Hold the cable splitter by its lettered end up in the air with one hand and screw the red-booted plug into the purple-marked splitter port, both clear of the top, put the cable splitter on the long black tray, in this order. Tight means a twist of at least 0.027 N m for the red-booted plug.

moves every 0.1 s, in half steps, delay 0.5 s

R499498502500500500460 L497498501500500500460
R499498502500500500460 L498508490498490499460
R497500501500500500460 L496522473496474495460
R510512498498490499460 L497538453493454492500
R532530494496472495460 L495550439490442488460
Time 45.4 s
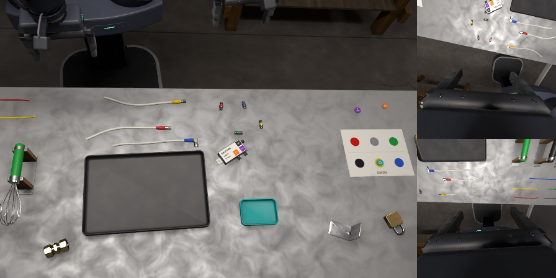C566 R440681375500600500401500483110e380612425 L538674401500600500401500483110e510610474

R557552489490452493460 L497558431489434487471
R574570484488438492464 L496558428489432487500
R583576482488430489500 L496558428489430487500
R590580483486426488500 L496558428487430486500
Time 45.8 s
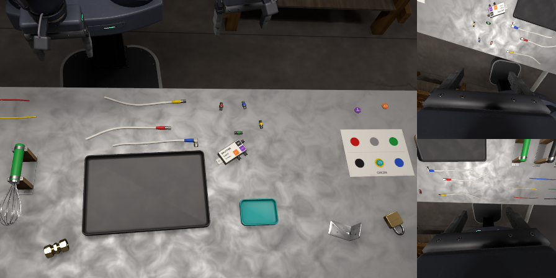C566 R441681375500600500402500482083e380612424 L537677397502600498404501470096e511610472

R587580484486428488500 L497558431487432486500
R586582486489430487500 L497560431489430487500
R582584484491432486500 L497564431491430486500
R579588487491434486500 L496566433494430486500
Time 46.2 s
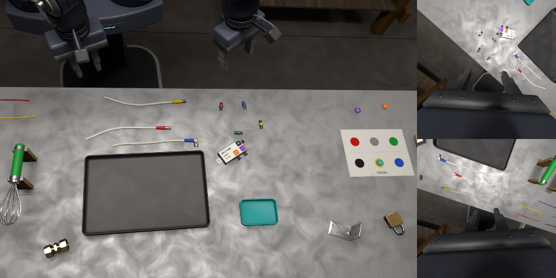C566 R454693372506600495415502448026e386615419 L537690382512599495429505430065e512612461

R575590489494438486500 L495570436497432485500
R574592491496440487500 L495576436499432484500
R561580491497450487500 L495582435500430482500
R541556494498464490500 L495582435502430483500
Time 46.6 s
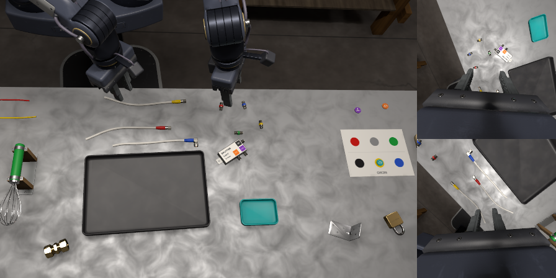C566 R474713367519598493457502410026e397628405 L537705365525597498479503402060e508620439

R520526497496480494500 L493568449502442488500
R506508501 L492546467500462491500
L495524484498478495500
L498508495499492497500
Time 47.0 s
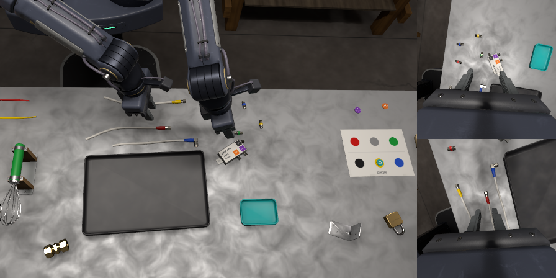C566 R488730365528596499494501400026e404641396 L536719353533594510523503403060e502631421

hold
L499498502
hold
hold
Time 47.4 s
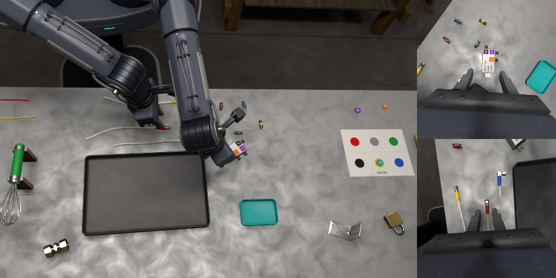C566 R492735364531595502507500400026e407649392 L535732343534591525558500418060e497658402

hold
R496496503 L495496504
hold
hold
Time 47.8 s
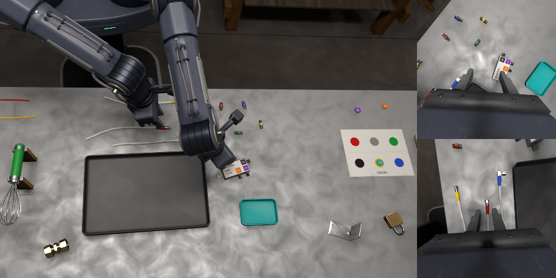C566 R492735364531595502507500400026e407649392 L535732342534591525558500419060e497659402

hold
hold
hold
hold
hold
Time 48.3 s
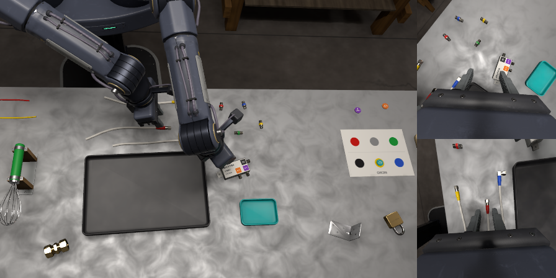C566 R492735365531595502507500400026e407649392 L535732343534591525558500419060e497658402

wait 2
R501504503501500498500 L500500491500508500500
R504510502501502494500 L501502480500516500500
R504516500502502492500 L505506469500522500500
R504518500501502489500 L506508463498526499500
R506520501501502489500 L506516467498526499500
R504522500501500489500 L507520474500522500500
R504522502501500489500 L509526487500512500500
R504520502500500487500 L509534496500506500500
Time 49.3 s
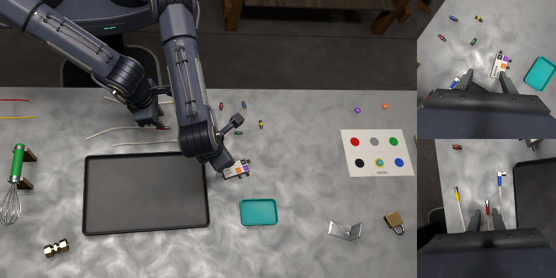C566 R493736364533594502506500400026e407650392 L535732340536591522552501415060e497660401

R504520502500500487500 L510538503
R504520502500500487500 L511536505498502499500
R503516504500500491500 L507528508
R501508503501500494500 L504518506
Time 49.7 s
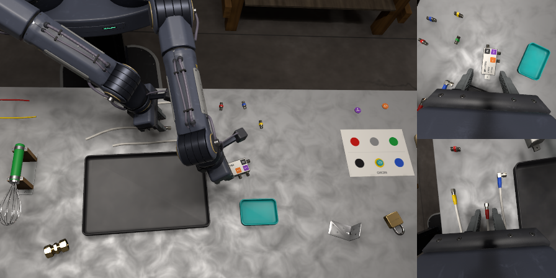C566 R494741364540592503505501400026e405653389 L537736333539591516537500407060e497667399

hold
R497500501
hold
L498498504
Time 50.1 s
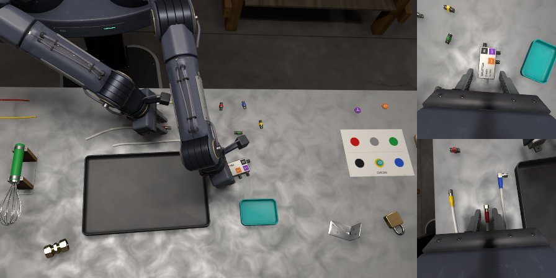C566 R495746364549587503505500400026e401657386 L540745333540591515535500406060e498672398

hold
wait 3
R499500502498500499500 L499500502
R499500502496502498474 L499500502500500500460
R499500502 L499500502500498500460
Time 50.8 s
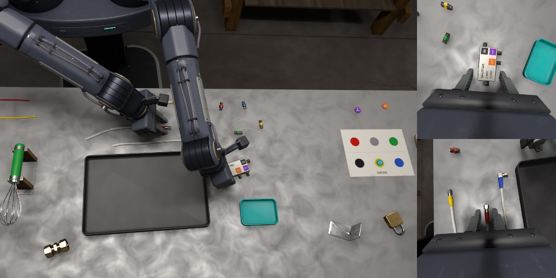C566 R495747364550587503505501400026e401658386 L540746333540591515535500406060e498673398

R499500502500500500500 L498498504500500500460
L498500504500500500460
L499498502500500500460
hold
R500498500
R498486499 L498498504
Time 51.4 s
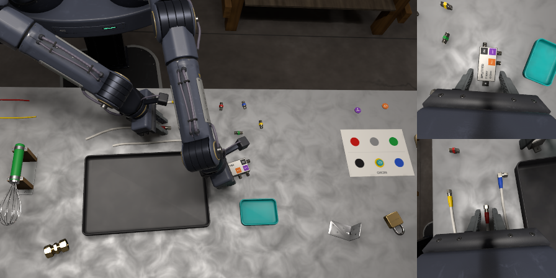C566 R495747364550586502505499400026e401658386 L540746333539591515536500407046e498674398

R499470502
R499452502
R499444502
R497438501
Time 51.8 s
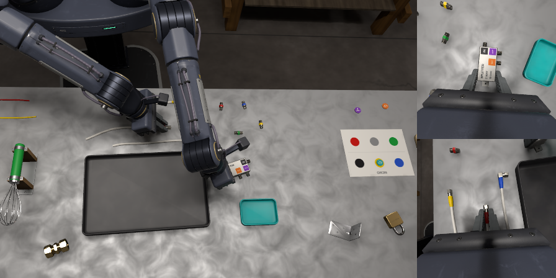C566 R495747364550586502505500400010e401658386 L540747333539591515536500407039e499675398

R496438503 L498492504
R494440504497502501500e486472511 L498466504
R490442506496504500500 L498436504
R486444506495508502500 L494412508499508497500
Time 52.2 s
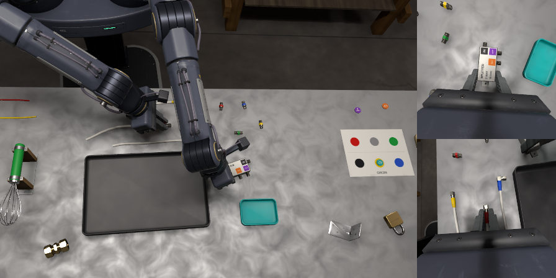C566 R495742364550586502505500400009e400655387 L540747333539591515536500407039e499674398

R480446508493510501500 L491408513499518493500
R478450509492510503500 L488426519497532487500
R474456507492512503500 L485454524497542485500e478392547
R473456509489514503500 L481466528496552482500e479396554
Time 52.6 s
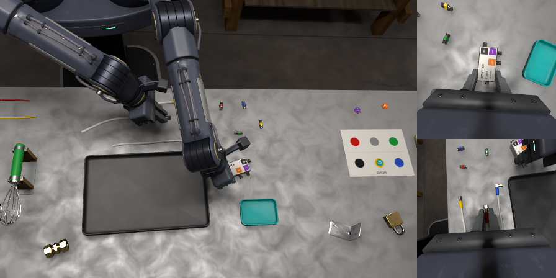C566 R495729364550587501504499400009e397648390 L540745333539591515536500407039e499673398

R466456509487516503500 L476466528497558480500
R462452512485518503500 L473466531495562479500
R461452511485520503500 L472466533495562479500
R462454512485518503500 L473468531494560481500
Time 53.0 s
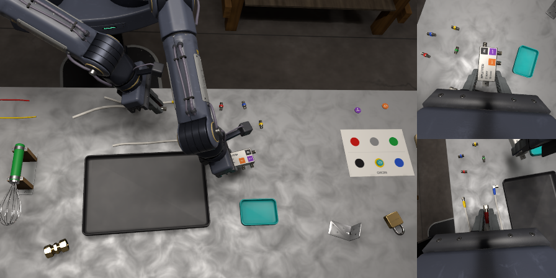C566 R491717366549587493497494400009e393636397 L539727335547588507519497402039e495648406

R462454512487518504500 L471468530492560480500
R462454512487518504500 L469468529490556484500
R465458511487518504500 L471470526489552486500
R468462510487516503500 L473474522490548488500e470468541
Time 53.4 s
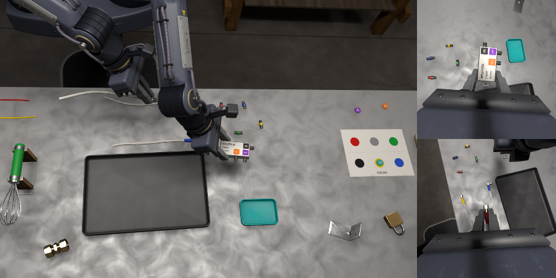C566 R485709367546587481487485402009e391627405 L535721340556582484482494402039e491633416

R473470509490512502500 L475480523493540492500e492476537
R478474507492510503500 L480486521494532495500e536480539
R481478506494510504500 L483486516492530494500e574484545
R483476507494510504500 L484482514492532494500e592490549
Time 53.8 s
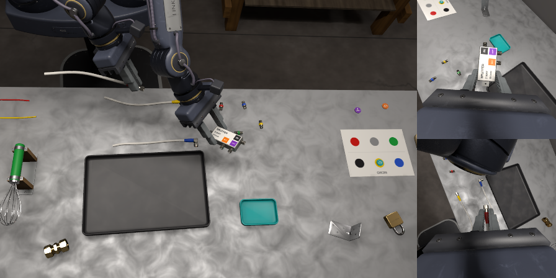C566 R476699370539585465473474407009e388615420 L528714347552571453438493422039e484618432

R480472508492510503500 L477478518489538495500e606496561
R477468510490512502500 L470472523485544494500e604502569
R484472510490510502500 L473472522485542494500e585508562
R496484507495506502500 L478480516490530497500e562512545
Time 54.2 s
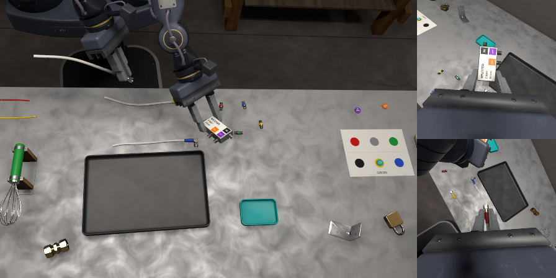C566 R472693371535583456466468412009e386612426 L524711350542566438420494440039e485614438

R503494504 L484490510494522499500e560518536
R505496503500502500500 L486490509494518499500e564524533
R506494505 L486490509494518499500e568530535
R508494506498502499500 L487488511492518498500e566534538
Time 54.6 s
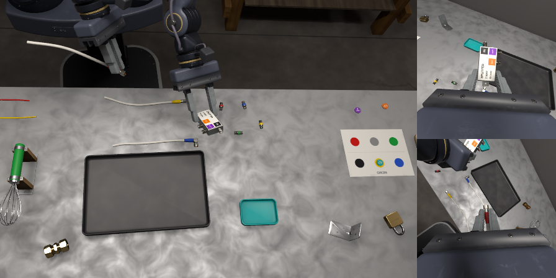C566 R467687373529580448459461417009e384609433 L519706355523558422406493467039e509613454

R508494506 L486490511494518499500e564536537
R509496505497502501500 L486486511492520498500e563540539
R514498503 L482484513491524500500e572554548
R524500501500500500500 L479480519489528499500e574564556
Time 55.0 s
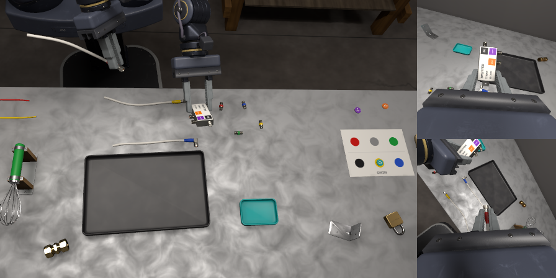C566 R468685373528580446458460419009e385609433 L516704357512555417402493482039e519616460

R529498501 L477478522487532500500e571568559
R533498497 L472476524485540499500e565574558
R540498487 L466472532481550497500
R542498484 L465468534480550499500
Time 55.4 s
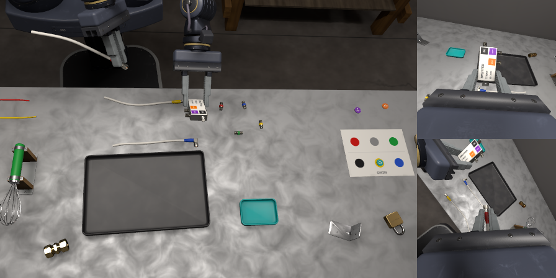C566 R470685374527579445457459420009e387609433 L514702359501551414400494496039e532623467

R530498486 L475476527485538499500
R515498492 L482486518491524500500
hold
L495496502
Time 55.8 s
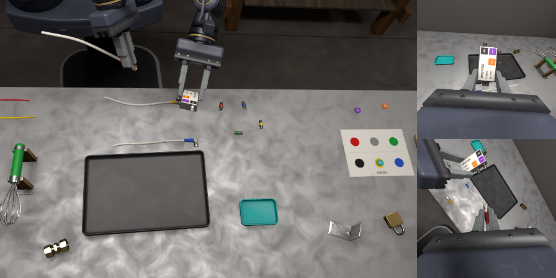C566 R477685373527579445457459420009e394611430 L508698364477542412403496524039e549640483

hold
hold
hold
hold
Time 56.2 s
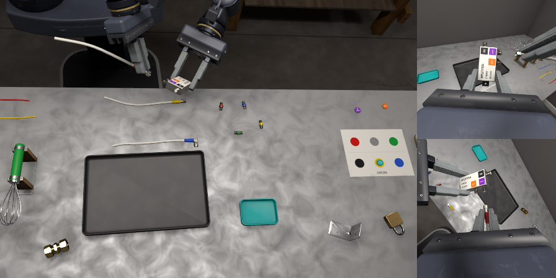C566 R483685370527579445457459420009e398613428 L504694369456534417412500547039e552648488

hold
L497500501
hold
L497498501
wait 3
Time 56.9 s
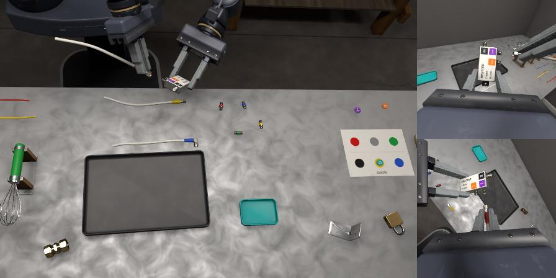C566 R483685370527579445457459420009e398613429 L504694368456535417412499547039e552647488

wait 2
R505498498503500499500
R514498494504500500500
R518500491504500500500
R515500492
R512498495
R511498497
R508498497
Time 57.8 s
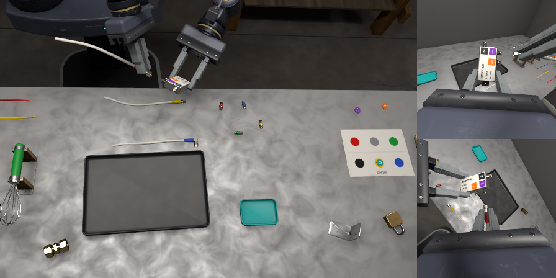C566 R485684370527580446457460419009e399613427 L504694368456535417412500547039e552647487

R505498498
R503498499
R503498499
R503498499
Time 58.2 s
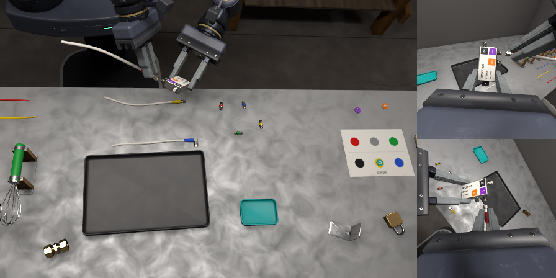C566 R488685368527581447457461419009e402615426 L504694368456535417412499547039e552647487

R504498497
R503498499 L496498503498502499500
R502498501
R500498500
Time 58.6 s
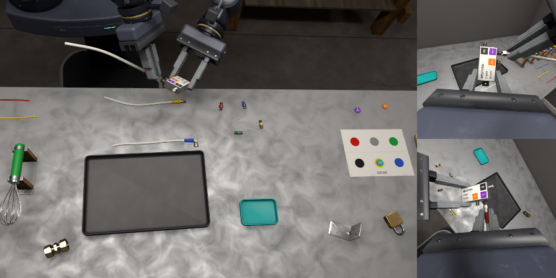C566 R490685367527581447457461419009e403616425 L504694368456535417412499547039e552647487

hold
hold
R499498502500502500512
hold
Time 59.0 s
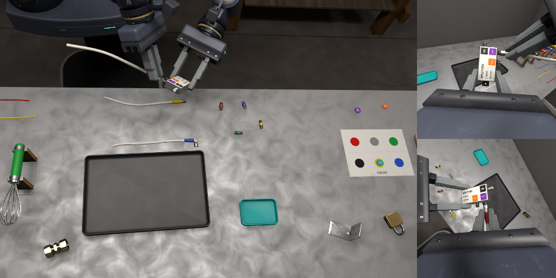C566 R491685366527581447457461419009e404616425 L504694368456534417412499547039e553648487

hold
hold
hold
hold
R498498499498498495500
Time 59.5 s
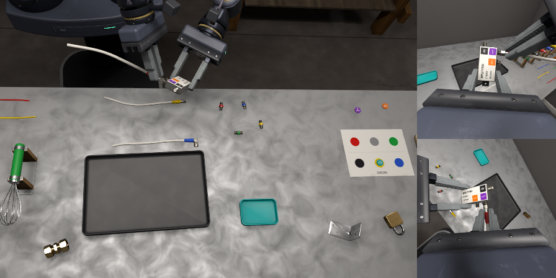C566 R491685366527581447456461419009e404616425 L505694368456534417412499547039e553648487

R504498497492492485500
R507498495487488477500
R509496496487488473500
R508496497488488476500
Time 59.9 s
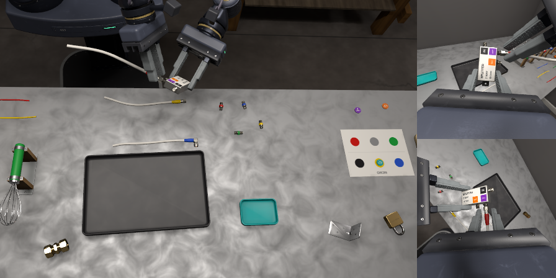C566 R491685366527581447456461419021e405616425 L504694368456534417412500547039e553648487

R505496498491492482500
R502498501496494491486
R499498502497498496500
hold
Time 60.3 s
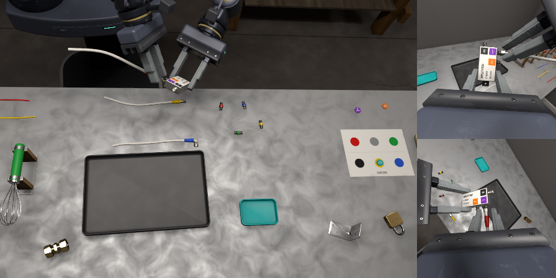C566 R492685365536575445457461419021e402615426 L504694368456534417412500547039e553648487

hold
hold
hold
R496498498509500496500
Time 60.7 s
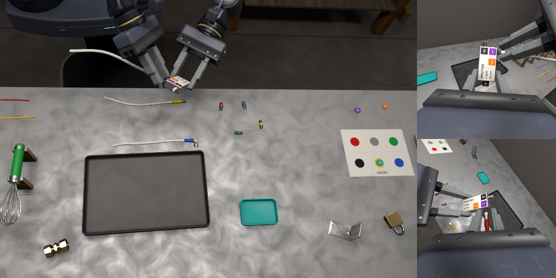C566 R494684365549566443457461418021e400613428 L504694368456534417412500547039e553648487

R497498496522500489495
R496498495540500480500
R496500495558502471500
R496502495571502462500
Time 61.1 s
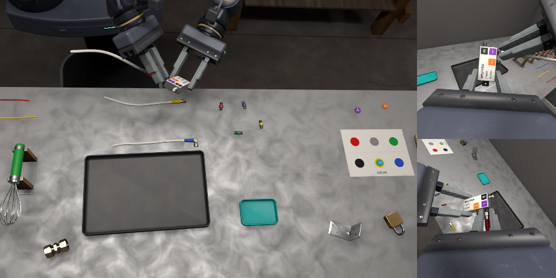C566 R494685365549565443457461419012e400613428 L504694368456534417412500547039e553648487

R496502498581502456500
R496502498584502455500
R497502501586502455500e434620396
R499500502589502454500
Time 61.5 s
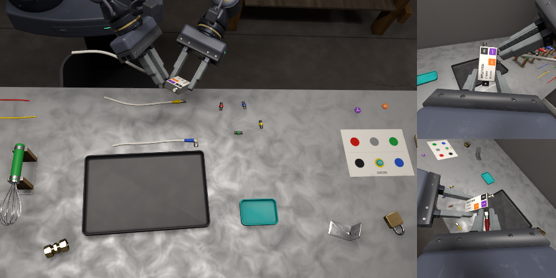C566 R494685364556570457454483413012e391618416 L504694368456534417412500547039e553648487

R499500502589502454500
R498500504587502453500
R497500505589502454500
R496500507583500457500
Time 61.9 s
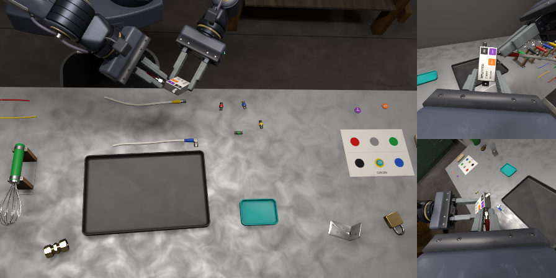C566 R494685364575566492457539419012e379631400 L504694368456535417412500547039e552647487

R496498507577500461500
R496496507564500468500
R495494504543500477500
R495494504524500488500 L499496502
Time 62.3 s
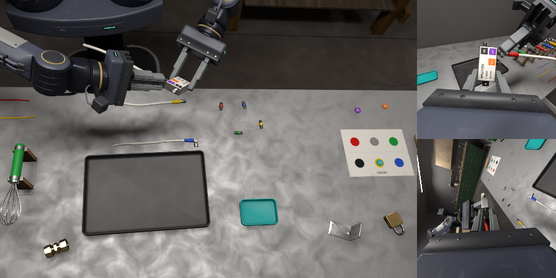C566 R494685364593525525483593469012e367667381 L504694368456536417412500547039e552647487

hold
hold
R496498503501498498500
hold
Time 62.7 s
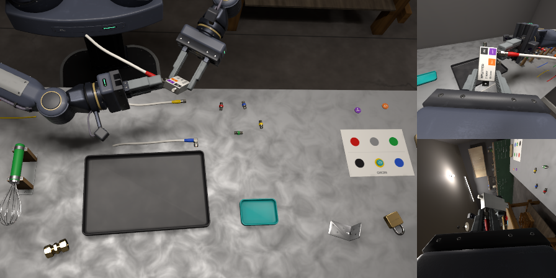C566 R493685364595486528509598518012e365691379 L504694368455535418412500548039e553648488

hold
R496498503500500500500
hold
hold
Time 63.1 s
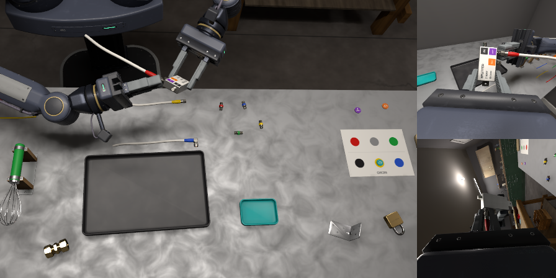C566 R493685365595481526512596525012e365693379 L504694369455534417412500548039e553648488

hold
hold
hold
hold
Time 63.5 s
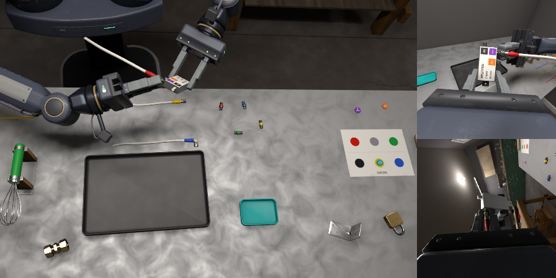C566 R493685365594481526513596525012e365693379 L504694368455534417412500548039e553648488

hold
R496498503500500500516
hold
hold
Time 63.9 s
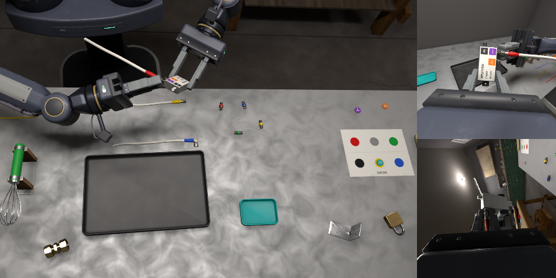C566 R493685365594481526513596525012e365693379 L504694368455534417412500548039e553648488

hold
hold
hold
R498496504488500505500
R498492504466500518500
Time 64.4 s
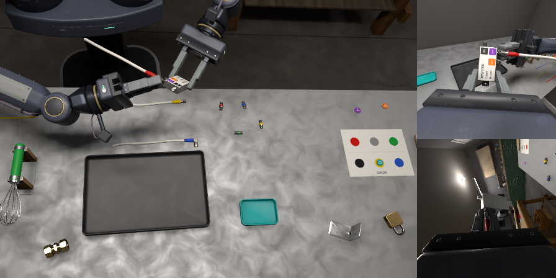C566 R493685365595481526513596525012e365693379 L504694368455534417412500548039e553648488

R500492504439498531500
R502494505417498543500
R503498504405500550500
R503498504398500553500
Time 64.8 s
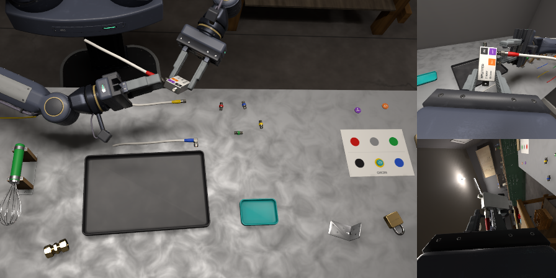C566 R493685365595481526512596525028e365692379 L504694368456534417412500547039e553648488

R500502504398500553500e547338571
R499504502405500550500
R496500498420500542500
R495498497444500530500
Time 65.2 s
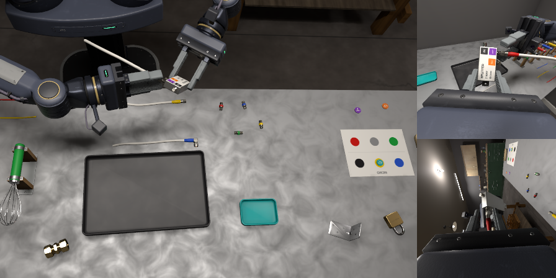C566 R494684365594518528488597478028e368662382 L504694368456534417412500547039e553648488

R493500496468502518479
hold
R497500501497500501500 L497498501
hold
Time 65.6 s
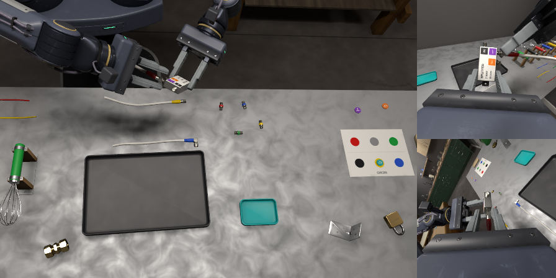C566 R494685365581559502461557427028e375638394 L504694368456534417412500547039e553648488

hold
hold
R496500503512500495500
R496502500533500483496
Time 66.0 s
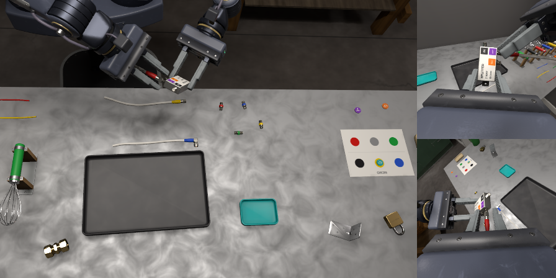C566 R494685364571568484454528416028e381627403 L504694368456534417412500547039e553648487

R496504498561500469500
R496504498583500457500
R497504501595500450500
R498502504598502449500
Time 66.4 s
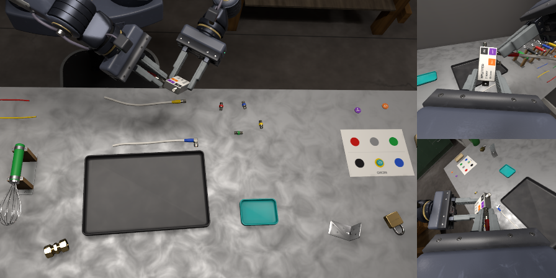C566 R494685364572568485455529416011e381628402 L504694368456534417412500547039e553648487

R499500506601502448500
R499498506595500450500
R497496505582500459500
R498496504558500471500e500610496
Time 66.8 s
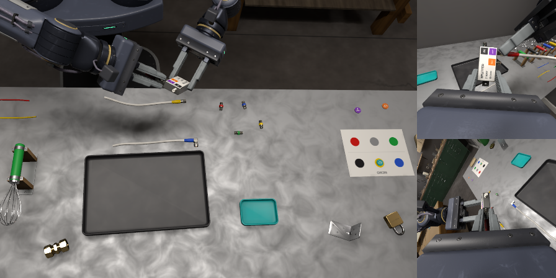C566 R494685364584553509465567435011e373643390 L504694368456536417412500547039e552647487

R498494504533500483517
hold
R497496501504500497500
hold
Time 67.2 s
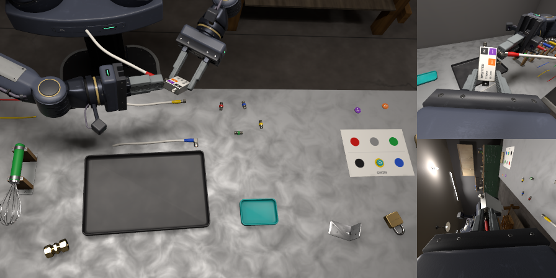C566 R494685364596497529502600504011e366685379 L504694368456536418412500547039e552647487

hold
hold
R498498504487500507500
R498494504465500520500
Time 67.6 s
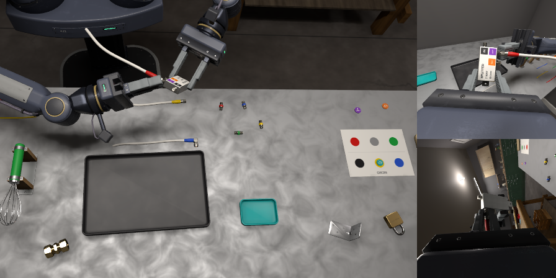C566 R494685364594481526513596525011e366693379 L504694368455534417412500548039e552648488

R500490504438500533500
R501494507414498545500
R501498507398498553500
R499500506393500555500
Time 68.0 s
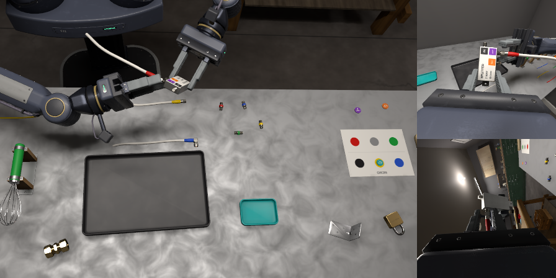C566 R494685364594480526513596525028e366694379 L504694368456534417412500547039e552648488

R499504506395500556500
R498504504392500557500
R497502501396500554500e577362612
R496502498407500549500
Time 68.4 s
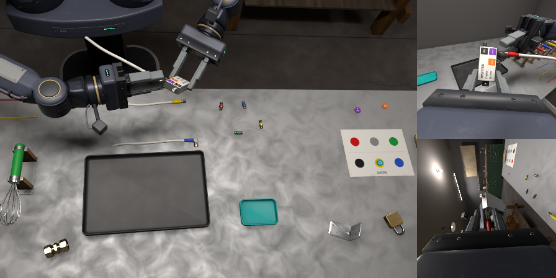C566 R494684365594521527486596475028e369660383 L504694368456534417412500547039e552648488

R495500497419500544500
R495500497439502531500
R495498497460502520479
R494502499481502511500
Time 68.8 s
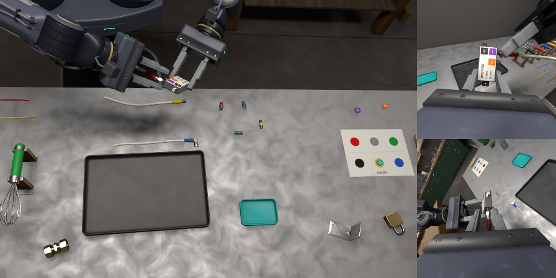C566 R495685366576565492457540419028e381628403 L504694368456534417412500547039e552648488

R496502500
hold
hold
hold
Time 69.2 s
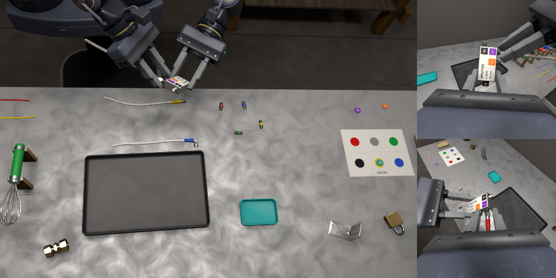C566 R494685365556570456454482413028e395615422 L504694368455534417412500547039e553648487

hold
hold
R497498501506500496496
R496500500528500485500
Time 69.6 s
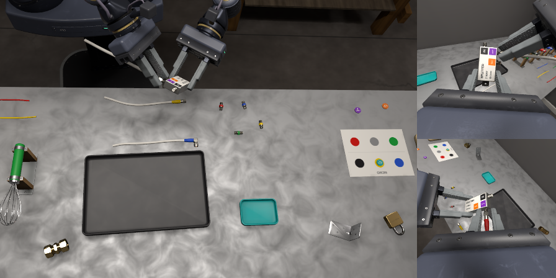C566 R494685364554569452454476414011e396615423 L504694368456534417412500547039e553648487

R495500497552500473500
R493502496577500461500
R496502498589502454500
R497502501595502450500
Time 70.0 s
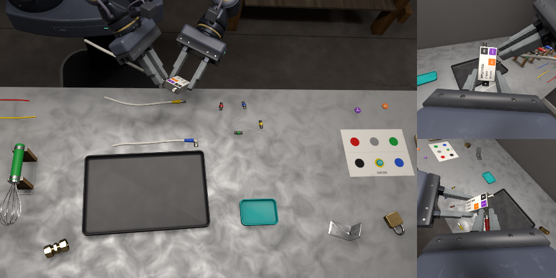C566 R494685365555569453454478414011e395615422 L504694368456534417412500547039e553648487

R498502504601502448500e432650391
R498500504604502446500
R498500504608502443500
R498498504604500446500
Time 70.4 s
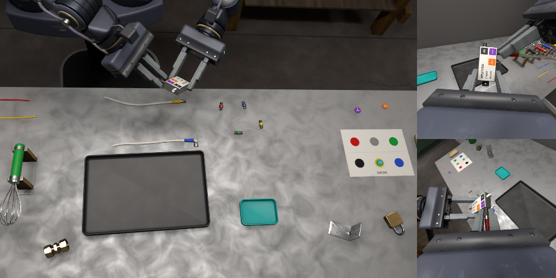C566 R494685364570569483455524414011e385623408 L504694368456535417412500547039e552647487

R500496504598500449500
R500496504577502461500
R498494504552500473500
R496494503527500487500
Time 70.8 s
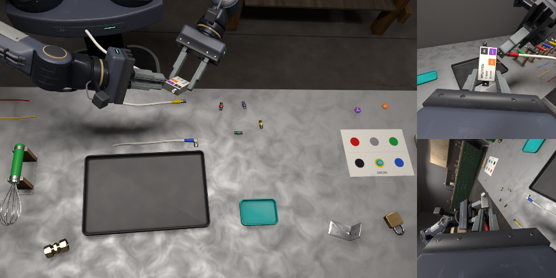C566 R494685364593527525482592467011e368662382 L504694368456536418412500547039e552646487

hold
hold
hold
hold
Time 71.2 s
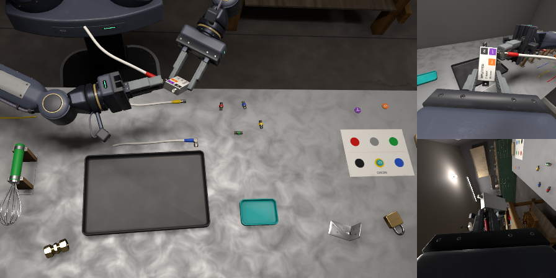C566 R494685364595484528511597521011e366691379 L504694368456535417412500547039e552647487

hold
hold
hold
hold
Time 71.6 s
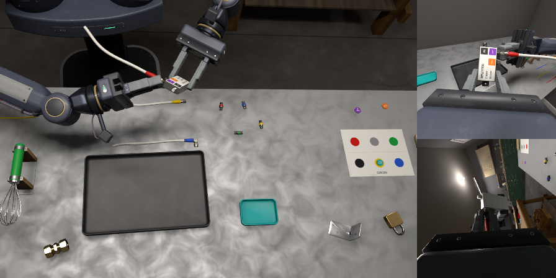C566 R494685365594481527512596525011e366693379 L504694368455534417412500547039e553648487

R497498501501500498517
hold
hold
hold
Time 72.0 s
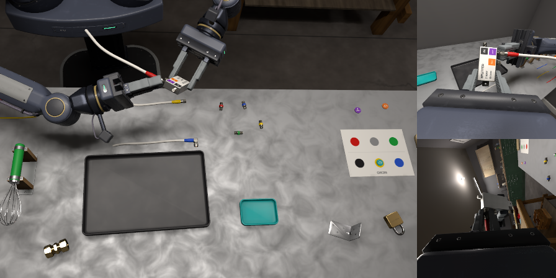C566 R494685364594481527512596525011e366693379 L504694368455534417412500547039e553648487

hold
hold
R498498504495500502500
R498494504473500513500
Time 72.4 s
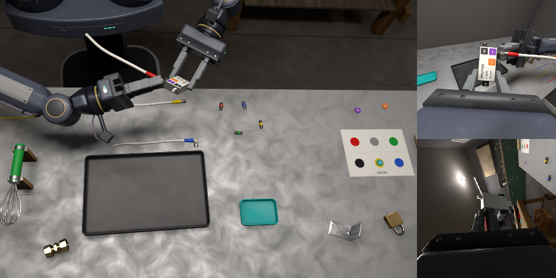C566 R494685364594480527513596525011e366693379 L504694368456534417412500547039e553648487

R500492504448500527500
R501492507423500541500
R501496507404500552500
R501498507393500555500
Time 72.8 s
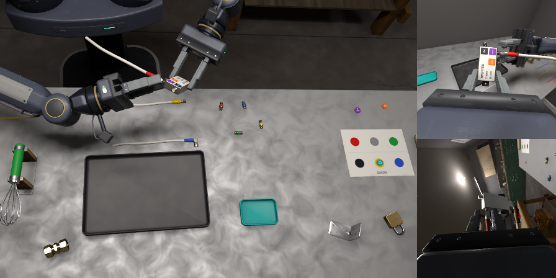C566 R494685364594481527513596524028e366693379 L504694368456534417412500547039e553648488

R499502506395500556500
R500506504394500558500
R498504504395500556500
R496502500404500552500
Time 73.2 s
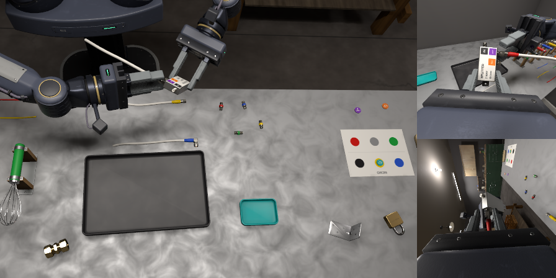C566 R494684365595514528490598483028e366674380 L504694368456534417412500547039e553648488

R495500497411500546500e584408617
R493498496430500536500
R493498496451500524479
R495500497472502515500
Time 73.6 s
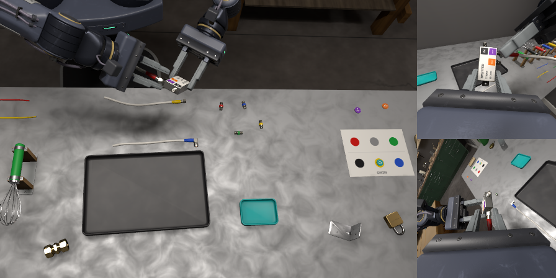C566 R495685366575566491457539419028e380630401 L504694368456534417412500547039e553648487

hold
hold
hold
hold
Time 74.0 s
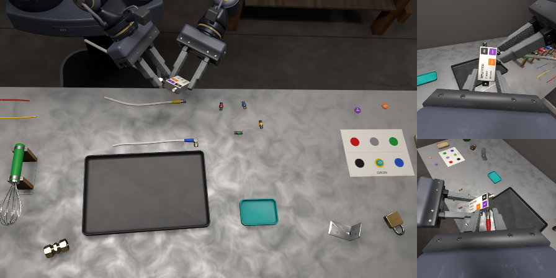C566 R494685365558570458454485412028e392617418 L504694368456534417412500547039e553648487

R496500503502500501496
R497502501520500492500
R495502497545500478500
R493504496568500465500
R495504497580502458500
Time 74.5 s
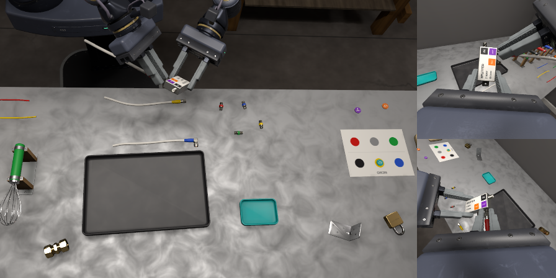C566 R494685364554569452454476414011e396614423 L504694368456534417412500547039e553648487

R497504501589502454500
R500502504598502449500e429638385
R498502504604500446500
R497502505608500443500
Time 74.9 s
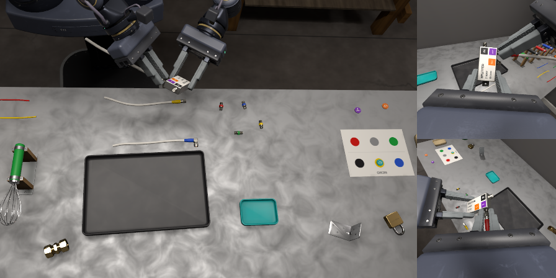C566 R494685364562571467453500412011e387621411 L504694368456535417412500547039e552647487

R499500506607500445500
R501498507602500447500
R501496507588500455500
R499494506564500468500
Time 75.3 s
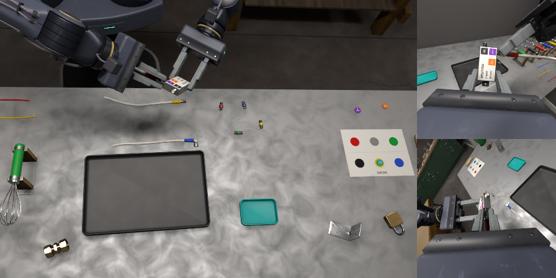C566 R494685364584553509465567435011e372647388 L504694368456536418412500547039e552646487

R500492504537500481517
hold
R498496504505500498500
hold
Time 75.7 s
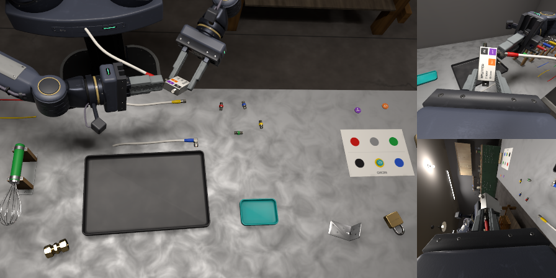C566 R494685364596499529501600501011e366684379 L504694368456536418412501547039e552647487

hold
hold
R497498501491500504500
R499494502467500517500
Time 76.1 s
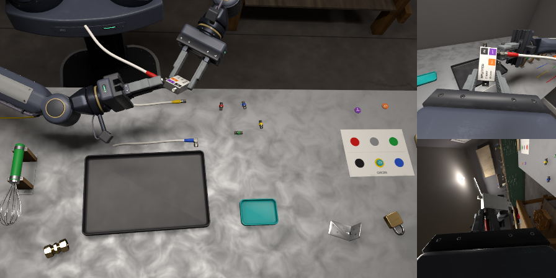C566 R494685364594481527513596525016e366692379 L504694368455534417412500548039e553648488

R500492504439500531500
R501494507414500545500
R501498507398500553500
R501500507395498556500
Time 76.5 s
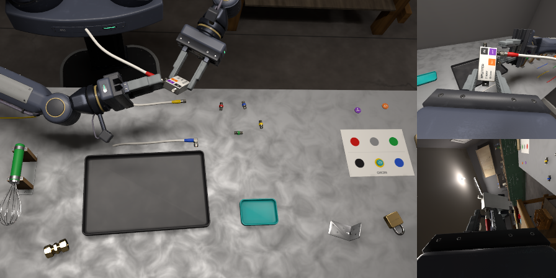C566 R494685365594480527513596525028e366692379 L504694368456534417412500547039e553648487

R499502506392498557500
R498504504392500557500
R496504503398500553500
R496500500405500548500e581394618
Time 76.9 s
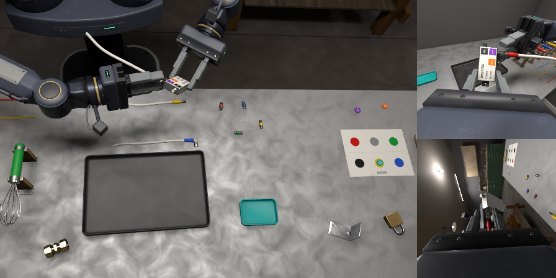C566 R494684365595519527488597477028e368661383 L504694368456534417412500547039e553648488

R495500497417502543500
R495500497438502533500
R495498497459500522479
R495502497478500511500
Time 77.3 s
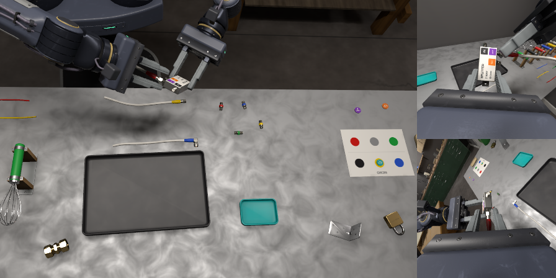C566 R495685366576565493457542420028e382627403 L504694368455534417412500547039e553648487

R496502500
hold
hold
hold
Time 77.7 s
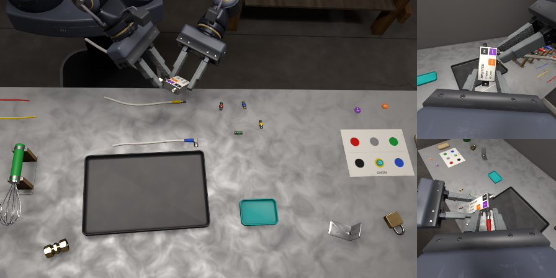C566 R494685365558570459454487412028e393616420 L504694368455534417412500547039e553648487

R497500501505500498500
R497502501526500489496
R495502497551502475500
R495502497573502463500
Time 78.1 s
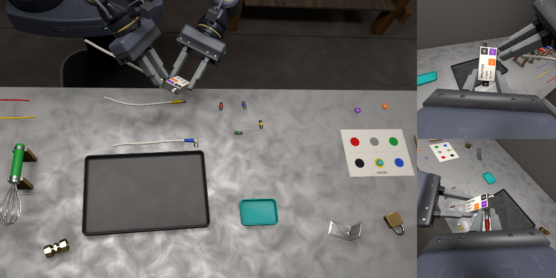C566 R494685364555569452454476414011e396615424 L504694368456534417412500547039e553648487

R496502498583502457500
R499504502593502451500
R500502504599502448500e430642387
R500502504605502444500
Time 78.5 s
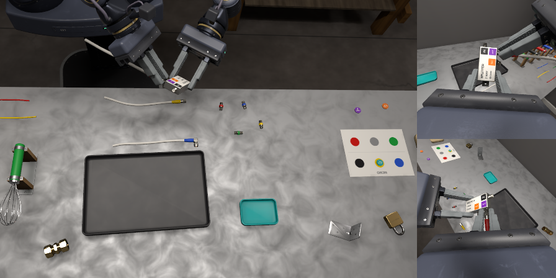C566 R494685365557570457454484413011e394616420 L504694369456534417412500547039e552648487

R500500504605500444500
R499500506607500445500
R501498507601500448500
R501496507582500459500
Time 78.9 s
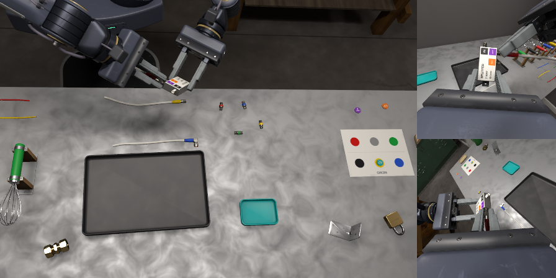C566 R494685364577563497458547422011e378633398 L504694368456535417412500547039e552647487

R500494504558500471500
R500494504531500484500
R498496504512500495500
R498496504
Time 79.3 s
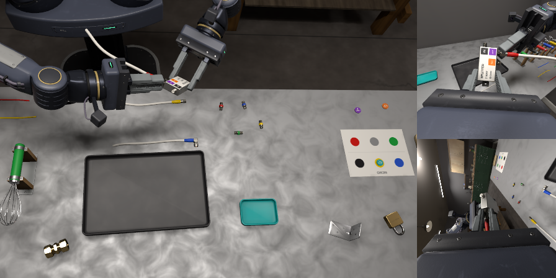C566 R494685364595509529494599490011e366678379 L504694368456536418412500547039e552646487

hold
hold
hold
hold
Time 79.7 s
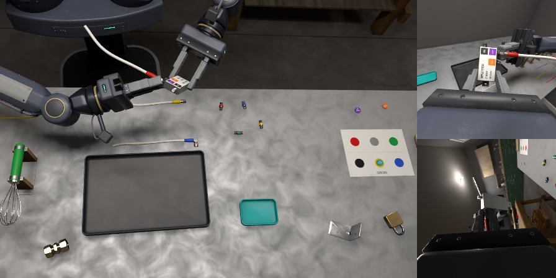C566 R494685364594481527512596524011e366691379 L504694368455534417412500547039e553648488

R500496504
hold
hold
hold
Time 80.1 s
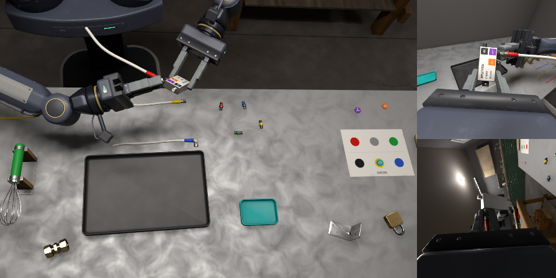C566 R494685364594481527512596525011e366691379 L504694368455534417412499547039e553648488

hold
hold
hold
hold
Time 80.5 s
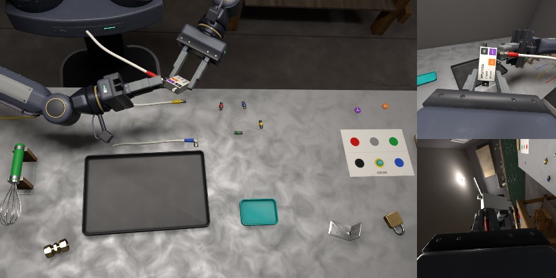C566 R494685364594481527512596525011e366691379 L504694368455534417412499547039e553649488

hold
R498498504501500498517
hold
R498496504500500500500
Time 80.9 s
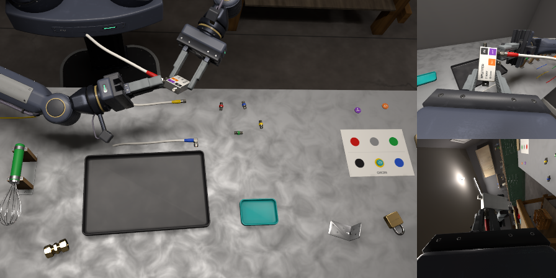C566 R494685364594481527512596525011e366691379 L504694368455533417412499547039e553649488

hold
hold
hold
R497498501488500505500
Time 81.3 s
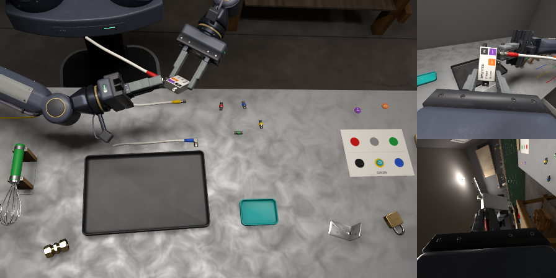C566 R494685364594481527513596525011e366692379 L504694368455534417412500547039e553649488

R497496501464500517500
R500492504436500532500
R501492507413500547500
R500496509397500555500
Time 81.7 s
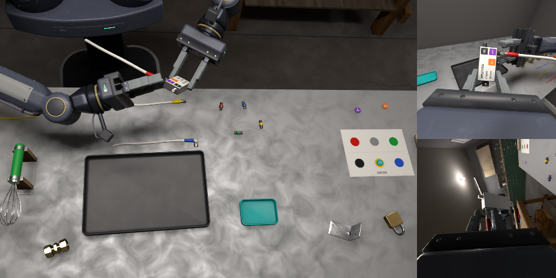C566 R494684365594481527513596525028e366691379 L504694368456534417412500547039e553648487

R499502506395500556500
R498504504395498556500
R498504504392498557500
R496502503398500553500
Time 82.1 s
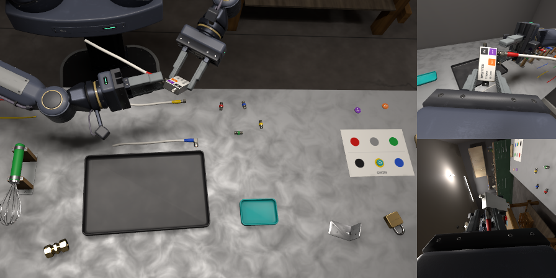C566 R494684365596499529501600502028e366678379 L504694368456534417412500547039e553648488

R496502500408502547500e579396617
R495500497420502542500
R493500496439500531500
R495498497459500522479
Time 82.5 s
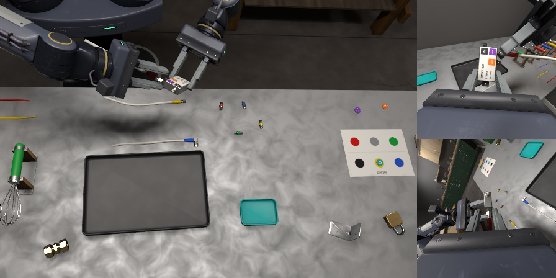C566 R495685366584553509465567435028e374641392 L504694368456534417412500547039e553648488

R495502497478502511500
hold
hold
hold
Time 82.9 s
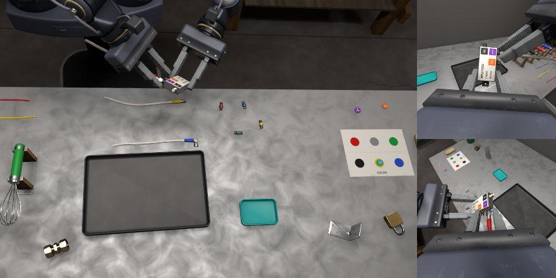C566 R494685365560571462454491412028e393616420 L504694368455534417412500547039e553648487

hold
R498500504505500498496
R497502501527500487500
R496502498551500475500
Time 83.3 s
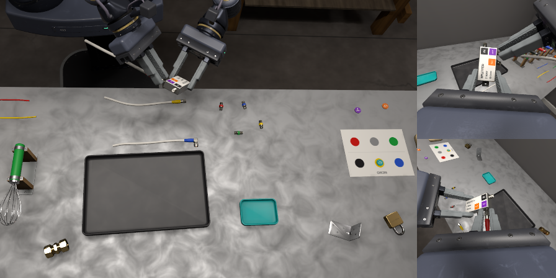C566 R494685365554569452454476414011e396614425 L504694368456534417412500547039e553648487

R495504497573500463500
R496504500583500457500
R498504504595502452500
R500502504598502449500
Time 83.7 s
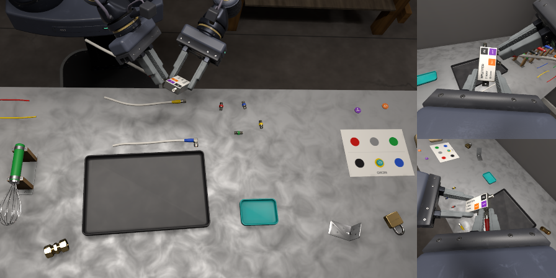C566 R494685365557570457453484413011e394615421 L504694369456534417412500547039e553648487

R500502504607500445500
R499500506607500445500e452684414
R499500506604500446500
R501498507601500448500
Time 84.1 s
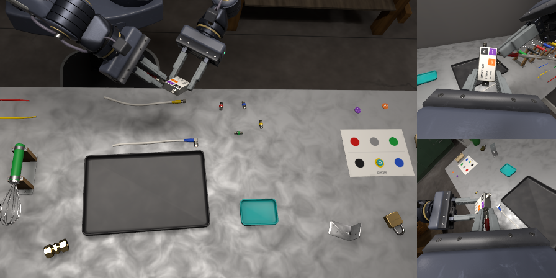C566 R494685364575566491457538418011e382627404 L504694368456535417412500547039e552647487

R501496507583500457500
R499494506555500472517
R499494506530500486500
hold
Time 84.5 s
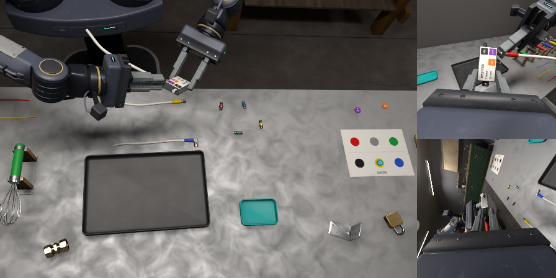C566 R494685364594523526484595472011e369658384 L504694368456536418412500547039e552646487

R498496504503500499500
R498498504
hold
hold
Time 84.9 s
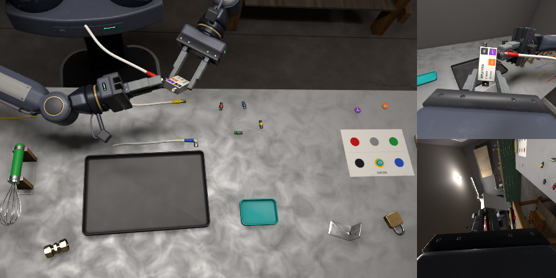C566 R494685364595482527512597522011e366689379 L504694368455534417412500548039e552647488

R499496502485500508500
R499492502458500521500
R500492504430498536500
R499494506408498547500
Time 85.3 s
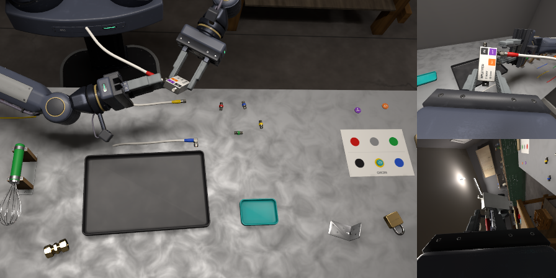C566 R494685365595481526513596525028e366692379 L504694368456534417412500547039e553648487

R501498507398500553500
R501502507392500557500
R499504506394500558500
R498504504394500558500
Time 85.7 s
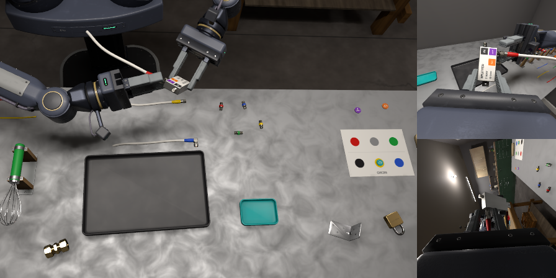C566 R494684365596496529503600506028e366684379 L504694368456534417412500547039e553648487

R496502500399500552500
R495500497411500546500
R493502496423502539500
R495500497444502530500
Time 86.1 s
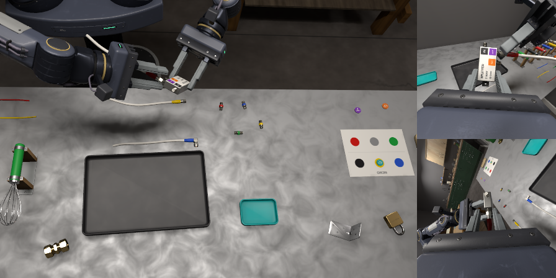C566 R495685366583555507464564432028e375639393 L504694368456534417412500547039e553648487

R495500497463500519479
R496502498483500511500
R497502501
R498500504500502500500
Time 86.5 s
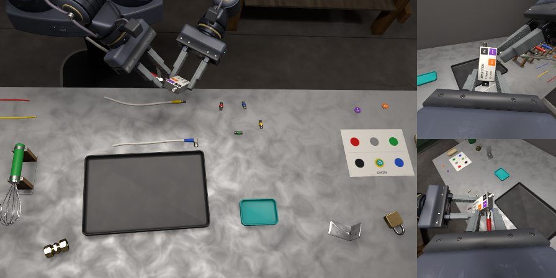C566 R494685365561571464453495412028e391617417 L504694368455534417412500547039e553648487

hold
hold
R497500501507500495500
R496502500531500484496
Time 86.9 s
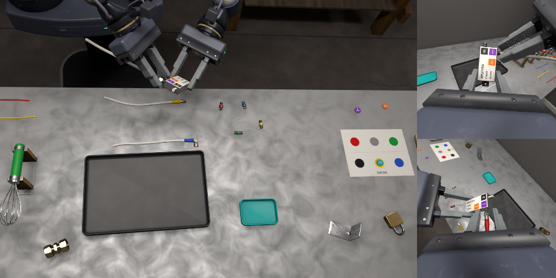C566 R494685364554569452455476414023e397614425 L504694368456534417412500547039e553648487

R495502497555500472500
R495504497574500462500
R496502500586500456500
R498502504597502451500e423624379
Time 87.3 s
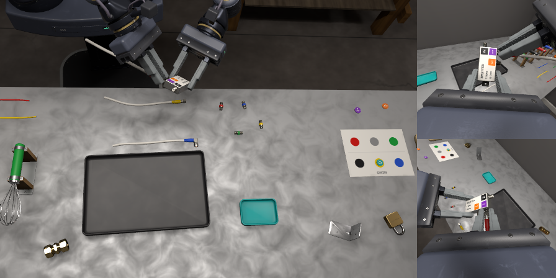C566 R494685365554569452454477414011e397614425 L504694369455534417412500547039e553648487

R500502504601502448500
R499502506607500445500
R499500506605500444500
R499500506604500446500
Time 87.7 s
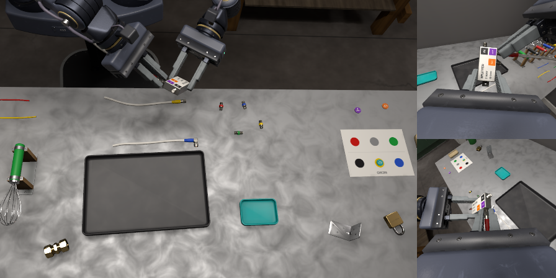C566 R494685364570569482455525414011e386622409 L504694368456535417412500547039e552647487

R499498506597500451500
R499496506579500460500
R499494506551500475500
R499494506527500487500
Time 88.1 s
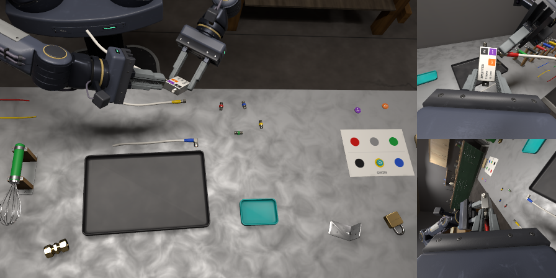C566 R494685364593527525482593467011e369660383 L504694368456536418412501547039e552646487

hold
hold
hold
hold
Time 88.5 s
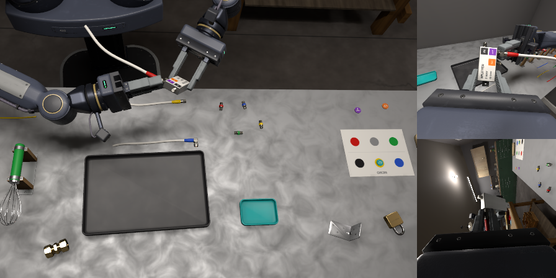C566 R494685364595486528509598518011e366685379 L504694368455535418412500548039e552647487

hold
hold
hold
hold
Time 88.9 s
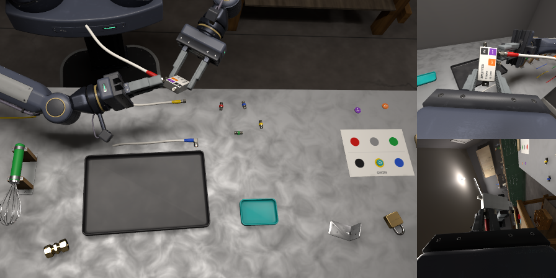C566 R494685365595481526513596525011e366690379 L504694368455534417412500548039e553648488

R496498503500500500517
hold
hold
hold
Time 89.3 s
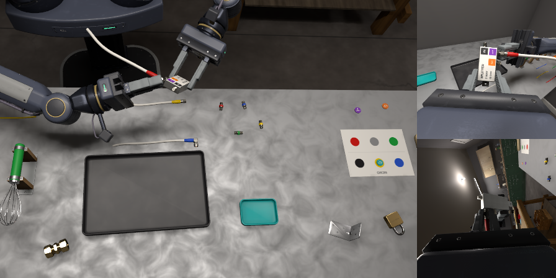C566 R494685365595481526513596525011e366690379 L504694368455534417412500548039e553648488

hold
hold
R499498502494500504500
R499496502472500515500
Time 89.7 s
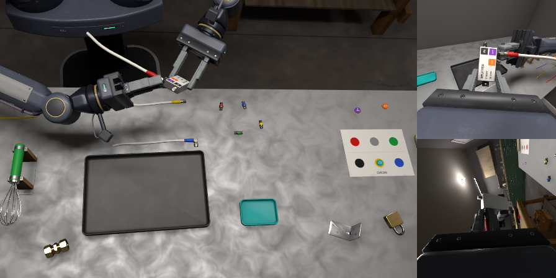C566 R494685365595481526513596525011e366691379 L504694368455534417412500548039e553648488

R499492502445498528500
R500494504417498543500
R501498507402500551500
R501500507396500554500
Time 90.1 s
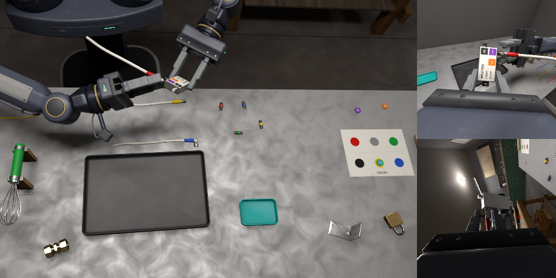C566 R494685365595482527512596524028e366690379 L504694368456534417412500547039e553648488

R500502504395500556500
R498504504395500556500
R497502501395500556500
R496500500407500549500
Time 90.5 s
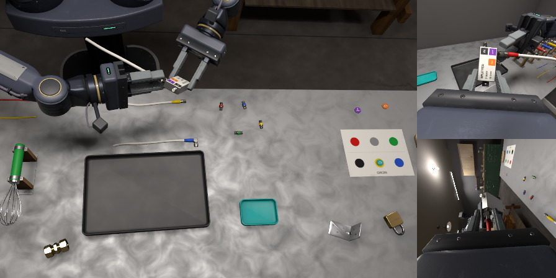C566 R494684365594523526485595471028e368661383 L504694368456534417412500547039e553648488

R495500497414500544500
R495500497431502534500e571444597
R495498497454502524479
R495500497475502514500
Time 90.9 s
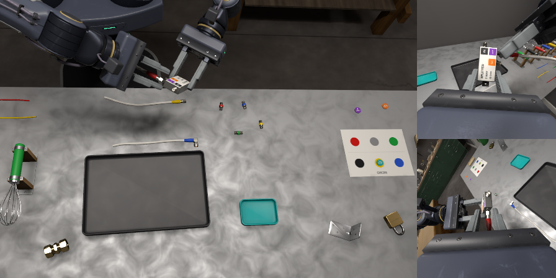C566 R495685366577563496458546421028e377635397 L504694368455534417412500547039e553648488

R496502500489500508500
hold
hold
hold
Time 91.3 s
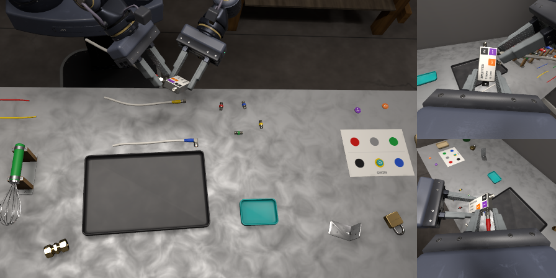C566 R494685365558570458454485413028e393616420 L504694368455534417412500547039e553648487

R498500504500500500496
R497502501518500491500
R496502498545500478500
R493504496568500465500
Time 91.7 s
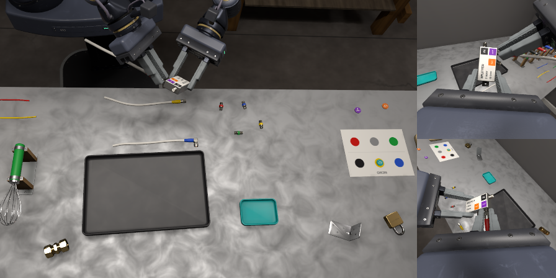C566 R494685365554569452454476414011e397614424 L504694368456535417412500547039e552648487

R495504497582502459500
R497504501591502455500
R498502504598502449500
R497502505605502444500
R498500504606500442500
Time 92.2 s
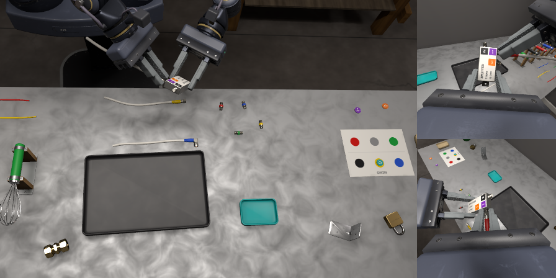C566 R494685364562571467453499412011e392617418 L504694368456535417412500547039e552647487

R500500504605500444500
R501498507603500448500
R501496507588500455500
R499494506564500468500
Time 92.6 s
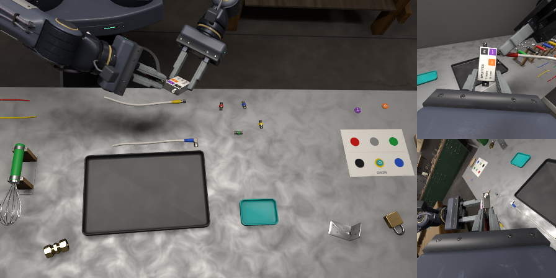C566 R494686364587547514469576442011e372645389 L504694368456536418412500547039e552646487

R498494504537500481517
R498494504517500493500
R498496504505500498500
hold
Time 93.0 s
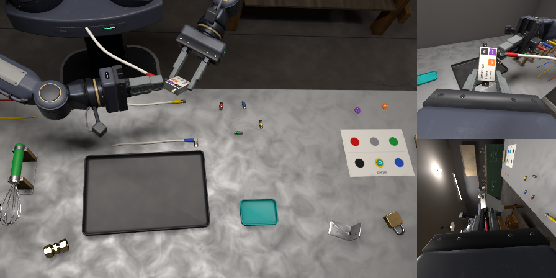C566 R494685364596493529504600508011e366681379 L504694368456535418412500547039e552647487

hold
hold
R499498502491500504500
R499494502467500517500
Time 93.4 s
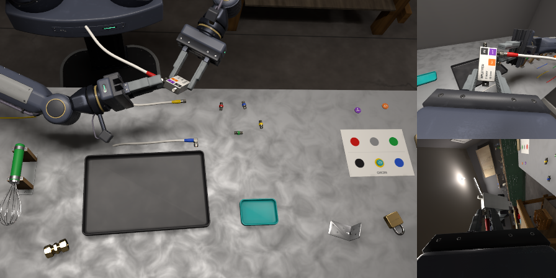C566 R494685365594481526513596525026e366689379 L504694368455534417412500547039e553648488

R500492504439500531500
R499494506414500544500e515346523
R501498507401498552500
R501500507394500558500
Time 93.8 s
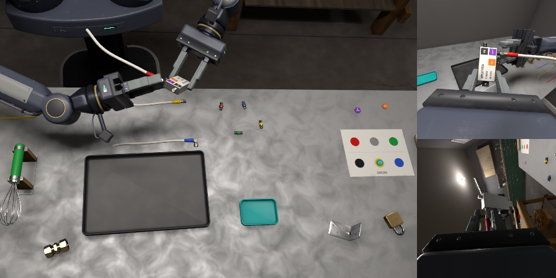C566 R494685365595481526512596525028e366689379 L504694368456534417412500547039e553648488

R499502506392500557500
R497504505393500555500
R497504501398500553500
R496500498410500548500
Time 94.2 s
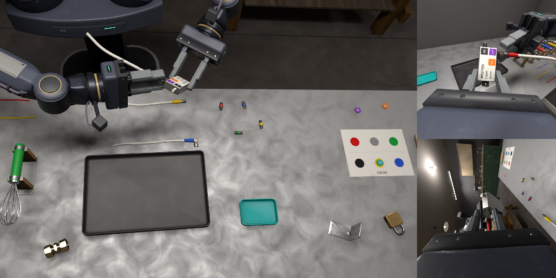C566 R494684365595518527488597477028e367668381 L504694368456534417412500547039e553648488

R495500497419500544500
R493500496436502532500
R495498497457502523479e550472564
R495500497477502513500
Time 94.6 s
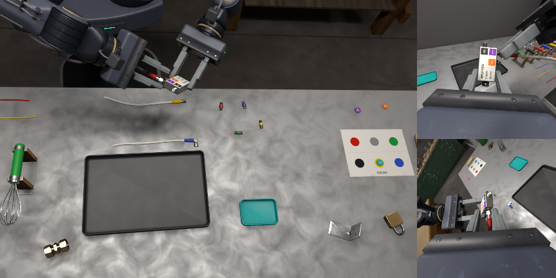C566 R495685366576564493458542420028e378633398 L504694368456534417412500547039e553648488

hold
R496502503499500502500
hold
R498500504
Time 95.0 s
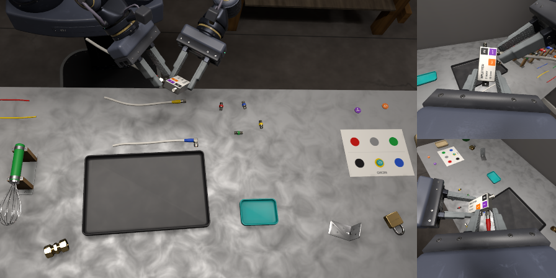C566 R494685365557570457454484413028e394616421 L504694368455534417412500547039e553648487

R499502502503500499496
R497502501523500487500
R495502497550500474500
R493504496573500463500
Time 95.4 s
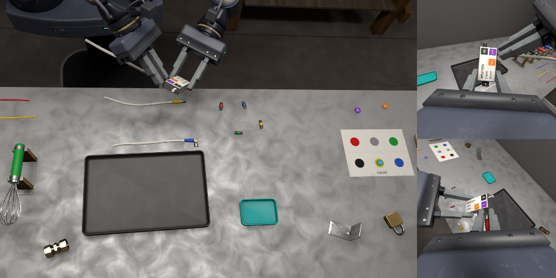C566 R494685365554569452454476414011e397614425 L504694368456534417412500547039e553648487

R496504500582500459500
R498504504592502453500
R499502506602502447500
R499502506605500444500
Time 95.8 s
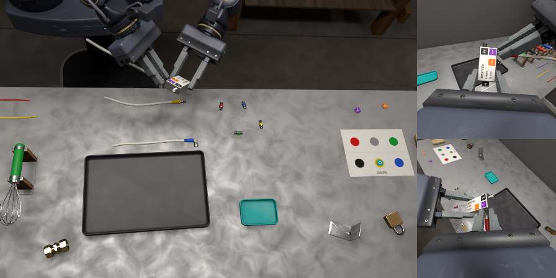C566 R494685365558570460453488412011e395615423 L504694369456535417412500547039e552647487

R499500506608500443500
R501498507606500447500
R500498509603500448500e476688454
R501496507583500457500
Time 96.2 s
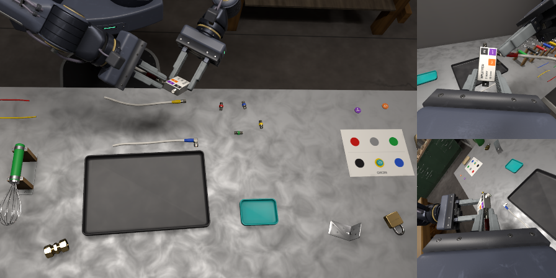C566 R494686364580560500460554426011e379631399 L504694368456536418412500547039e552647487

R499494506558500471500
R499492506533500483500
R500494504515500492500
R498496504
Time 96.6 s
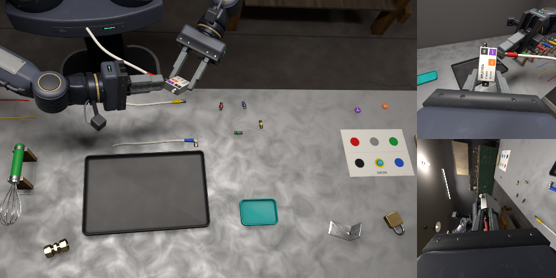C566 R494685364596503529498600497011e367675380 L504694368456536418412500548039e552646487

hold
hold
hold
hold
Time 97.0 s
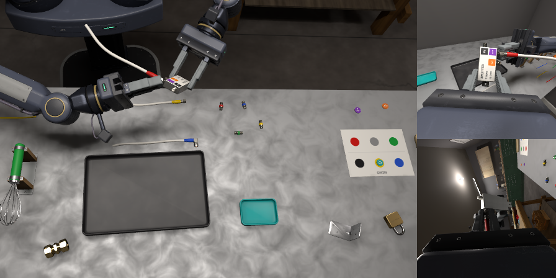C566 R494685364595481526513596524011e366689379 L504694369455534417412500548039e553648488

hold
hold
hold
R498496504500498500517
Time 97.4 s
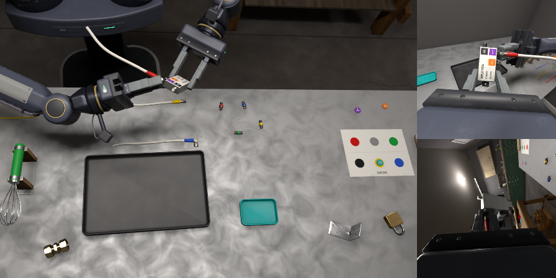C566 R494685364595480526513596525011e366690379 L504694368455534417412500548039e553648488

hold
hold
R498498504
hold
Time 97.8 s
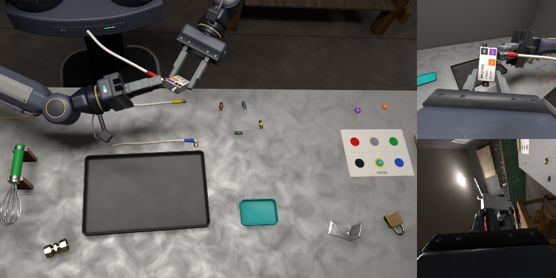C566 R494685364595480526513596525011e366690379 L504694369455534417412500548039e553648488

hold
R497498501491500504500
R499494502469500516500
R498492504442500529500
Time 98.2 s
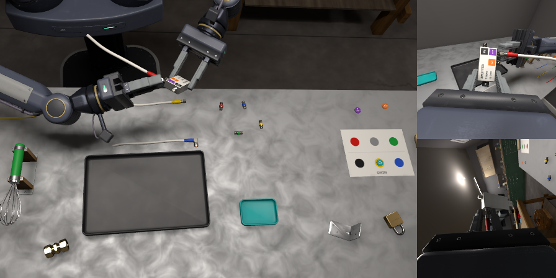C566 R494685365594480527513596525028e366690379 L504694368456534417412500547039e553648487

R499494506417500543500
R501496507401500552500
R501498507392500557500
R500504504395500556500
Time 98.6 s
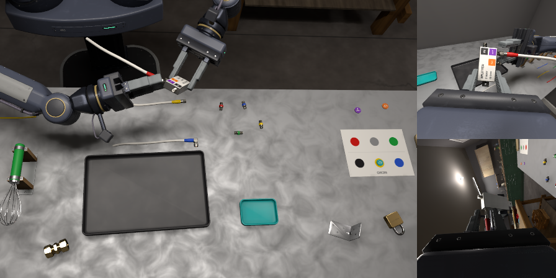C566 R494684365595488528508598516028e366685379 L504694368456534417412500547039e553648487

R498504504395500556500
R497502501396500554500
R496500500405500550500
R495500497416500545500
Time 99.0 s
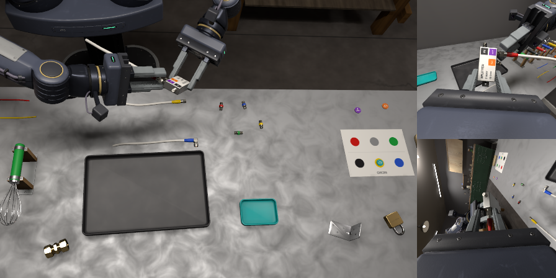C566 R495684366592532523478589460028e369659383 L504694368456534417412500547039e553648487

R493498496435502534500
R493500496454502524479
R495502497476502512500
R496502500491500504500
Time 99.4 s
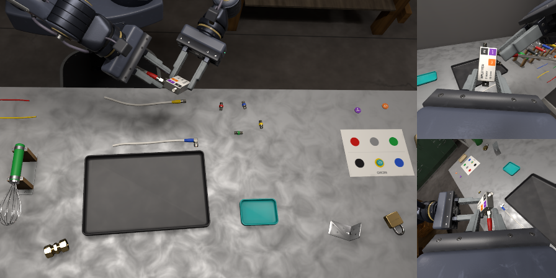C566 R495685366571569483455525414028e382627404 L504694368456534417412500547039e553648487

R497502501499500502500
hold
hold
R498500504503500499496
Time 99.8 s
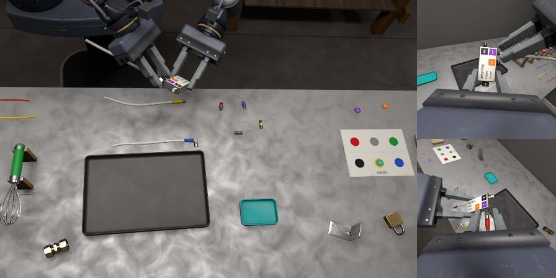C566 R494685365555569453454477414024e397613426 L504694368456534417412500547039e553648487

R497500501521500490500
R495502497546500476500
R493504496568500465500
R495502497579502460500
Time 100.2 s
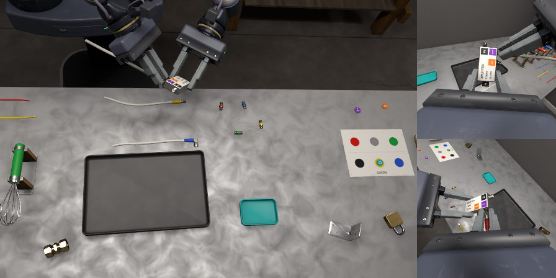C566 R494685365554569452454477414011e398613426 L504694368456534417412500547039e553648487

R499502502586502456500e426604386
R500502504595502450500
R499502506605502444500
R500500504610500444500
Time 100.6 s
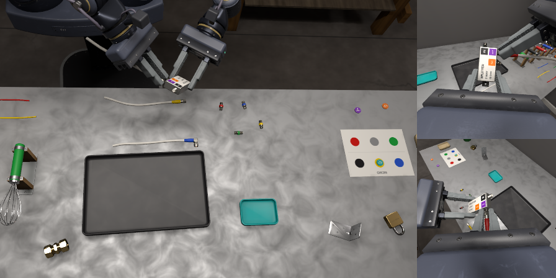C566 R494685364563571468453501412011e392616418 L504694368456535417412500547039e553647487

R499500506607500445500
R501498507604500446500
R501496507588500455500
R499494506564500468500
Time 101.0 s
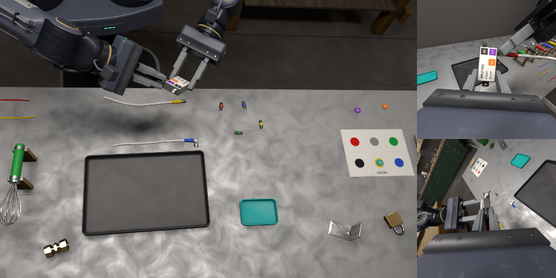C566 R494685364585553509465567435011e376637395 L504694368456536418412500547039e552647487

R499494506539500482517
R500494504515500492500
hold
hold
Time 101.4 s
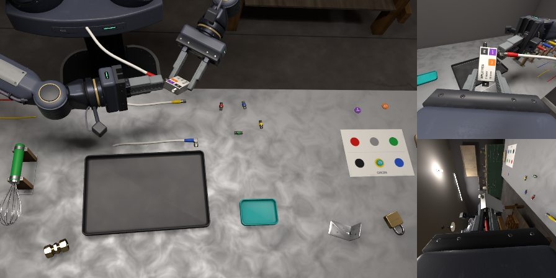C566 R494685364596494529504600508011e366680379 L504694368456535418412500547039e552647487

hold
R497500501
R497500501491500504500
R496496503468500518500
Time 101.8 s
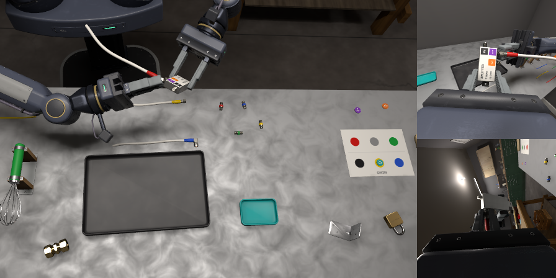C566 R494685365595481526513596525011e366689379 L504694368455534417412500547039e553648488

R498492504441500532500
R499492506414500544500
R501496507399498552500
R501500507392498557500
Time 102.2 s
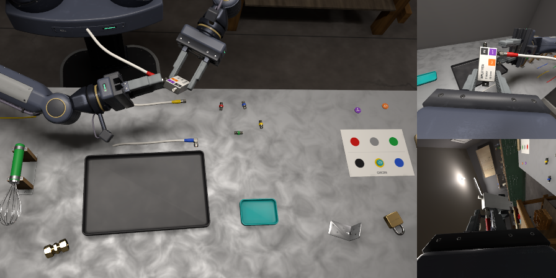C566 R494685365595482527512597522028e366688379 L504694368456534417412500547039e553648488

R500504504392500557500
R500504504394500558500
R497504501398500553500
R496500500407500549500
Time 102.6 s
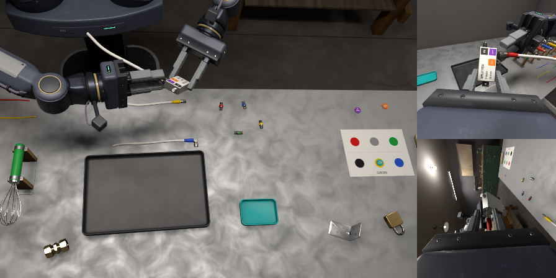C566 R494684365595518527488597477028e367668381 L504694368456534417412500547039e553648488

R495502497417502543500
R495498497436502532500
R495500497455500522479
R493502496477502513500
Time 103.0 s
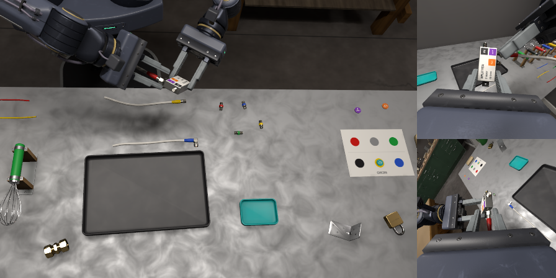C566 R495685366576564494458543420028e379633398 L504694368456534417412500547039e553648488

R496502500
hold
hold
hold
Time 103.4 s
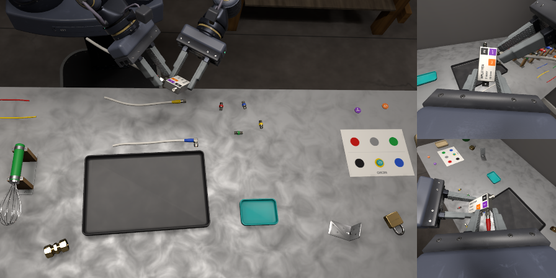C566 R494685365557570457454483413028e394615422 L504694368455534417412500547039e553648487

R498500504503500499500
R497502501523500487496
R495502497549500476500
R493502496570500464500
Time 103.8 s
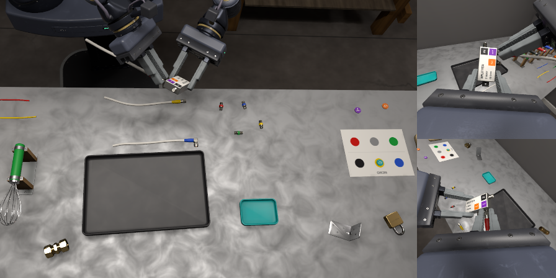C566 R494685365554569452454476414011e398614427 L504694368456534417412500547039e552648487

R495502497580500458500e420582380
R499502502589502454500
R500502504597502451500
R499502506603500445500
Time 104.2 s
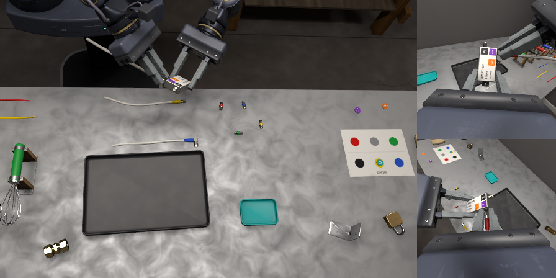C566 R494685365560571464453495412011e392617418 L504694368456535417412500547039e552647487

R499502506606500442500
R499500506604500446500e461680431
R501498507601500448500
R501496507588500455500
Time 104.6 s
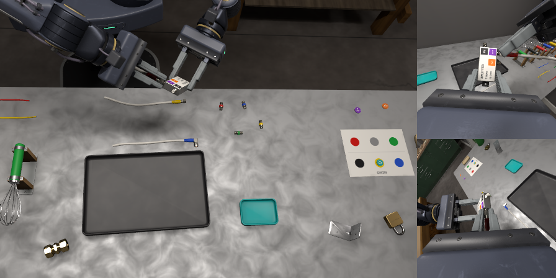C566 R494685364580561500460553425011e380630400 L504694368456535417412500547039e552647487

R499494506561500469500
R497492505536500483500
R498494504
hold
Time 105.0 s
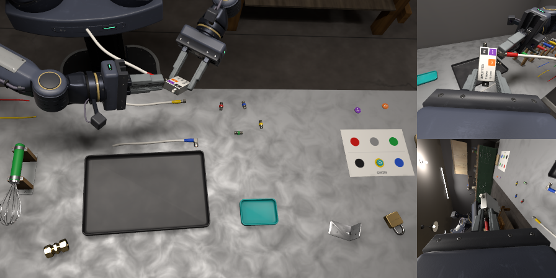C566 R494685364596504529497600494011e367673380 L504694368456536418412500547039e552646487

hold
hold
R498498504501500498500
hold
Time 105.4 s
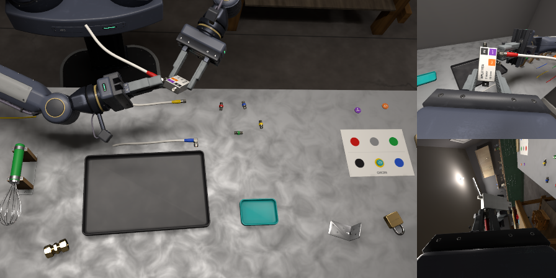C566 R494685365595481526513596524011e366688379 L504694368455534417412500548039e553648488

hold
hold
hold
R498496504500500500517
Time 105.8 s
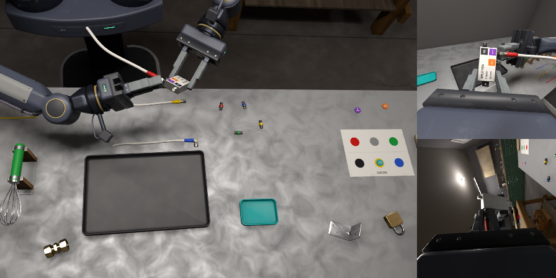C566 R494685364595481526513596524011e366688379 L504694368455534417412500547039e553648488

hold
hold
hold
hold
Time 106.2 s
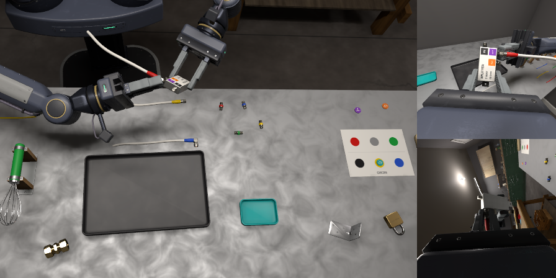C566 R494685365595480526513596525011e366689379 L504694368455534417412500548039e553648488

hold
R497498501491500504500
R497496501467500517500
R498492504439498531500
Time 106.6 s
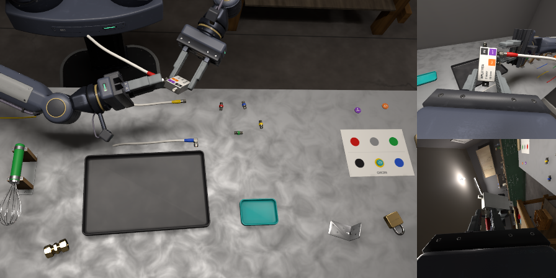C566 R494684365594480526513596525028e366689379 L504694368456534417412500547039e553648487

R499494506414498545500
R501498507401500552500
R501500507395500556500
R500502504392500557500
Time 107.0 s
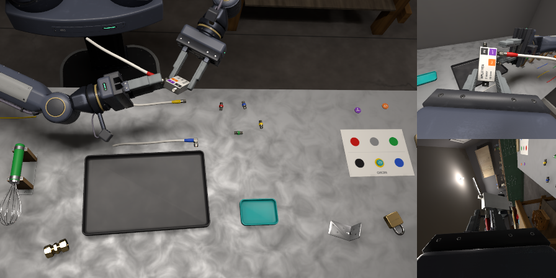C566 R494684365595488528508598516028e366683379 L504694368456534417412500547039e553648487

R498504504392500557500
R497504501396500554500
R496500500407500549500
R495500497420502542500
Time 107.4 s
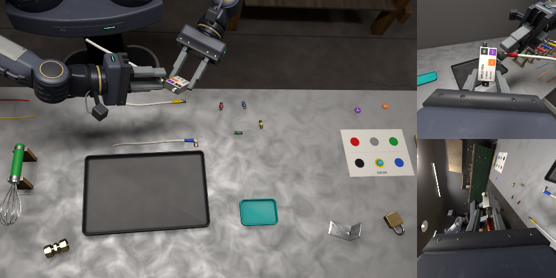C566 R495684366592533522478589459028e369658384 L504694368456534417412500547039e553648487

R493500496439502531500
R495500497457500523479e551474567
R495502497476502512500
R497502501490502506500
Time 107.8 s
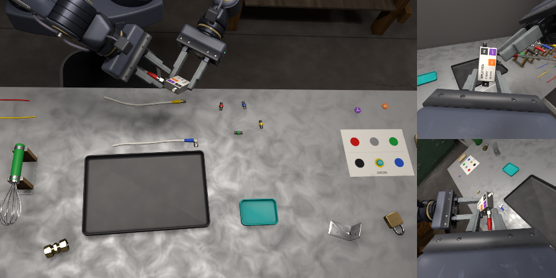C566 R495685366567570477454515412028e387621411 L504694368456534417412500547039e553648487

hold
R497500501
hold
hold
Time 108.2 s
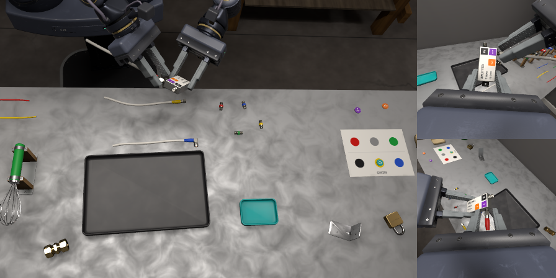C566 R494685365556569454455479413028e396614424 L504694368456534417412500547039e553648487

R497502501519500489500
R496502498546500476500
R493502496568500465500
R495502497579500460500
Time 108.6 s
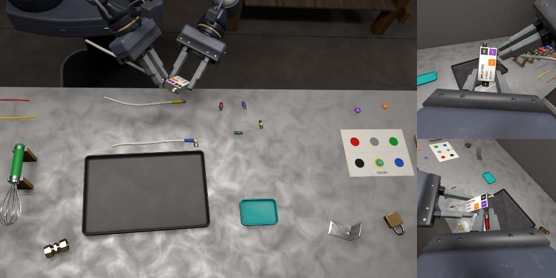C566 R494685365554569452454476414011e398613427 L504694368456534417412500547039e553648487

R497502501586500455500
R500502504593502451500
R499502506602502447500e436648393
R500500504603500448500
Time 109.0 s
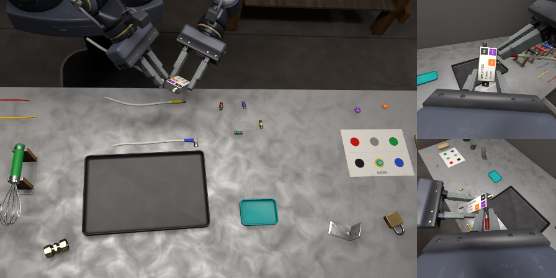C566 R494685364562571467453500412011e393616419 L504694368456535417412500547039e552647487

R500498504603500448500
R499496506595500450500
R499496506583502457500
R499496506561500469500
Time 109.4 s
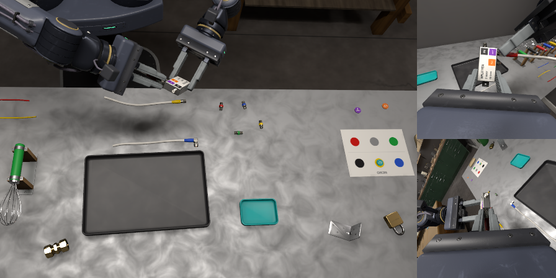C566 R494686364584554508464566434011e377635396 L504694368456536418412500547039e552647487

R498494504536500483517
R498494504515500492500
hold
hold
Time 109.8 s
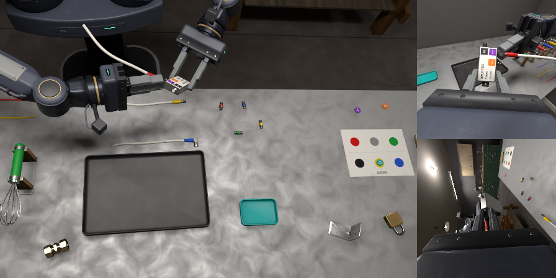C566 R494685364596499529501600502011e366676379 L504694368456535418412500547039e552647487

hold
hold
R499498502490500506500
R499496502469500516500
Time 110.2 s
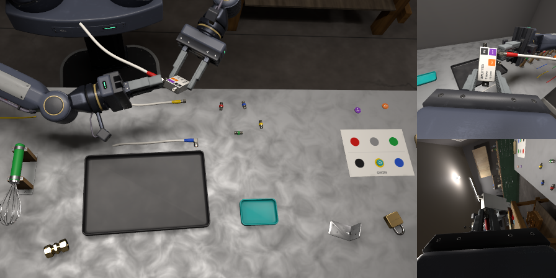C566 R494685365595486528509598518019e366684379 L504694368455534417412500547039e553648488

R498492504445500528500
R497494505423500539500
R499498506416500545500
R500500504415500546500
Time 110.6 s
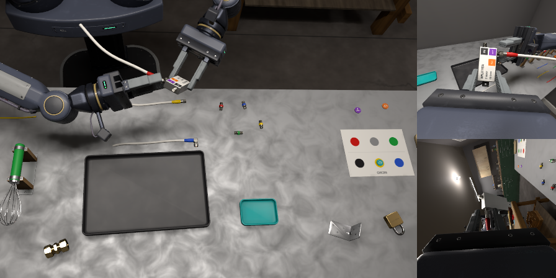C566 R494685365595488528508599516028e366682379 L504694368456534417412500547039e553648488

R497500501426500538500
R496500498448500527500
R495502497471500517479
R496500498487500507500
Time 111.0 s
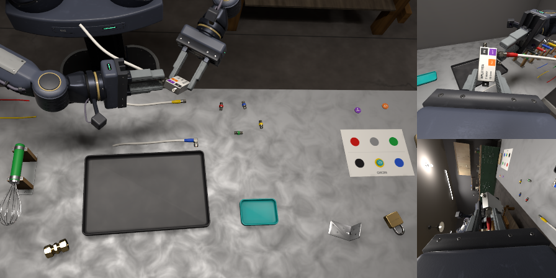C566 R494684365594520526486596475028e368665382 L504694368456534417412500547039e553648488

hold
hold
hold
hold
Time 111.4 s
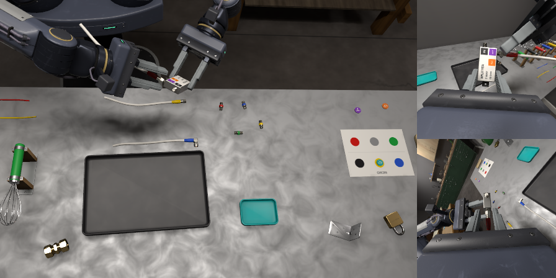C566 R494684365585552509465568435028e375639393 L504694368456534417412500547039e553648487

hold
hold
R498498504509500496500
R496500503528500485500
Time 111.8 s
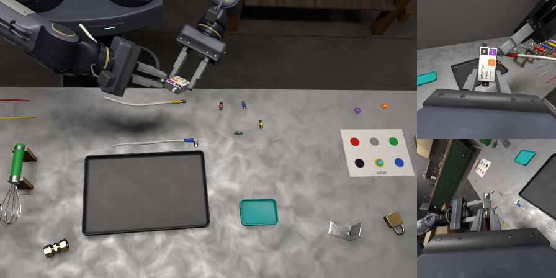C566 R494685364584553508464566434011e375638394 L504694368455534417412500547039e553648488

R497502501547500475500
R497502501556500470500
R496500503555500472500e477596457
R497498505547500475500
R498498504538500479500
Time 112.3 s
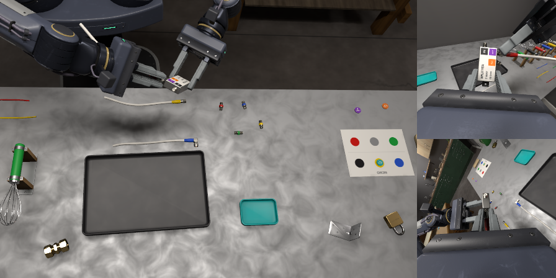C566 R494685365585552509465568435011e375639393 L504694369455534417412500547039e553648488

R498496504531500484500
R498496504527500487500
R498496504523500490500
R498496504515500492500
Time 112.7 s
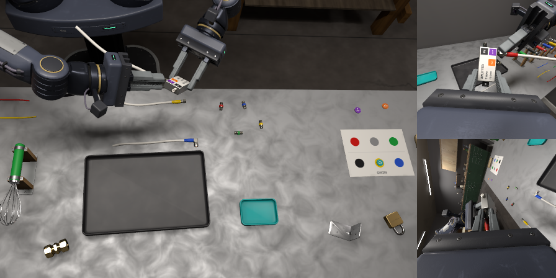C566 R494685364594525525483594469011e368661383 L504694368456535418412500548039e552647487

hold
R498498504504498497500
hold
hold
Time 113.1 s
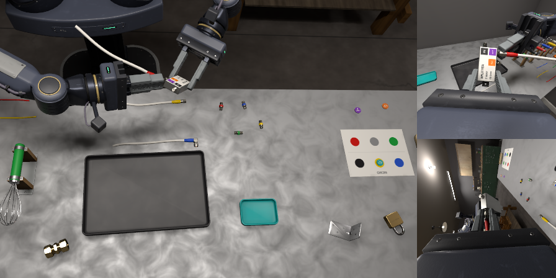C566 R494685364595510528493599487011e367668381 L504694369455535418412500548039e552647488

R498496504500500500500
hold
hold
hold
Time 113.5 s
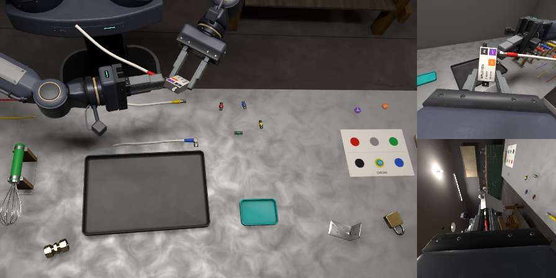C566 R494685364596505529496600494012e367672380 L504694369455534417412500548039e553648488

hold
hold
hold
R498498504509500496500
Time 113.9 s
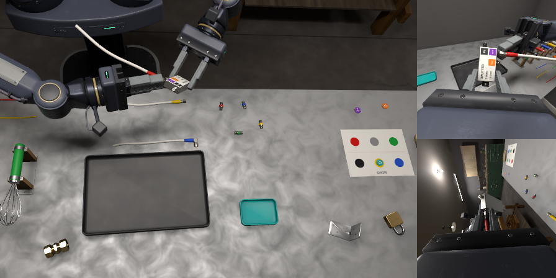C566 R494685364596505529496600494011e367672380 L504694369455534417412500548039e553648488

R498500504518500491500
R498500504525500486500
R499500506532500482500
R499498506534500482500
R499496506531498484500
R500496504522498489500
R500496504514498491500
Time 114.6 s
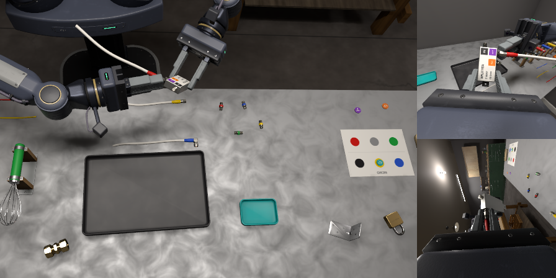C566 R494685364596499529500600502012e366677379 L504694369455534417412500548039e552648488

R499496506507500495500
hold
hold
hold
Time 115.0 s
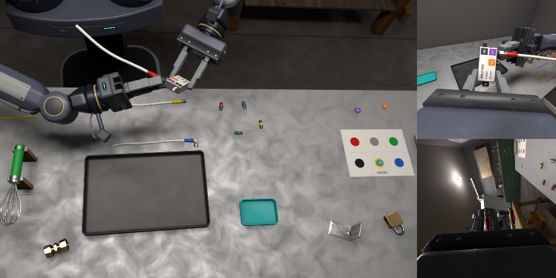C566 R494685364595482526512596524011e366688379 L504694369455534417412500548039e553648488

R497498501500500500500
hold
hold
R498498504
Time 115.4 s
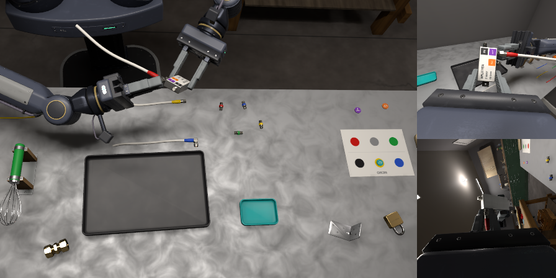C566 R494685364594478525514595528011e366690379 L504694369455534417412500548039e553648488

R498498504500500500511
hold
hold
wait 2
R481504493498498499500
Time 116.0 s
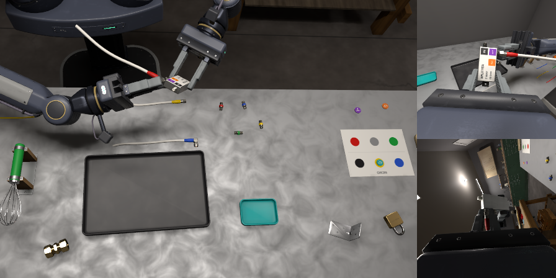C566 R494685364595479525514595528011e366690379 L504694368455534417412500548039e553648488

R457510482
R427506480495500502500
R404496486489500503508 L497498501
R392482500485498508500 L496508482508500497500
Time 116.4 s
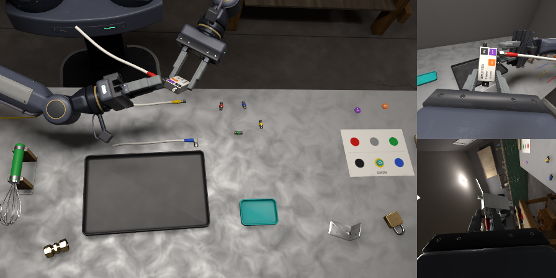C566 R494685364594479525514595528022e366690379 L504694368456534417412500547039e553648487

R389474510478498511500 L492524455518500491500e463434420
R401472514478500511500 L489530438525500486500e440412393
R417476513484500510500 L491528435526500484500
R430480513485498508500 L494526438525498486500
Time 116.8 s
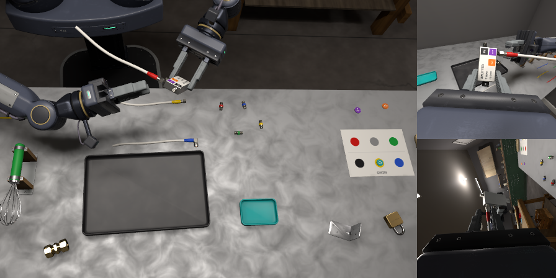C566 R480686361595481526513596524022e355687381 L504694368455534417412500547039e553648487

R440482512487498507500 L495528439525498486500
R457486509491498504500 L494528441525500486500
R472490506495500502500 L493528440525500486500
R478492504495500502500 L494532438525500486500
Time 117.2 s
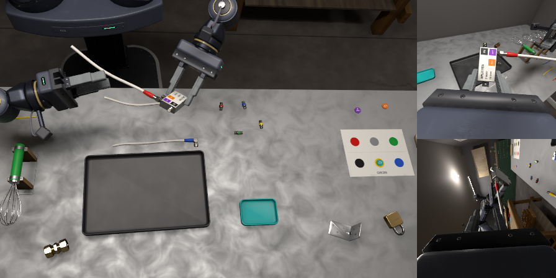C566 R460681363596492528505599511030e339675389 L502700357458550424412499548039e543634469

R483494502 L493544431526500484500
L491562421532500482500
L491584426530498482500e390548369
L493600436527498482500e396568379
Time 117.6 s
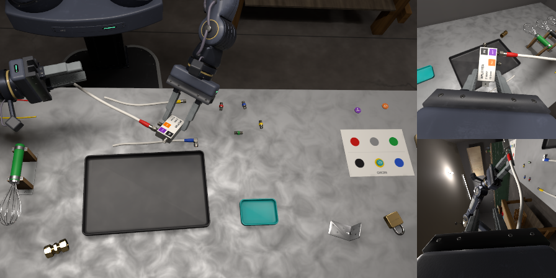C566 R450678365596497529502600504030e332669395 L501706343464567435412499548039e528626448

R500498504 L494588454518500487500e420570407
L497562471511500492500e448556439
L499532488e474534468
L499512497503500499500e491518486
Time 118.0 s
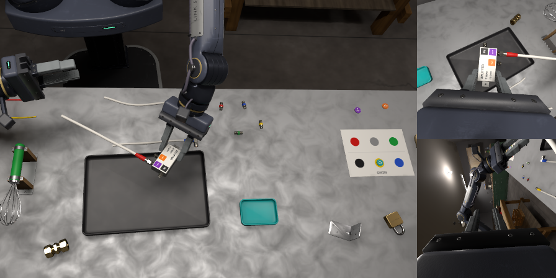C566 R448678364596498529501600503030e331668396 L500717329472581449412499548039e514628431

L501502503e498508495
hold
hold
hold
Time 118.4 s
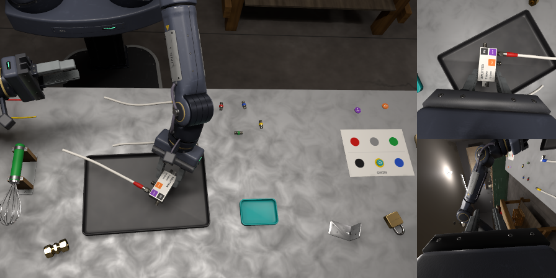C566 R448678365596498529501600503030e331668396 L498733320479589460412501547039e495642410

hold
hold
R502500501 L503498504
L504498505
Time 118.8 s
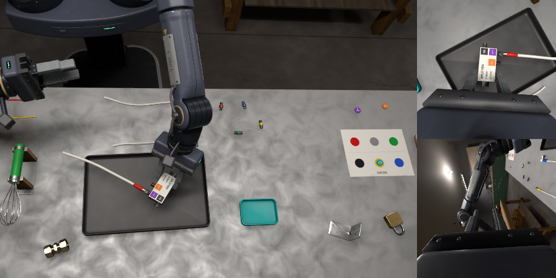C566 R448678365596498529501600503030e331668396 L498734320479589460412500547039e495642410

hold
hold
hold
hold
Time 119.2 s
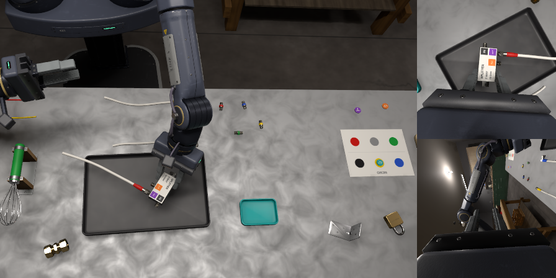C566 R448678365596498529501600503030e331668396 L499734320479589460412500547039e495642410

hold
hold
hold
hold
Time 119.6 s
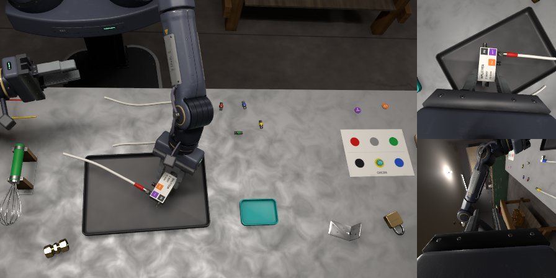C566 R448678364596498529501600503030e331668396 L499734320479589460412500547039e495642410

hold
hold
hold
hold
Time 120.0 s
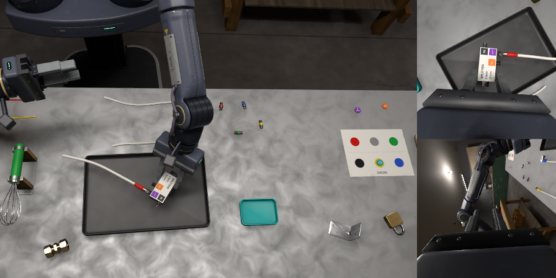C566 R448678364596498529501600503030e331668396 L499734320479589460412500547039e495642410

hold
hold
hold
hold
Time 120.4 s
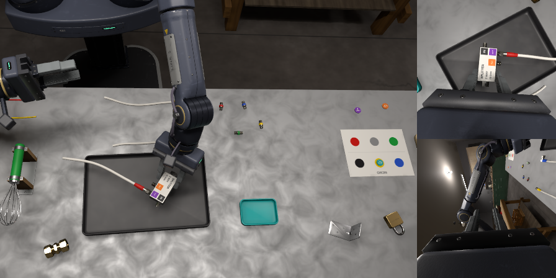C566 R448678364596498529501600503030e331668396 L499734320479589460412500547039e495642410

hold
hold
hold
hold
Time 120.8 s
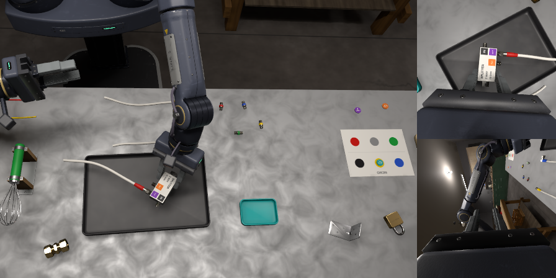C566 R448678364596498529501600503030e331668396 L499734320479589460412500547039e495642410

hold
hold
hold
hold
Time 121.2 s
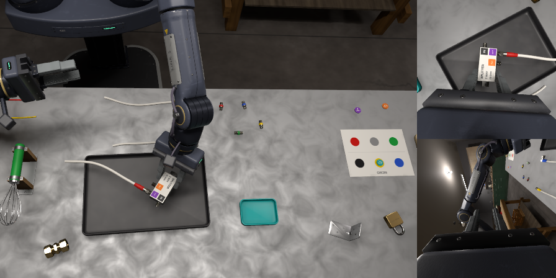C566 R448678364596498529501600503030e331668396 L499734320479589460412500547039e495642410

hold
hold
hold
hold
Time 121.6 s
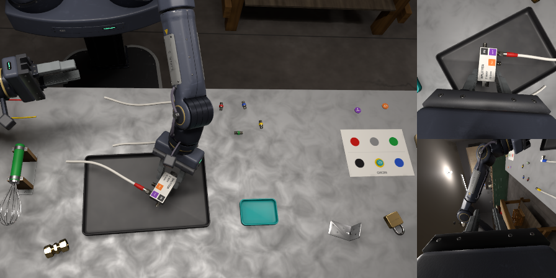C566 R448678364596498529501600503030e331668396 L499734320479589460412500547039e495642410

hold
hold
L499512502499500502500
L499526502e493518487
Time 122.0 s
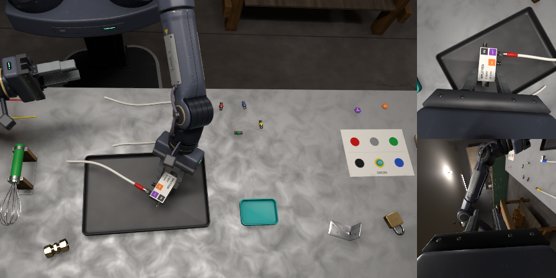C566 R448678364596498529501600503030e331668396 L499734320479589460412500547039e495642410

L499542502497502501500e488526480
L499548502497502501500e486528479
L501540503e491526482
L501524503e493518487
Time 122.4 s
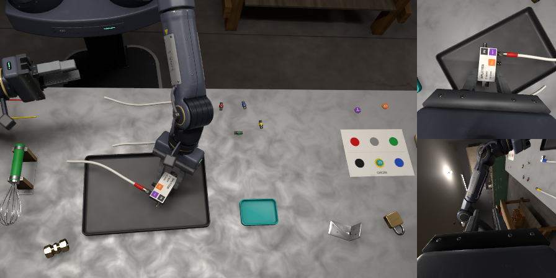C566 R448678364596498529501600503030e331668396 L499734320479589460412500547039e495642410

L501512503e493514492
L501506503e492510494
hold
hold
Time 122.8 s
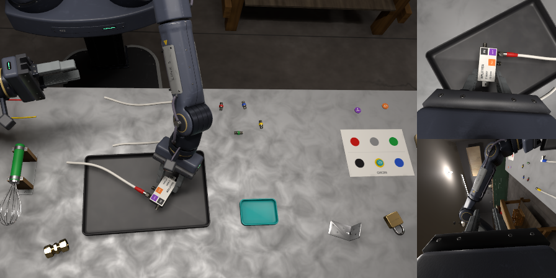C566 R448678364596498529501600503030e331668396 L499743320478589460412500548039e493646407

hold
hold
L501498503
hold
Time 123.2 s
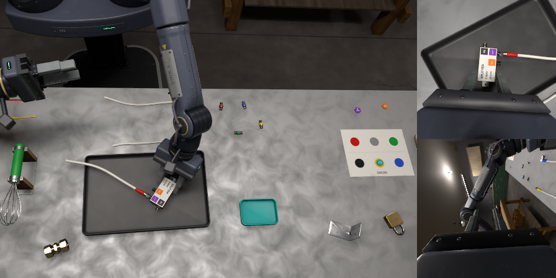C566 R448678365596498529501600503030e331668396 L499745320478589459412500548039e492648406

hold
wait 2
L499498502500500500521
hold
hold
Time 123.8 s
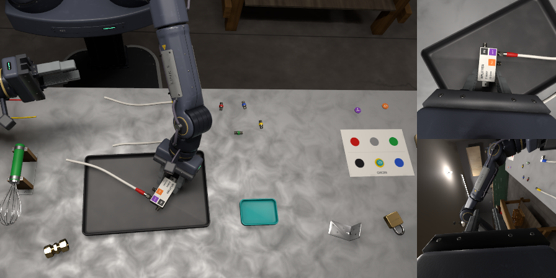C566 R448678364596498529501600503030e331668396 L499745320478589460412500548039e491648406

hold
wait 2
L504490506
L508472515
L512448524
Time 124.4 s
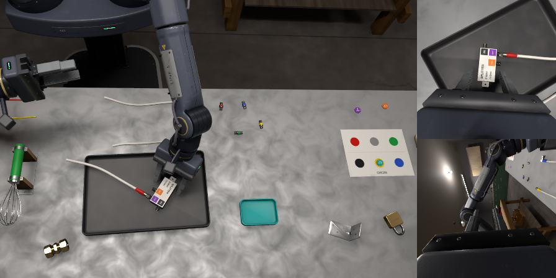C566 R448678364596498529501600503030e331668396 L499745320478589460412500548060e491648406

L514420530
L513406527
L512400524
L510412521
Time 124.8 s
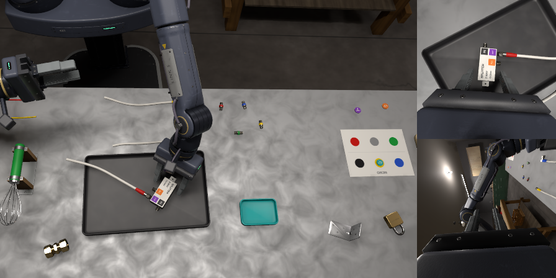C566 R448678364596498529501600503030e331668396 L500743321478589460412500548060e491646407

L506436514e485474520
L503462508
L503484504
hold
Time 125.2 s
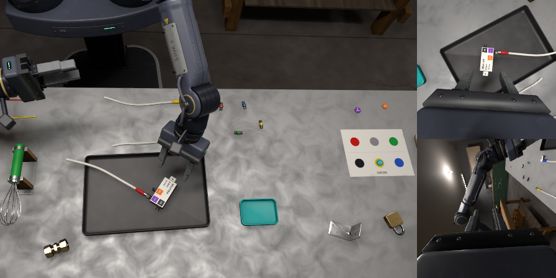C566 R448678364596498529501600503030e331668396 L502725326478589459412500548060e490635415

hold
hold
L499498502
hold
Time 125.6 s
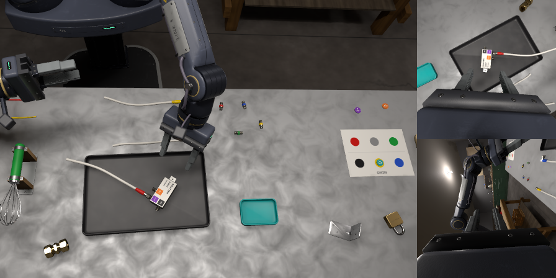C566 R448678364596498529501600503030e331668396 L503716328478589460412500548060e489630418

hold
L501498503
hold
hold
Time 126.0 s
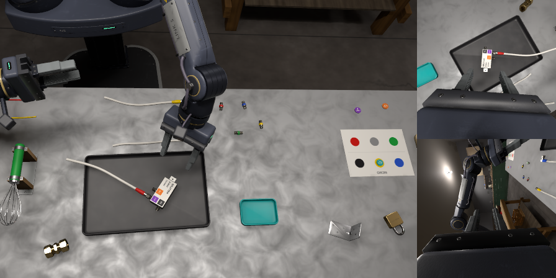C566 R448678364596498529501600503030e331668396 L503716328478589460412500548060e489630418

hold
hold
hold
hold
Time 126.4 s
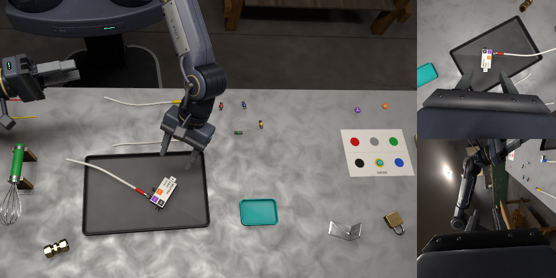C566 R448678364596498529501600503030e331668396 L503716328478589460412500548060e489630418

done
